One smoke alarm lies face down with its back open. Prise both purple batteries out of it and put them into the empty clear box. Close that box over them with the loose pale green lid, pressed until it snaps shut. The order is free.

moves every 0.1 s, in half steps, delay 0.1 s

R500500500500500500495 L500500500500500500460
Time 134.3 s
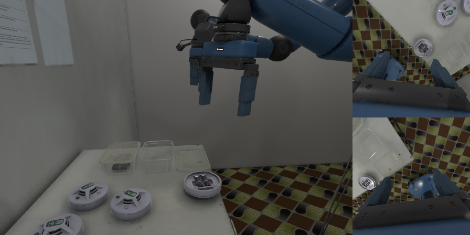C516 R517529473494600498537504593094e595498476 L520529365491600501438494579094e599499367

L501498502502492499460
L500494504504480500460
L500490507507466500500
L499488510510454501500
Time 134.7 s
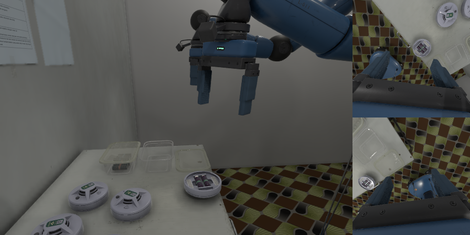C516 R517529473494600498537504593089e595498476 L519528366491600503428492568094e599498367

L498488511512446500500
L498488511512444500500
L496486512512444500460
L497486514511444498460
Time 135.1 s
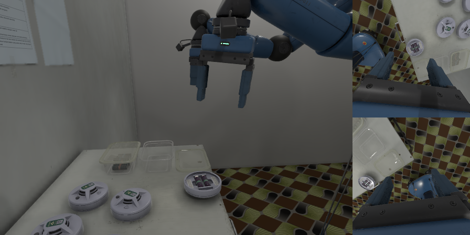C516 R517529473494600498537504593089e595498476 L519525368490599507408488537070e599498367

L498486511511444498460
L498486511512444500468
L498486511512444500500
L498488511512444500500
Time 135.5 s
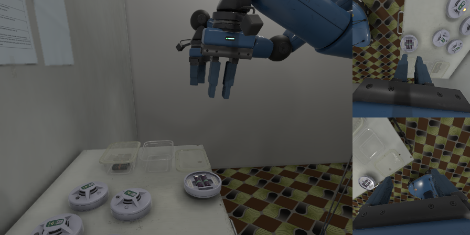C516 R517529473494600498537504593089e595498476 L518522371487599510401487494016e598498367

L498486511512444500500
L496486512513444499500
L496488512514444496500
L498488511515446493500
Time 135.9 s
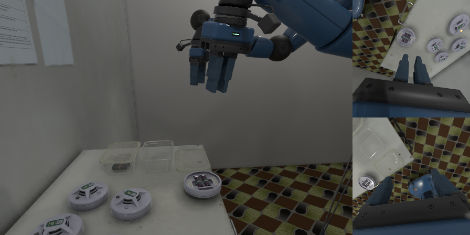C516 R517529473494600498537504593089e595498476 L517519374483598513415492448016e599498368

L499486513516446492500
L498486511517446494500
L498486511517446494500
R502498499500500500505 L499486510516446492500
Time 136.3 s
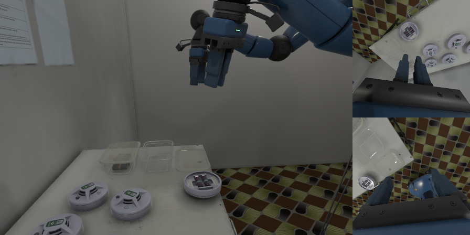C516 R517529473494600498537504593089e595498476 L517517376482597518439503421016e598497368

L498486511516446492500
L499486513516444492500
R501496487502496506500 L499486513516444492500
R505488466502492518495 L498488511516446492500
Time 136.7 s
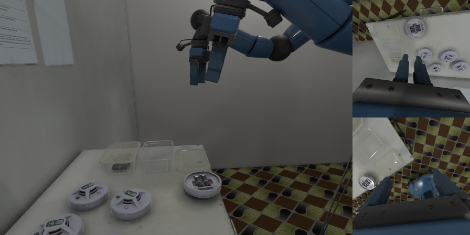C516 R517528472492600498536505593094e596498475 L516514379479595522482518403016e598497368

R508480438505486530500 L496486509519446493500
R510472415507480541500 L496486509519446493500
R512466400506476546500 L499486510518446491500
R512464397505476549500 L500486512519448488500
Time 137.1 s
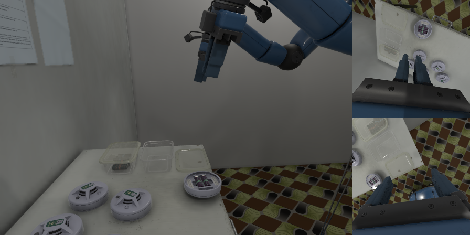C516 R518524458469595499523508597089e603506469 L515511381476594525518530406016e598497368

R512464397503474550500 L499486513519448485500
R511464395503474550500 L497486514519448485500
R511464395501474549500 L499486513519448485500
R513462394501472549500 L498486511521448484500
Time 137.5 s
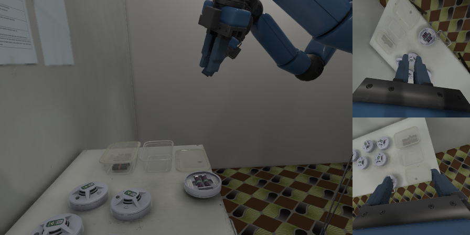C516 R521516435437577493501509600089e617516461 L515508384475593528556538426016e597496368

R515460393499472550500 L498486511522448486500
R516458392497472552500 L498486511520448487500
R515458393496472550500 L498486511521450484500
R511462398496472550500 L498486511521450484500
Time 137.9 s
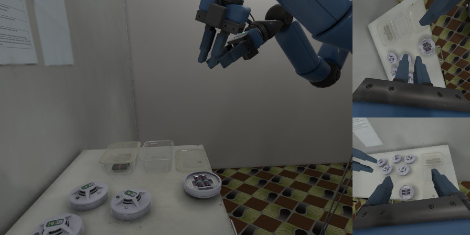C516 R524507411415548477477505597089e630522457 L514505387473591533583539460016e597496368

R494472413496478538500 L496488512521448484500
R474484433499488520500 L496488512522448486500
R460492452 L495488510519456488500
R458498465 L497492507512466490500
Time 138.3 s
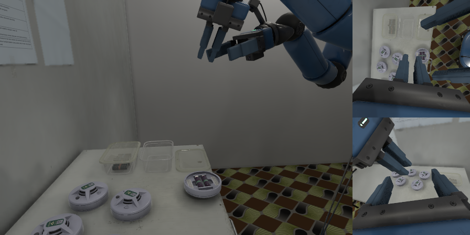C516 R521501394411528465463500593089e633523454 L514503389470588536595532501016e597496368

R470500479 L498494504507480493500
L501496502503492498500
R500498500
hold
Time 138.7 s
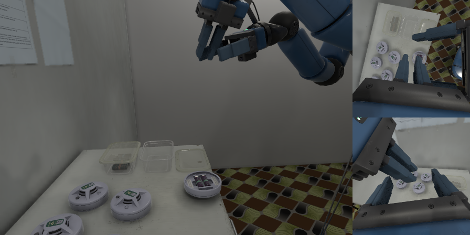C516 R516501390411528465463500593089e628519451 L513502390469588537595527515016e597496369

L501500502
hold
hold
hold
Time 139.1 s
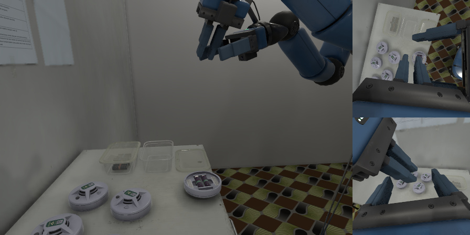C516 R516501390411528465463500593089e628519451 L513502390469588536595527514016e597496369

L500500500
hold
hold
hold
R500504500 L500504500
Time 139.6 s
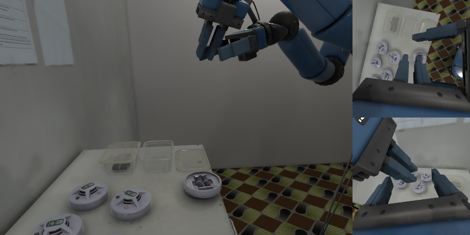C516 R516501390411528465463500593089e628519451 L513502390469588536595527514016e597496369

R500514500e501514502 L500512500e500514500
R500522500e500526500 L500522500e500524500
R500528500e500532500 L500528500e500532500
R500534500e500536500 L500534500e500536500
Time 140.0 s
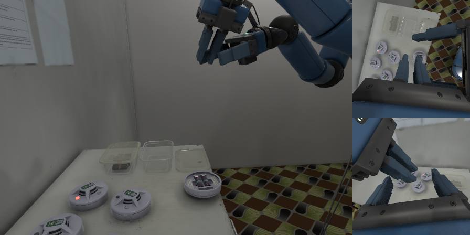C516 R516504390411528465463500593089e628522451 L513505390469588536595527514016e597499369

R500544500e503542501 L500544500e503542501
R503550501e504544502 L500550500e504546500
R503550501e504544502 L502550499e504546500
R500544500e501542502 L503544501e503544501
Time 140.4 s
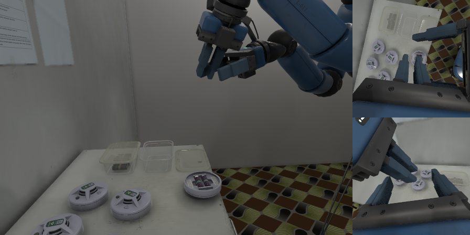C516 R516514390411528465463500593089e628531451 L513514390469588537595527514016e597507369

R500538500e500540500 L501538502e500540500
R500536500e500540500 L500538500e500538500
R500540500e500540500 L500540500e500540500
R500538500e500540500 L500538500e500540500
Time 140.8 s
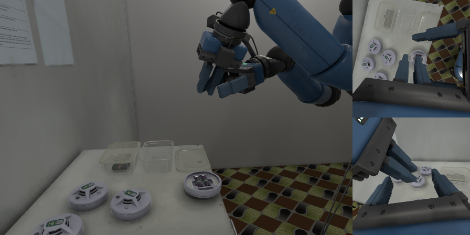C516 R516524390411528465463500593089e629542451 L513525390469588536595527514016e598519369

R500538500e500540500 L500538500e500540500
R502538499e500540500 L500538500e500540500
R502538499e500540500 L500538500e500540500
R500540500e501542502 L502540499e500542500
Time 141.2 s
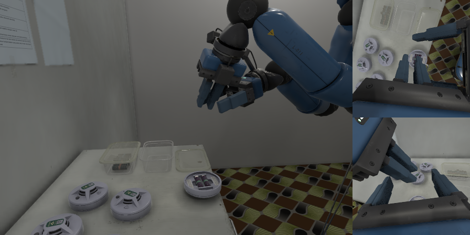C516 R516532390411528465463500593089e629549451 L513533390469588537595527514016e597526369

R500538500e500542500 L503538501e500542500
R501540502e501542502 L501540502e500542500
R500540500e501542502 L500540500e500540500
R500542500e501542502 L500542500e500542500
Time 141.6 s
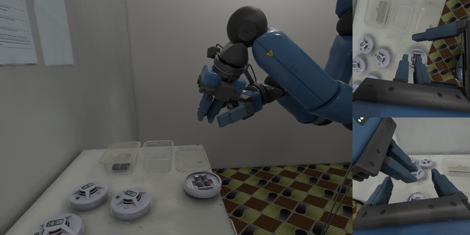C516 R516542390411528465463500593089e629560451 L513543390469588537595527514016e597537369

R500542500e501542502 L500542500e500542500
R502538499e500542500 L500538500e500540500
R502538499e500542500 L500538500e500540500
R500542500e501542502 L500542500e500542500
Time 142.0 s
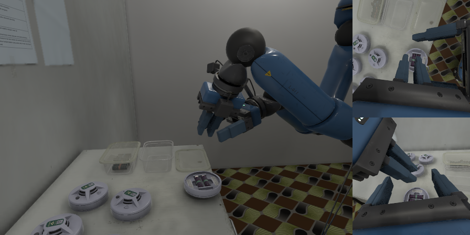C516 R516550390411528465463500593089e629567451 L513551390469588536595527514016e597544369

R501542502e501542502 L503542501e500542500
R501540502e501542502 L503540501e500542500
R500540500e500542500 L500540500e500542500
R500540500e500542500 L500540500e500542500
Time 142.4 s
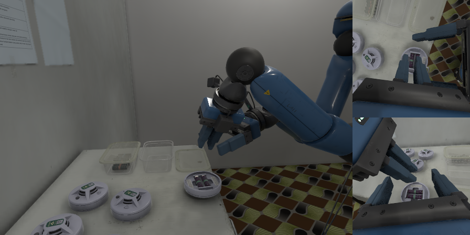C516 R516559390411528465463500593089e629576451 L513560390469588536595527514016e598553369

R500540500e500542500 L500540500e500542500
R500540500e500542500 L500540500e500542500
R500536500e500542500 L500538500e498540501
R502530499e499540498 L500530500e496536500
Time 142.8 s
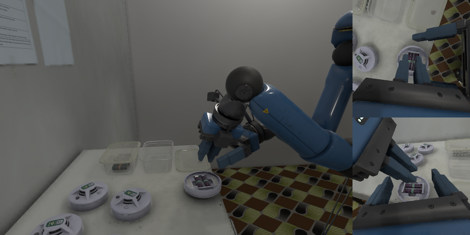C516 R516569390411528465463500593089e629586451 L513569390469588537595527514016e597562369

R502522499e499530498 L500520500e497528499
R500512500e500516500 L500512500e498516501
hold
L503500501
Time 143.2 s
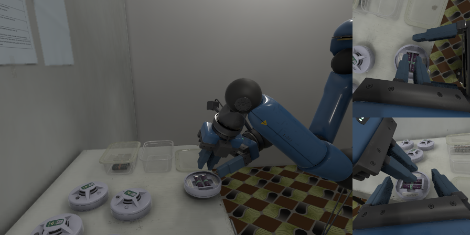C516 R516574390411528465463500593089e628592451 L513574390469588537595528514016e597568369

hold
hold
hold
R486514490498500501500 L500516500
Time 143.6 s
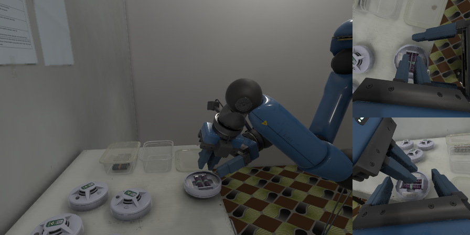C516 R516574390411528465463500593089e628592451 L513574390469588536595527514016e597568369

R473528480 L500530500
R479526485 L500534500
R492518495 L500530500
R500518500 L500522500
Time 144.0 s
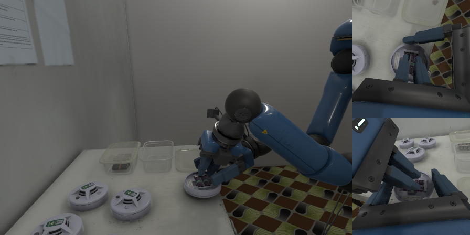C516 R512578387411527465463500593089e626590450 L513580390469588537595527514016e599571369

R503520501 L501518502
R503524501 L502520499
R500532500 L500522500
R497534499 L497516499
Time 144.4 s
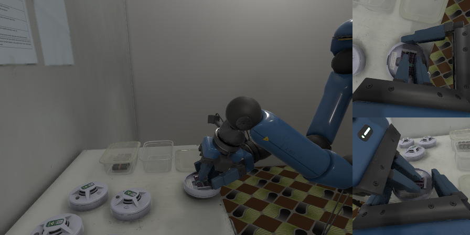C516 R512580387410524464463500593089e627591450 L513584390468588536595528514016e600573369

R497536499
L497514499501500497484
hold
hold
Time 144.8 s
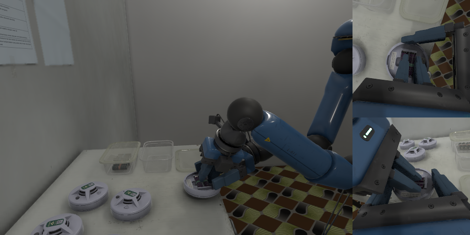C516 R512580387410523464463500593089e628591450 L513584390468587537595529514016e601573369

hold
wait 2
L497510499
L500502500
L500496500
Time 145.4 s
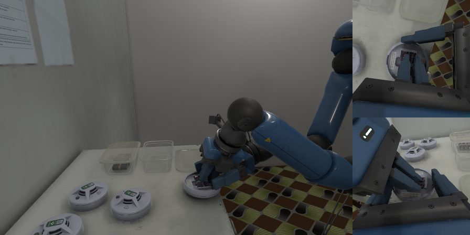C516 R512580387409523464463500593089e628592450 L513584390468587537595529515012e601573369

L500492500
L496500500
hold
hold
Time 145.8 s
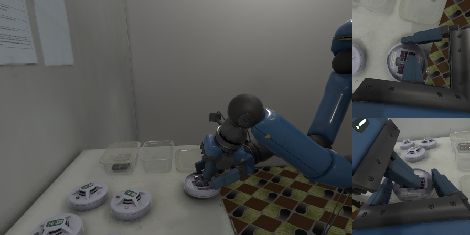C516 R512580387409523464463500593089e628592450 L514582390469588537595528514000e600573369

hold
R494504499500500500500
hold
R497504499 L497504499
hold
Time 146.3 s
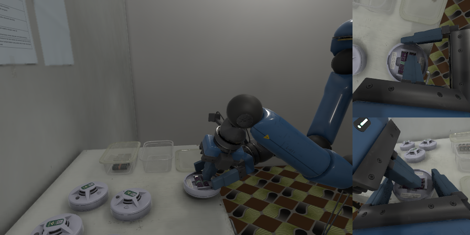C516 R511580387409521464463500593089e628592450 L513583390469588537595527514000e600572369

hold
R501520502504500491500 L499490498504502502516
R502532503505500485500 L496482498508504505500
R502534503 L496478498509504506500
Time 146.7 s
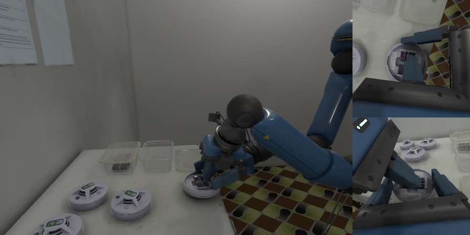C516 R512580387410524464463500593089e627591450 L514581390468587539595528514000e600572368

R499534503504502491500 L495482496509502506500
L493492497507502503500
hold
hold
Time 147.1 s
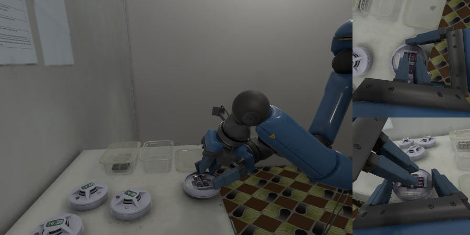C516 R512580387410525465464500593089e627591450 L514577389466583544594531514016e600572366

hold
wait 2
L493504500
L492506498
hold
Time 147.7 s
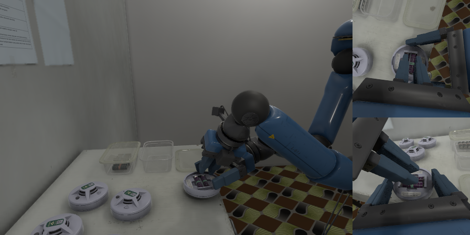C516 R512580387410525465464500593089e627591450 L513577390466583544594531514016e600572366

hold
hold
L494518502500498500500
L494530502
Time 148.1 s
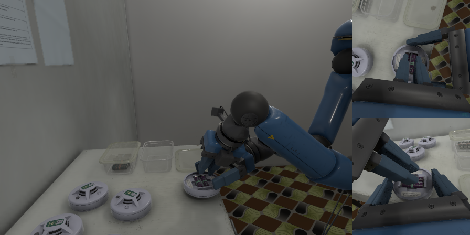C516 R512580387410525465464500593089e627591450 L513579390466583544594531514016e600572366

L496530500502498499500
L496524500
L494524499
L494522499
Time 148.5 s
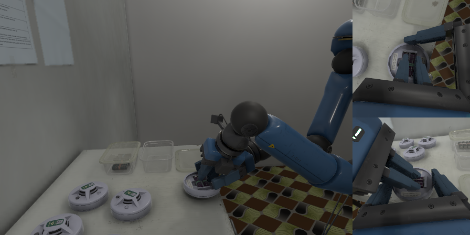C516 R512580387410525465464500593089e627591450 L513584390466583544594531515016e602575367

L494518499
R496534500504500491500 L494516499499500498484
hold
hold
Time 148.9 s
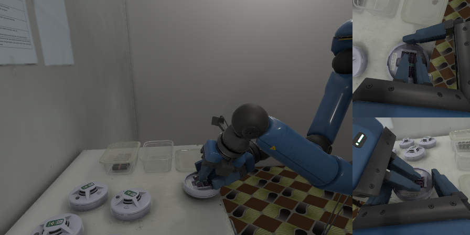C516 R512580387410525464463500593089e627591450 L513584390465583544594532515016e602575367

hold
hold
hold
hold
hold
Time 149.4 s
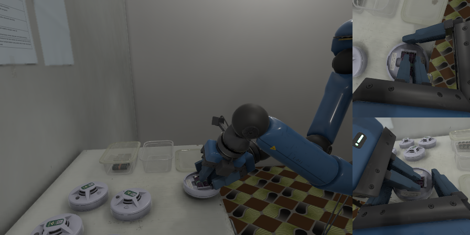C516 R512580387410525465463500593089e627591450 L513584390465583544594532515012e602575367

R496534500
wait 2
L494508499
L497502499
L497496499
L497492499
hold
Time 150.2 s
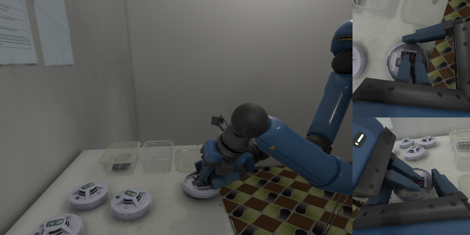C516 R512580387410525465464500593089e627591450 L513584390466583543594531515012e602575367

L497492499
hold
hold
L494492499
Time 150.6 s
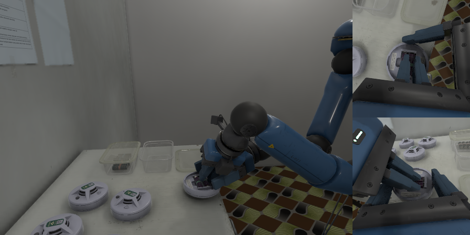C516 R512580387410525465464500593089e627591450 L513583390466584543594530515012e602574367

L494490499
L496486500
L496488500
L497480502
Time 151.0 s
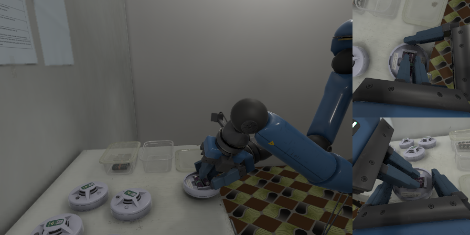C516 R512580387410525465463500593089e627591450 L513581390466584543594531515012e601574367

L497468502
L497474499
L494474499
hold
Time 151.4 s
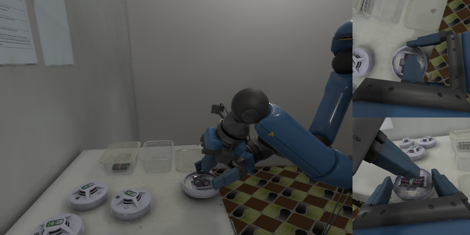C516 R512580387410525465463500593089e627591450 L513575390465583544594531515000e599571367

hold
hold
R494504499500500500500 L494504499
hold
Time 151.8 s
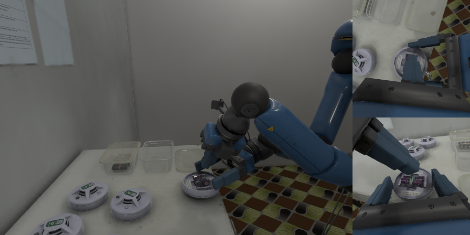C516 R512580387410524465463500593089e628592450 L513573390466583544594531515000e598570367

R497504499 L497502499
hold
hold
R500516500 L500500500500500500521
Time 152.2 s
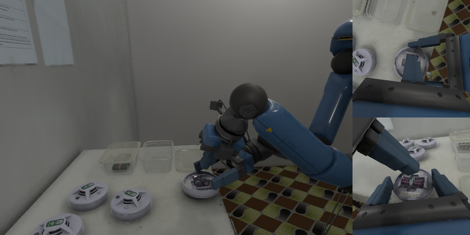C516 R512580387410524464463500593089e628592450 L513573390466583544594531515000e598570367

R498528501 L500502500
R498530501 L503510498500504500500
L507518496500508500500
R498530501 L504526495500506500500
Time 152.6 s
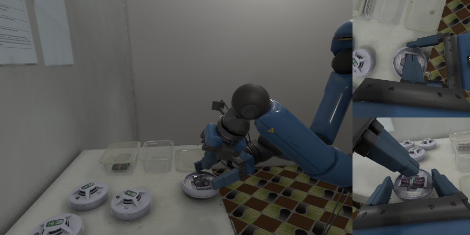C516 R512580387409521464463500593089e628592451 L514574390466583544594531513007e599570366

L498528497
R498530501 L493528500
L490526499
L490524499
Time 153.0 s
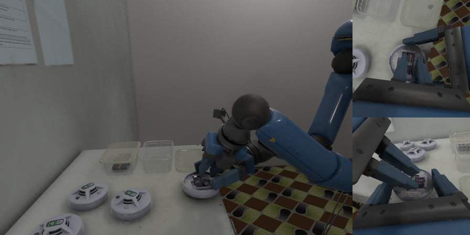C516 R512580387409521464463500593089e628592451 L514579390467583545594531511021e601573366

L491520496
L492512498
L494506499
hold
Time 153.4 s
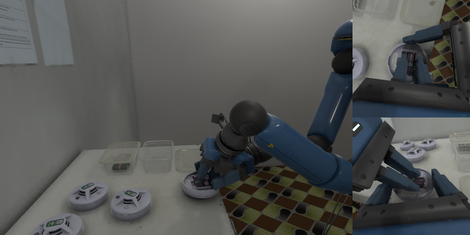C516 R512580387409521464463500593089e628592451 L513582389467583545594531511021e601573366

L494506499500500500479
hold
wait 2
L497506499
hold
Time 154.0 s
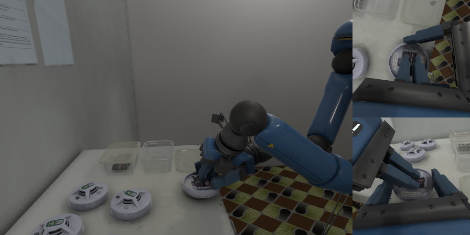C516 R512580387409521464463500593089e628592451 L513582389467583545594532511013e601573366

hold
L497502499
L497496499
L498484501
L498470501
L497446499
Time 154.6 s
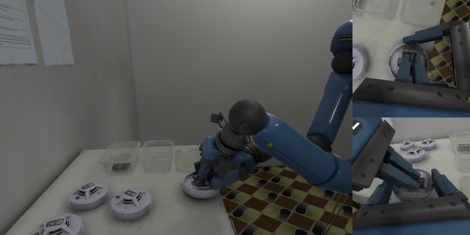C516 R512580387409521464463500593089e628592451 L513580390468583545595531511007e600572366

L498440497
L497470499
hold
hold
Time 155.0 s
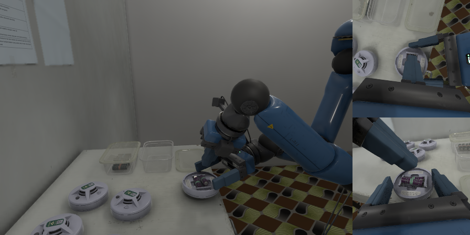C516 R512580387409521464463500593089e628592451 L513571389467583545594532511000e597569366

hold
R497502499500500500500 L497502499
hold
hold
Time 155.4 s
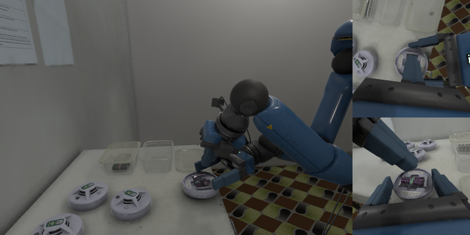C516 R512580387409520464463500593089e628592451 L513571389467583545594531511000e597569366

hold
hold
R497508502504500491500 L503510501500500500520
R491512501506500484500 L504520500
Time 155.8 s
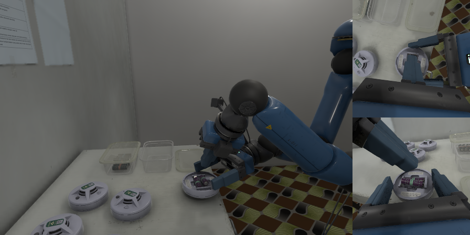C516 R511580387409523464463500593089e627591450 L513572389467583545594531511000e598569366

R493522500506500487500 L506524501
R498532501 L503522501
R501534502 L500522500
L497526499
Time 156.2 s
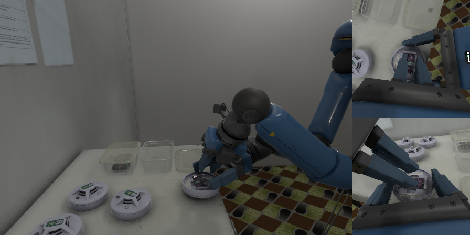C516 R511580387410525464463500593089e626590450 L514576390467583545594532511020e599571366

L492528498
L487528499
L487526499
L490522499
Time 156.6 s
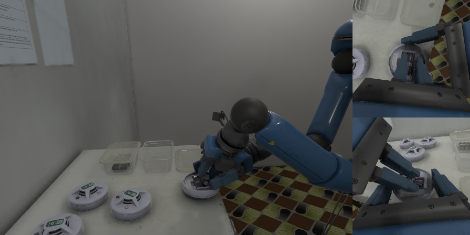C516 R511580387410525464463500593089e626591450 L513582389467583545594532511020e601573366

L492514498
hold
R496534500
L494512499499500498480
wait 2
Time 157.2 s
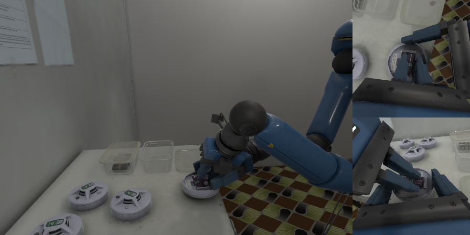C516 R511580387410525464463500593089e626591450 L513582390467583545594531511020e601573366

hold
hold
hold
L494510499501500497500
L494508499
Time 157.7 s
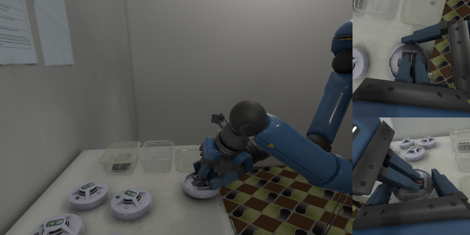C516 R511580387410525464463500593089e626591450 L513582389467583545594532511013e601573366

L494506499
L494500499
L494496499
hold
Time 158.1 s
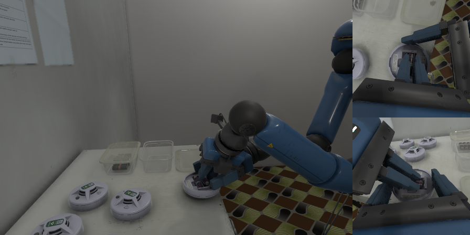C516 R511580387410525464463500593089e626591450 L513582389467583545594531511013e601573366

hold
L496490498
L496486498
L496480498
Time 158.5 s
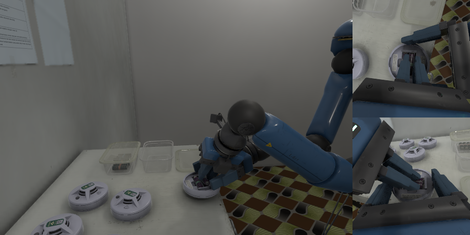C516 R511580387410525464463500593089e626591450 L513582389468584545595530511013e600573366

L497476495
L498480494
L498494497
L496498498
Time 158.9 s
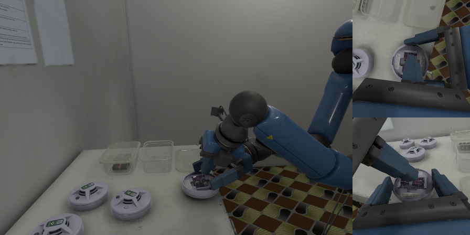C516 R511580386410524464463500593089e626591450 L513577389467583545594531511000e599571366

hold
hold
R497504499500500500500
hold
L497502499
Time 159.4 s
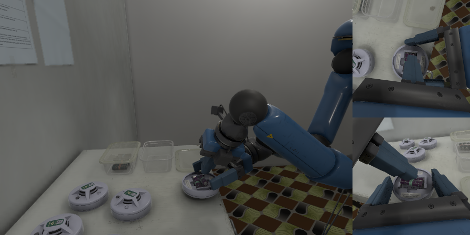C516 R511580387410524464463500593089e627591450 L513576389467583545594531511000e599571366

hold
hold
R500512500 L501502494495496492519
R498520501 L502504489486492483500
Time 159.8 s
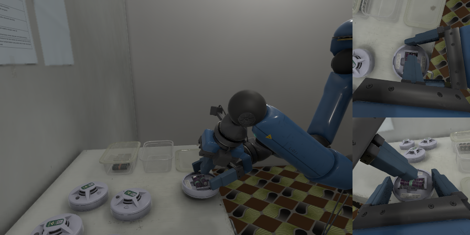C516 R510580386410524464463500593089e627591450 L512577389468583545594531511000e599571366

R498530501 L504504488484490479500
R501538502 L505506490485490481500
R500540500 L500506493492492488500
hold
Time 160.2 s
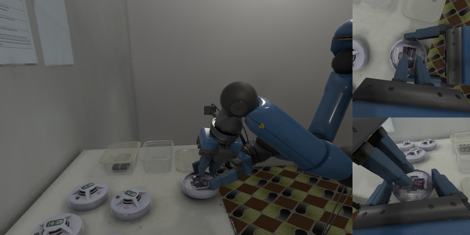C516 R511580386409520464463500593089e627591450 L514577386477592533597519516019e595565368

L493504497499500498500
hold
hold
L491514496501500502500
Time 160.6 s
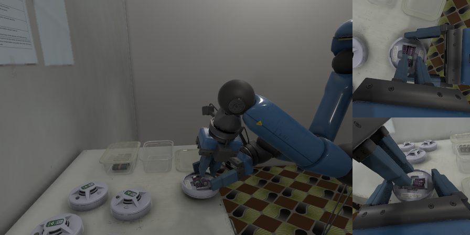C516 R511580386409520464463500593089e627591450 L514577386478592533597518516019e594565368

L484522494499500503500
L485528495
L489530498
L492528498
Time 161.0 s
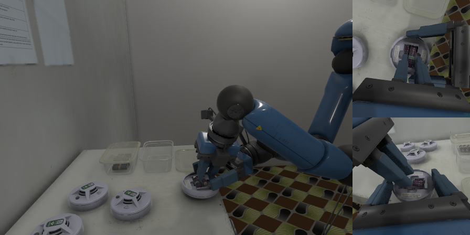C516 R511580386409519464463500593089e627591450 L512580385476592532597519516019e595566368

L492522498
L492514498
hold
hold
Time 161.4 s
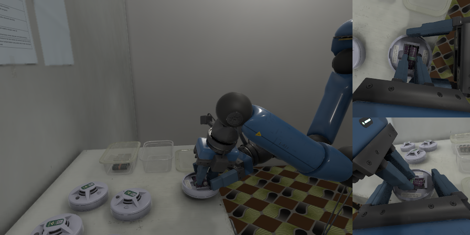C516 R511580386409519464463500593089e627591450 L512583385476592532597519516019e596567368

L493514497502500499481
hold
hold
hold
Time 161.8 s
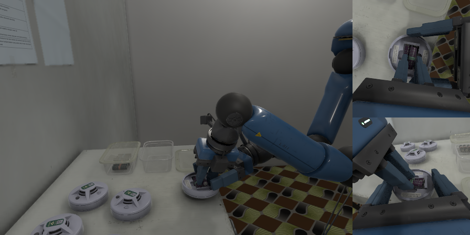C516 R511580386409519464463500593089e627591450 L512583385476591533597519516015e596567367

hold
L493512500
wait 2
L494508502
L494502506
L494498509
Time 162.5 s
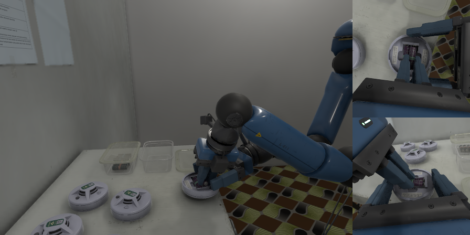C516 R511580386409519463463500593089e627591450 L512583385476591533597519516013e596567368

L493492512
L495488510500500500500
L495486508
L495490503
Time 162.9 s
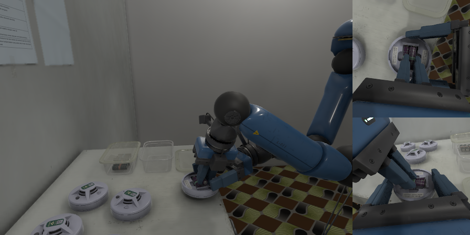C516 R511580386409520463463500593089e627591450 L511582386477592532597519516013e595566368

hold
L494504499
hold
R498534504 L496500500
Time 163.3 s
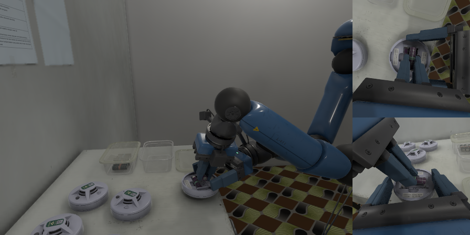C516 R511580386409520463463500593089e627591450 L511581387476592533597519516013e595565368

R498518504 L494482499
R500500504 L493462500
R512488511 L487452509502494499500
R528480522 L481452522506486501500
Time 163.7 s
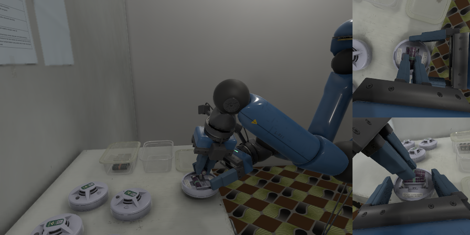C516 R511580387410523464463500593089e627591450 L510575387477592533597519517013e593563368

R552478540 L470470538510478501500
R566484555 L459488547513472501500
R567490564 L452498552515468502500
R559496567 L449500554515466502500
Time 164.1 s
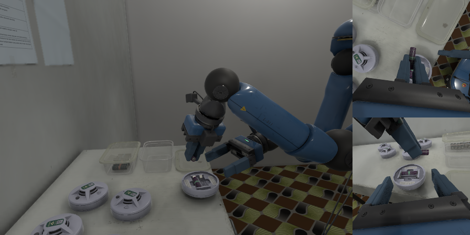C516 R524576398410524464463500593089e637598458 L501569397469588536591516538013e589556373

R543498556 L450502551515466502500
R529498538 L450500551515466502500
R515498519 L450500551515464502500
R504500507 L450500551514464503500
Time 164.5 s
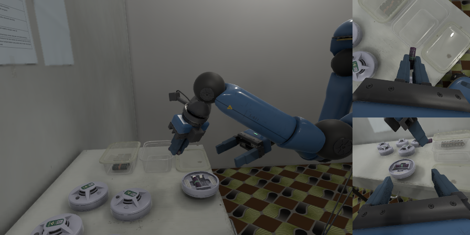C516 R532576407410525464463500593089e644601463 L490570409459584536578511562013e587551379

L450500551514466503500
L450500551515466502500
L453502549515466502500
L457510544514468503500
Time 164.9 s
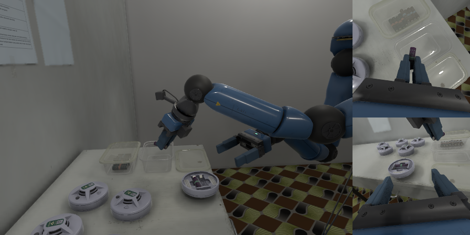C516 R531576407410525464463500593089e644601463 L481570419451580534562504579013e586545384

L468534532511476502500
L480556520506486501500
L489568509
L497566502
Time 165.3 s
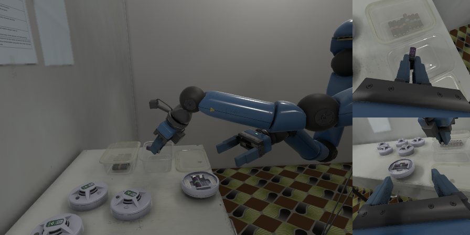C516 R531576407410524464463500593089e644601463 L474580425445578531549500587013e584538389

L502550499
L502532499
L502522499
L500518500500500500510
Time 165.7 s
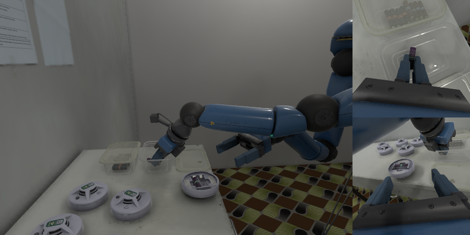C516 R531576407410524464463500593089e644601463 L475588425445578531549500587013e585539389

L500512500500500500503
hold
hold
hold
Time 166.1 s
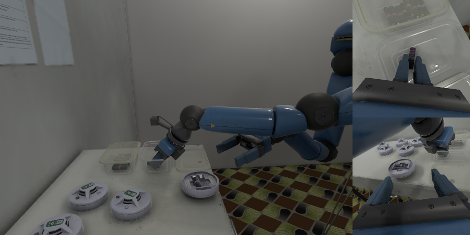C516 R532576407410524464463500593089e644601463 L474590425445578531549500587022e584538389

hold
hold
hold
hold
hold
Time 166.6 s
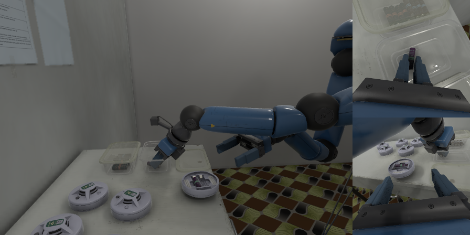C516 R532576407410524464463500593089e644601463 L475590425445578531549500587016e584538389

hold
L500482500
L502458499
L502430499
R499500498501500497500 L504416495500502500500
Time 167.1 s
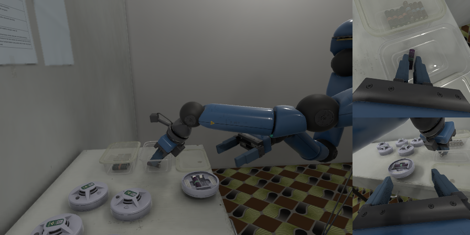C516 R531576407410525464463500593089e644601463 L475584425445578531549500587016e585540389

R490500488504500491500 L514430484501510497500
R479498475507500481500 L525460472501522494500
R470498464512500474500 L535484461501530494500
R465498461512500471500 L539494454503532493500
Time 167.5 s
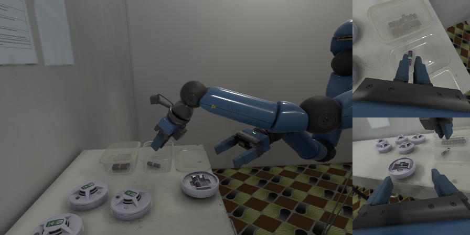C516 R528576403413535465463500593089e635597457 L479571421451579537559498581016e585542384

R466498462513500468500 L545500452503534493500
R468498466511500469500 L546498454503536493500
R464500466509500480500 L546498454502536492500
R460504467504500491500 L545498452500536493500
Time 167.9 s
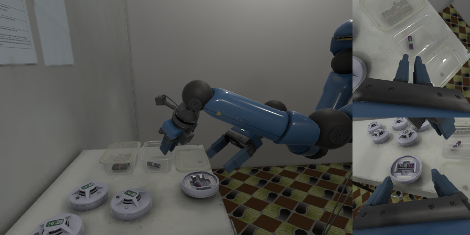C516 R520575395423556469463500593089e620586448 L488571410466580549577494564016e585546375

R460506471 L546498449500534493500
R466506477 L546498449502534492500
R481504489 L546498449502536492500
R495500496 L547498451502534492500
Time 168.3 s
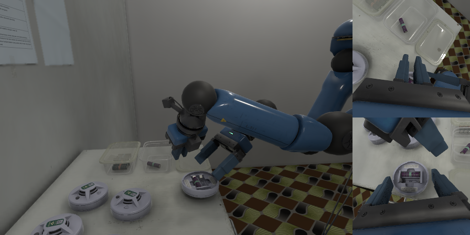C516 R513577390424558470463500593089e616582445 L497571401482581555589490545016e584545369

L544502453503532493500
L538510459501530494500
L524524475500518496500
L508534490
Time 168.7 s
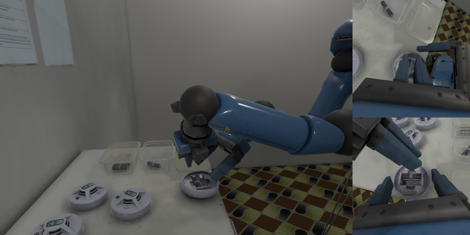C516 R512577389424558470463500593089e616582444 L506572390500581559597485521016e584542362

L502526499
L501508502500500500500
hold
hold
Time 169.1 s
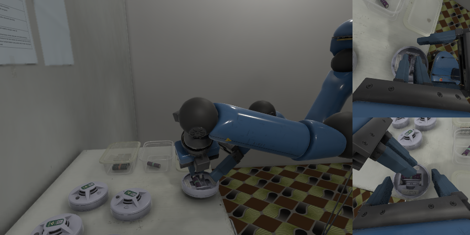C516 R512577389424558470463500593089e616582444 L507576389502581559597484519016e584544361

hold
hold
L503498501
L506496501
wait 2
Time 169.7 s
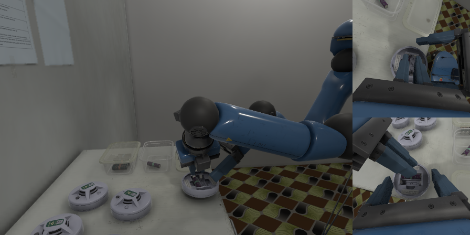C516 R512577389424558470463500593089e616582445 L508576389502581559597484519016e585545362

L500498500
hold
hold
R487500491 L500500500500502500500
R472504482501500502500 L497504499
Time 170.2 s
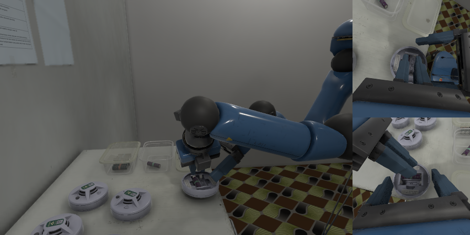C516 R511577389424558470463500593089e615581444 L508576389502581559597484518016e584544362

R475508483 L494508499500502500500
R490512492 L497510499
R500514500 L500508500
R501518502 L500508500
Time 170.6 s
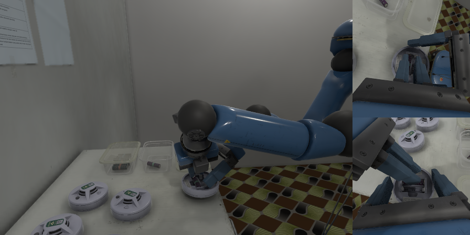C516 R507580386424558470463500593089e613579443 L507578389503581559597484517016e584543362

R501520502 L500510500
R501524502 L498510501
R501526502 L497508499
R500528500
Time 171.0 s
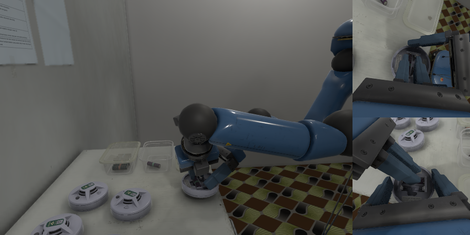C516 R508581386423555469463500593089e614580444 L507580389503581559597484517016e584543362

hold
hold
hold
L497502499
L497506499
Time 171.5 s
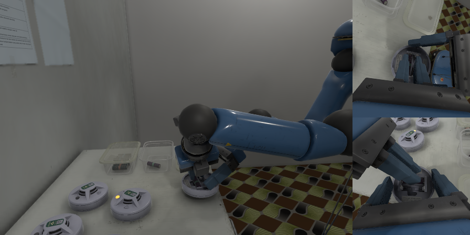C516 R508581386422555469463500593089e615581444 L507580389503581559597484517016e584543362

L496516498500496500500
L496524498500494500500
L496528498
L496522498
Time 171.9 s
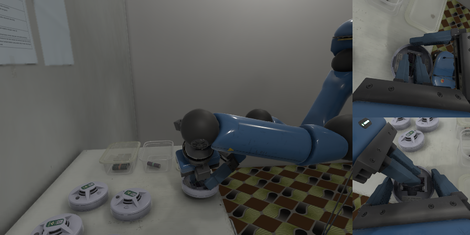C516 R508581386422555469463500593089e615581444 L507584389501581559597484520015e585546361

L497514499
hold
hold
L497510499499500498484
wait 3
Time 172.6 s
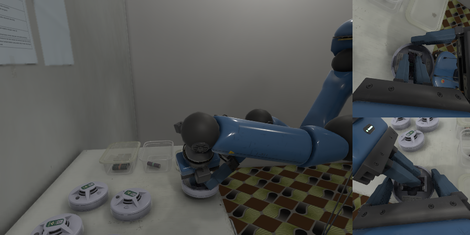C516 R508581386422555469463500593089e615581444 L507584389501581559597485520016e585546361

hold
L497512499
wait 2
L497504499
L497498499
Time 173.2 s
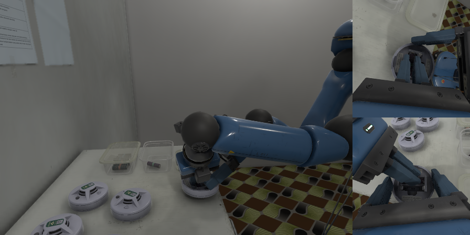C516 R508581386422555469463500593089e615581444 L507584389500581559597485520012e585546361

L497492499
L497486499
hold
L497490499
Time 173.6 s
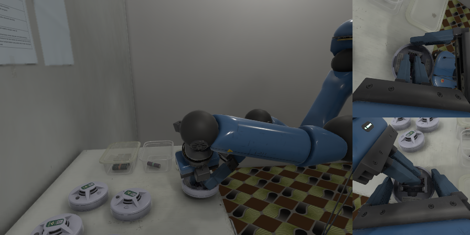C516 R508581386422555469463500593089e615581444 L507583389501581558597484520012e585546362

hold
hold
L497494499501500502510
L497494499501500502504
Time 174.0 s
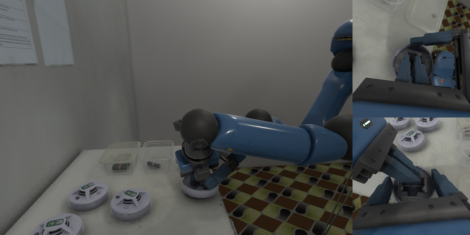C516 R508581386422555469463500593089e615581444 L507582389501581558597485520012e585545362

L499500498502500499500
hold
hold
hold
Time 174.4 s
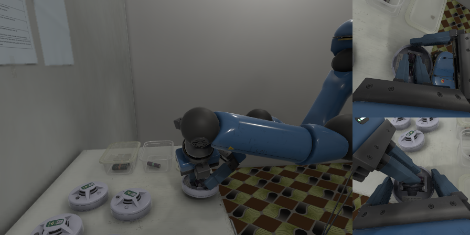C516 R508581386422555469463500593089e615581444 L507581389500581559597485520016e585545361

hold
L497508499
L497514499
L497516499
L497514499
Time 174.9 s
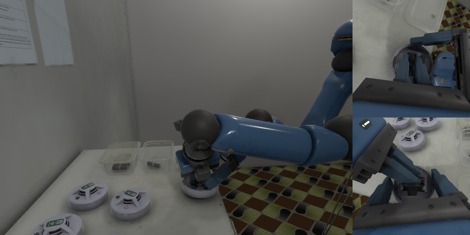C516 R508581386422555469463500593089e615581444 L507583389501581559597485520016e585546361

hold
hold
L494504499500500500484
hold
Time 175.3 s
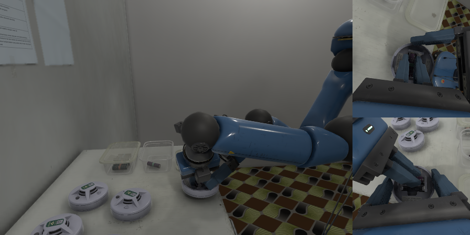C516 R508581386422555469463500593089e615581444 L507584389501581559597485520016e585546361

L497504499
hold
hold
hold
hold
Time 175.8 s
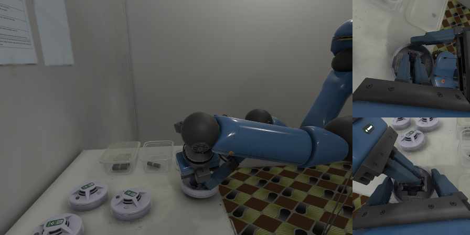C516 R508581386422555469463500593089e615581444 L507584389501581559597485520012e585546361

hold
L496498498
L498494497
L498488497
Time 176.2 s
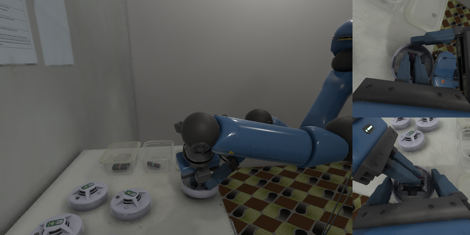C516 R508581386422555469463500593089e615581444 L507584389501581559597485520012e585546361

L498480494
L498474494500500500500
L498470494
R500528504503502493500 L500470496
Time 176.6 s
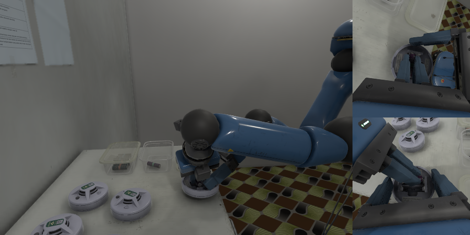C516 R508581386422555469463500593089e615581444 L507582389501581559597485520012e585546361

L498476501
R498528501 L495472503
L494468506
L496480505
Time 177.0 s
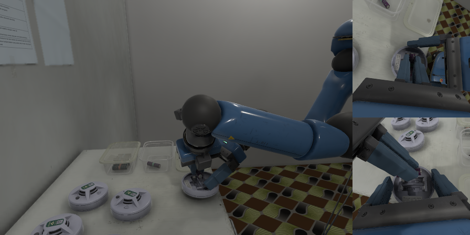C516 R508581386422555470464500593089e615581444 L507574388500581559597485520012e584544361

hold
hold
hold
hold
hold
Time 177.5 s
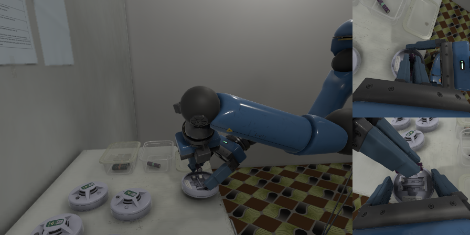C516 R508581386422555470464500593089e615581444 L507571389501581559597485520012e584542361

L494506499
L493506497
hold
hold
R499524503 L496504500
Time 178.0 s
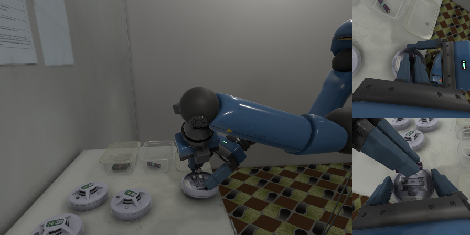C516 R508581386422555470464500593089e615581444 L507572389501581559597485520012e584542361

R499508503
R500492504
R520478516
R543468530499500498460 L499498503500498500500
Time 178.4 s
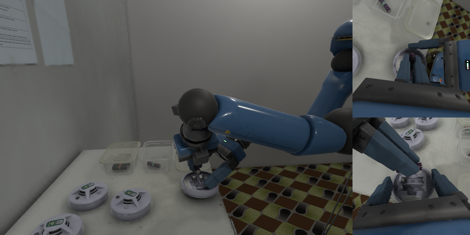C516 R508580387423557470464500593089e614580443 L506572389501581559597484520012e583542361

R549476543496504498460 L492496517499490503500
R540484551492512495460 L478496536500482504500
R525494550486520493500 L466498550500474507500
R511498547480526491460 L457498559501468509500
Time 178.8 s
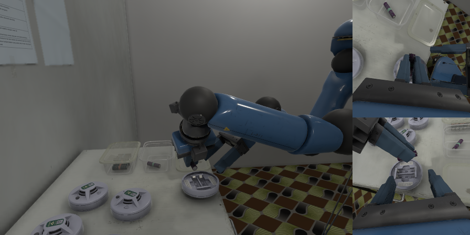C516 R518575396423558472469505595068e619585447 L503572394494581559595486529012e584543363

R504500547479528490460 L453498561501466509500
R502498548479528490460 L453494561501466509500
R503498550479528490460 L456494561501466509500
R502498548479528490465 L458496560501466509500
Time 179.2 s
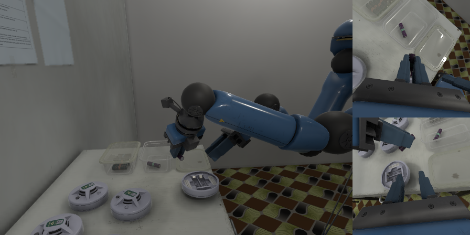C516 R519575407422559479491522597028e620587450 L493571407474580555585492552012e585546371

R501498549479528490500 L455496560501466509500
R501500549479528490500 L455496560501466509500
R502498548479528490500 L457494559499466510500
R502498548479528490500 L457494559499466510500
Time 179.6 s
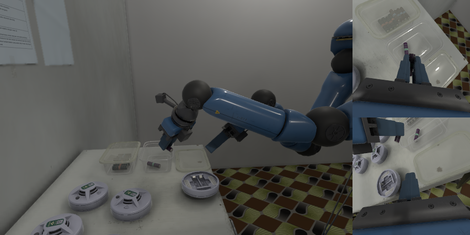C516 R519575419424563486516539591000e620588454 L482570422454577545567497574012e585545383

R500500548479530490500 L459498555501466509500
R497502547479530490500 L465508549501468509500
R492504548479528490500 L473530536500478507500
R489508550479528490500 L482554521499488503500
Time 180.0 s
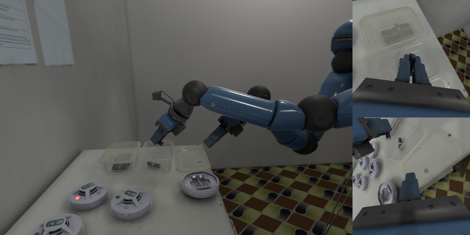C516 R519575428426567492536550579000e618588456 L475571432442573534550500586012e585540391

R485510547479528490500 L493562507
R481512545479528490500 L498558501
R480512546479528490500 L502544499
R481512548479528490500 L502526499
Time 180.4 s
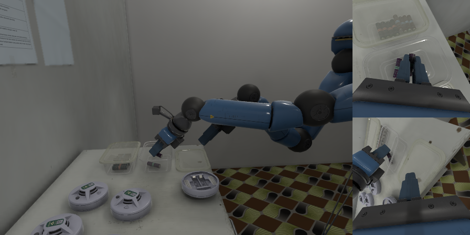C516 R515577439430571496555558560000e615587460 L473584434440573532547500588012e585537393

R481512548480528491500 L502520499
R480512546480528491500 L500516500
R480512546479528490500 L502512499
R480512546479528490500
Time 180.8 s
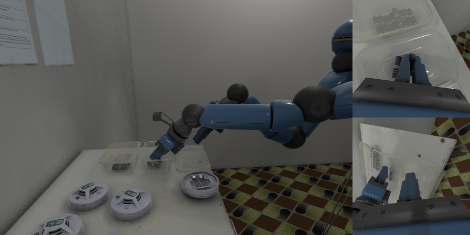C516 R510580451435576499572561534000e610584465 L473588434440573532548500588012e585535393

R480512546479528490500
R481512545479528490500
R483510540480524491500
R486508533484520494500 L500500500500500500510
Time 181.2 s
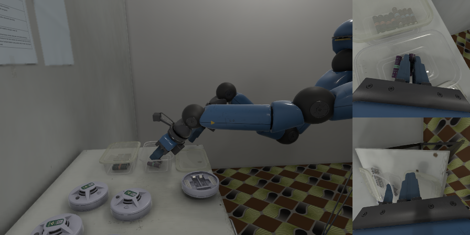C516 R506583460441581499581559508000e606581469 L473588434440573532548500588012e585535393

R491504520491512496500 L500500500500500500504
hold
hold
hold
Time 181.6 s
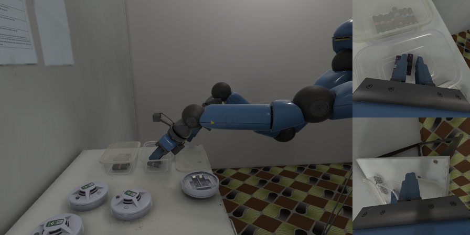C516 R505584463443582498582557501000e605580471 L473589434440573532548500588022e584534393

hold
hold
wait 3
L500478500
L500454500
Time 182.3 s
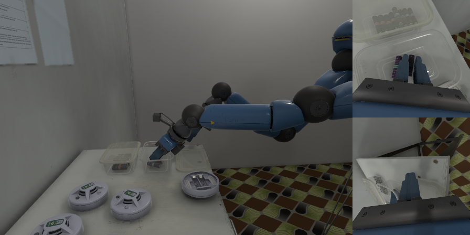C516 R505584463442582499582558502000e605580471 L473589434440573532548500588016e584534393

L504430500
L508420497498502501484
L515436490491508501500
L523466483482514502500
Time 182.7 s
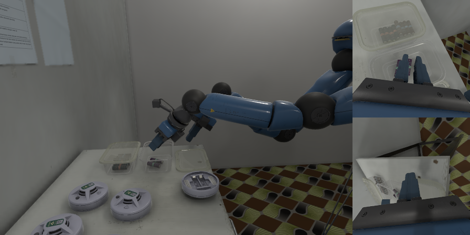C516 R505584463442582499582558502000e605580471 L474575434440573532548501588016e586539393

L525486479476518503500
L528496477473520503500
L533500477473522503500
L534502476472522504500
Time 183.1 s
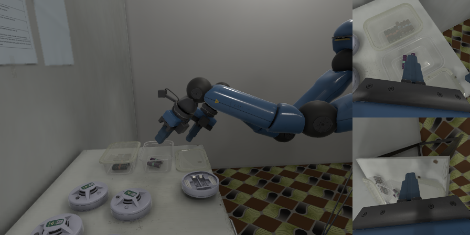C516 R505584463442582499582558502000e605580471 L479570429442577527559516580000e588545392

L533500474472522504500
L533500474472522501500
L533500474472522501500
L533502474472520504500
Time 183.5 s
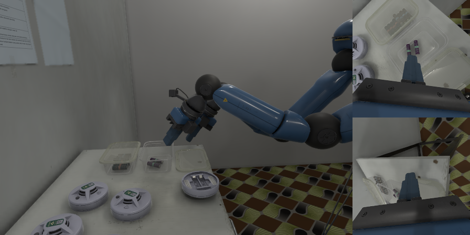C516 R505584463442582499582558502000e605580471 L486570424444580520570533563000e591553392

L532502475472520504500
L532500475473522503500
L532500475473522503500
L533500474472522501500
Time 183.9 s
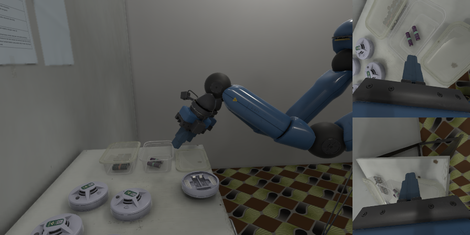C516 R505584463442582499582558502000e605580471 L493571418444582512578546543000e594560391

L533500474472522501500
L532502475472520504500
L526504478472520504500
L523512480473520503500
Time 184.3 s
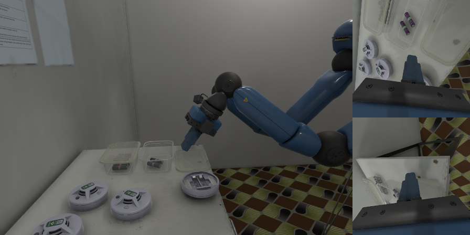C516 R505584463442582499582558502000e605580471 L501571412443582503582556515000e599567391

L519536485482514502500
L514556489493506500500
L507560493
L502548496
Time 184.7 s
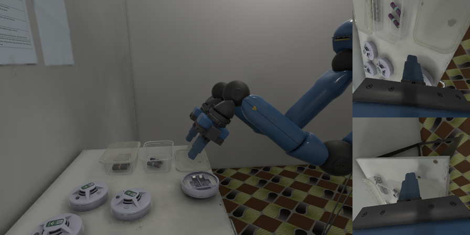C516 R505584463442582499582558502000e605580471 L505578409443582499582557502000e603573390

L502528499
L501508502
hold
hold
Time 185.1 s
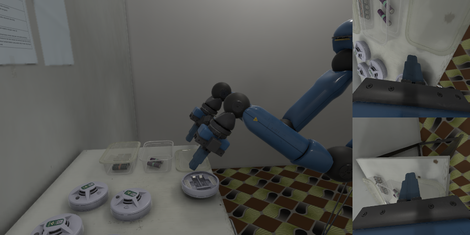C516 R505584463442582499582558502000e605580471 L505585409443582499582557502000e606576389

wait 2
L502498499
L503496501
L503496501
hold
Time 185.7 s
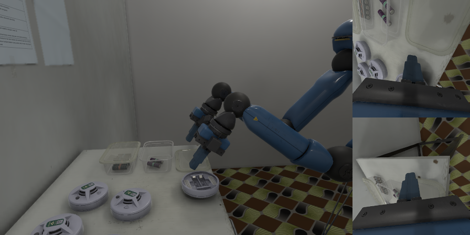C516 R505584463442582499582558502000e605580471 L505585409443582499582557502000e606576389

hold
hold
R499516498 L502514503498500501500
R498534497502500499500 L503530508
R501534497 L503532508
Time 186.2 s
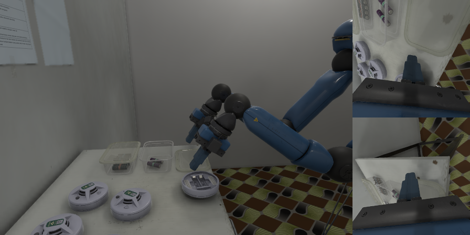C516 R504588462443582499582557502000e606581470 L506588409442582498582558502000e607577389

R501522497 L500522504
R501514497 L499512503
R501506494 L500506504
R501502490 L501502509
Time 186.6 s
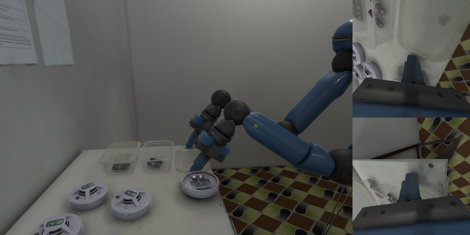C516 R504591462443582499582557502000e607582470 L506591410442582498582558502000e608578389

R501500490 L501500509
R501496494 L502498506
R502494496 L502496506
R506486494 L505486504
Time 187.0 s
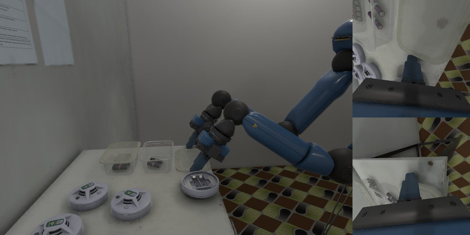C516 R505591461443582500582557502000e607582470 L506591411442582498582558502000e608578390

R508478495 L508478505
R511472495 L510472505
R511474495 L510472505
R507484496 L508482505
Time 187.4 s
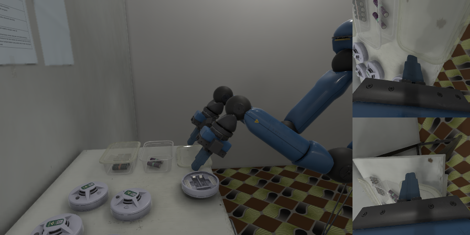C516 R506587461443582500582557502000e607582469 L507587411442582498582558502000e608577390

hold
R500496496
hold
hold
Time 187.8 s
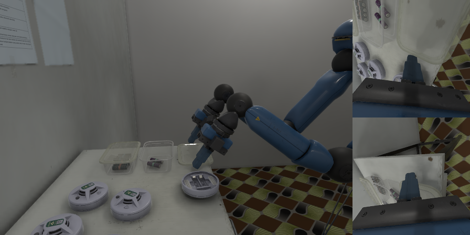C516 R507585461443582500582557502000e606581469 L508586411442582498582558502000e608577390

R501482494 L502480506
R500462496 L500460504
R498442494 L499442506
R491438494 L490438504
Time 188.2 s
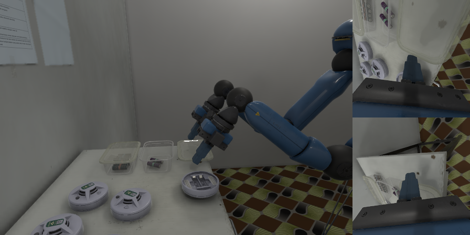C516 R506578461443582500582557502000e603578469 L508579411442582497582558502000e605574391

R465456489 L464456499
R436482486 L436482496
R418500483 L417498493
R414506484 L413504494
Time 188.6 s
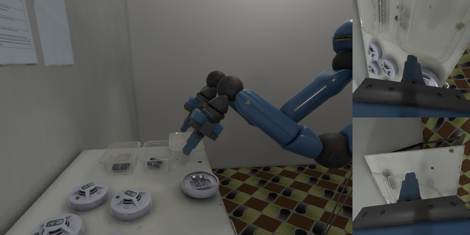C516 R495573459443582500582557502000e595568468 L496573410443582497582557502000e597563391

R415504483498500501500 L415504493
R421502484 L420502494501504502500
R438502485 L437500495
R456502488 L456500497
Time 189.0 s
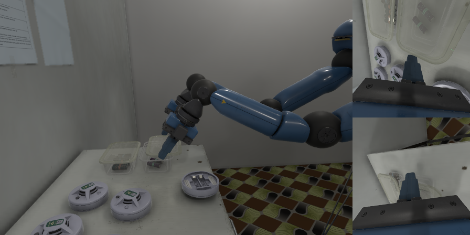C516 R479575457443582500582557502000e587557467 L480575407443582498582557501000e589551390

R476500492 L477498501
hold
hold
hold
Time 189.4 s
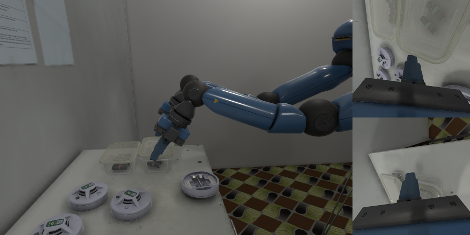C516 R475575457443582500582557502000e584550466 L476575407443582498582557501000e586542390

L499498506
hold
R501504494498500501500 L498504504502502499500
R503510493498502501500 L497510502502504499500
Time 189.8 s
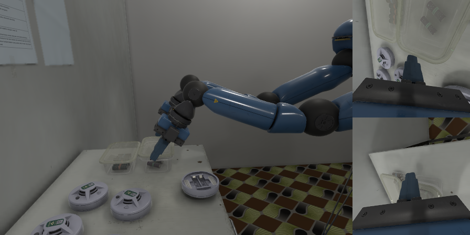C516 R475576457443582500582557501000e584550466 L475576407443582498582557501000e586542389

R503512493 L499510503
R501508494 L500508504
R501506494 L500508504
R501506494 L500504504
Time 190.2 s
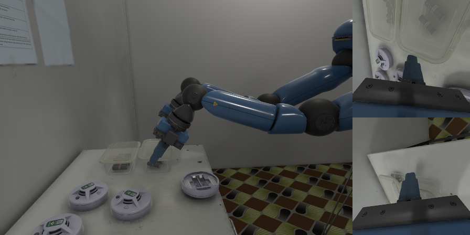C516 R475578456443582501582557500000e585552466 L475578407443582499582557500000e586542389

L500502504
hold
hold
R499500503 L503500498
R498498511 L504498491501500502500
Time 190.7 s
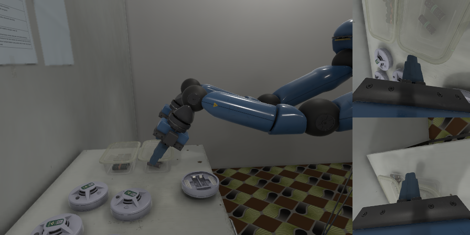C516 R475578456443582501582557500000e585552466 L475578406443582499582557500000e586542389

R497490514499498498500 L501488487500498500500
R501480509 L500480493
R502476499 L501478502
R501478487 L502480511
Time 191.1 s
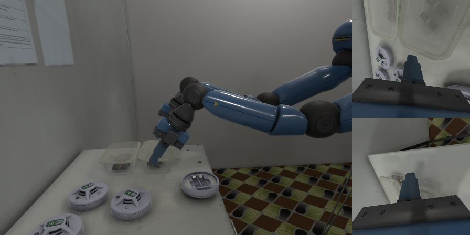C516 R475576458443582500582557501000e584550467 L475576405443582499582557501000e586542388

R500488474 L499486524
R501500468 L499498532
R501510476 L500510526
R500516486 L501516516
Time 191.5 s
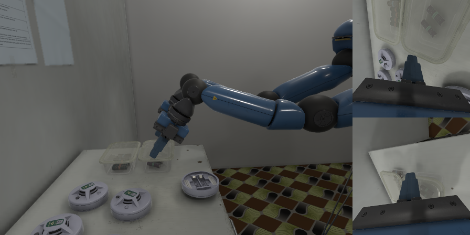C516 R475574454443582500582557501000e584549465 L475574409443582499582557501000e585540391

R502516492 L501516509
R501512497 L501514502
R500506500
R500506500 L502506499
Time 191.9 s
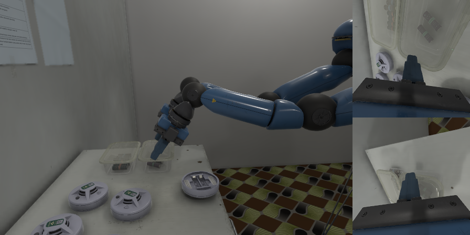C516 R475577452443582500582557501000e584550464 L475577412443582499582557500000e585539392

R500506500500500500500
hold
hold
R500514500 L499514498
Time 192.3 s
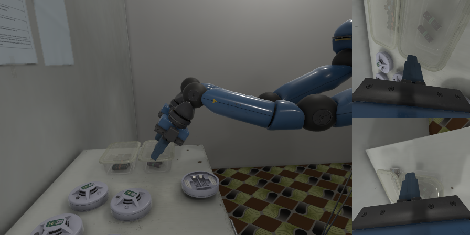C516 R475577451442582500582558501000e585550464 L475577412442582499582558501000e586540392

R500522500 L499524498
R500532500 L499532498
R498540501 L499540498501500497500
R498544501 L499544498
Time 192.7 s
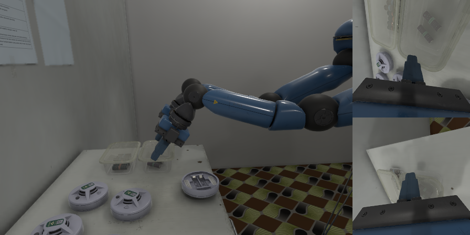C516 R475578451441581500581559501000e585551464 L475578412441581499581559501000e586540392

R498548501 L499548498
L499550498
L499548498
R498536501 L499536498
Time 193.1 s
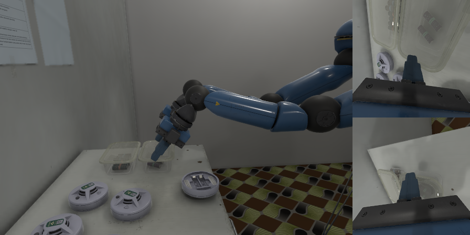C516 R475578451439580500580561501000e585552464 L475578412439579500579561501000e586541391

R498522501 L499522498
R498510501 L499512498
R498502501 L499502498
R498502501 L499502498
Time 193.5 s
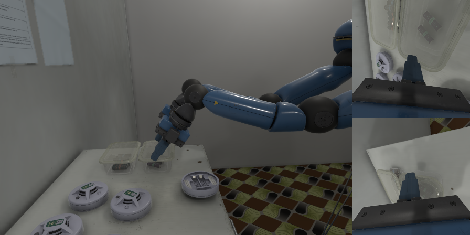C516 R475578451441581500581559501000e585551464 L475577412441581499581559501000e586541392

hold
hold
R500488500 L502488499
R502472503500500500517 L503474498500500500517
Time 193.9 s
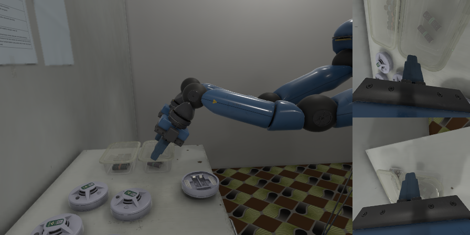C516 R475577451442582500582558501000e585550464 L475577412442582499582558501000e586540392

R514460510500500500500 L515460493500500500500
R531456518500500500540 L530456483500500500540
R547450529500500500540 L547450473500500500540
R557446537500500500540 L558448465500500500540
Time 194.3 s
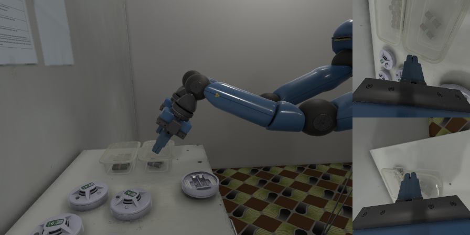C516 R478570454443582500582557501009e585552465 L478570410442582499582558501007e587544391

R560448538500500500540 L563446465499500498540
R557452537502500499540 L559450467499500498540
R545460530501500497540 L547462473500500500540
R532472520499500498528 L532474480500500500529
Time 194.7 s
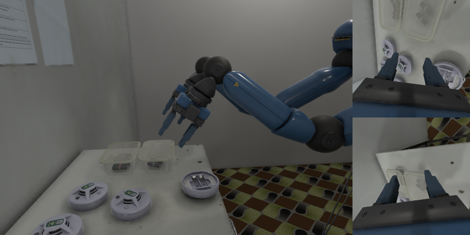C516 R492557462442582500582558501074e588559469 L492557402442582499582558500072e591555387

R516486511 L516486488
hold
L500500500
hold
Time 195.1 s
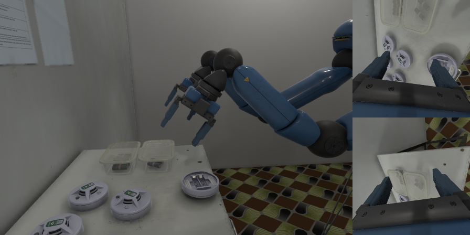C516 R495555464443582499582557501094e588559470 L495555399442582499582558500094e591556386

hold
hold
hold
hold
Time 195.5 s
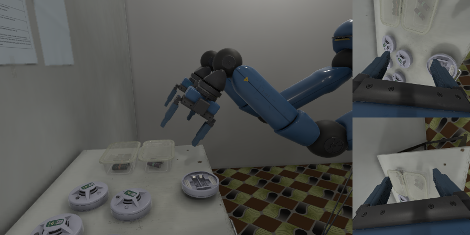C516 R495555464443582499582557501094e588559470 L495555399442582499582558500094e591556386

hold
hold
hold
hold
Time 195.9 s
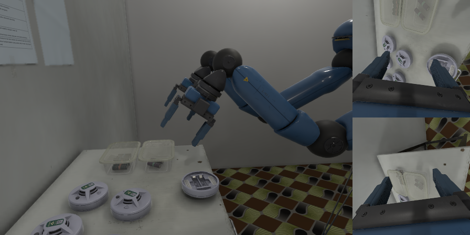C516 R495555464443582499582557501094e588559470 L495555399442582499582558500094e591556386

done
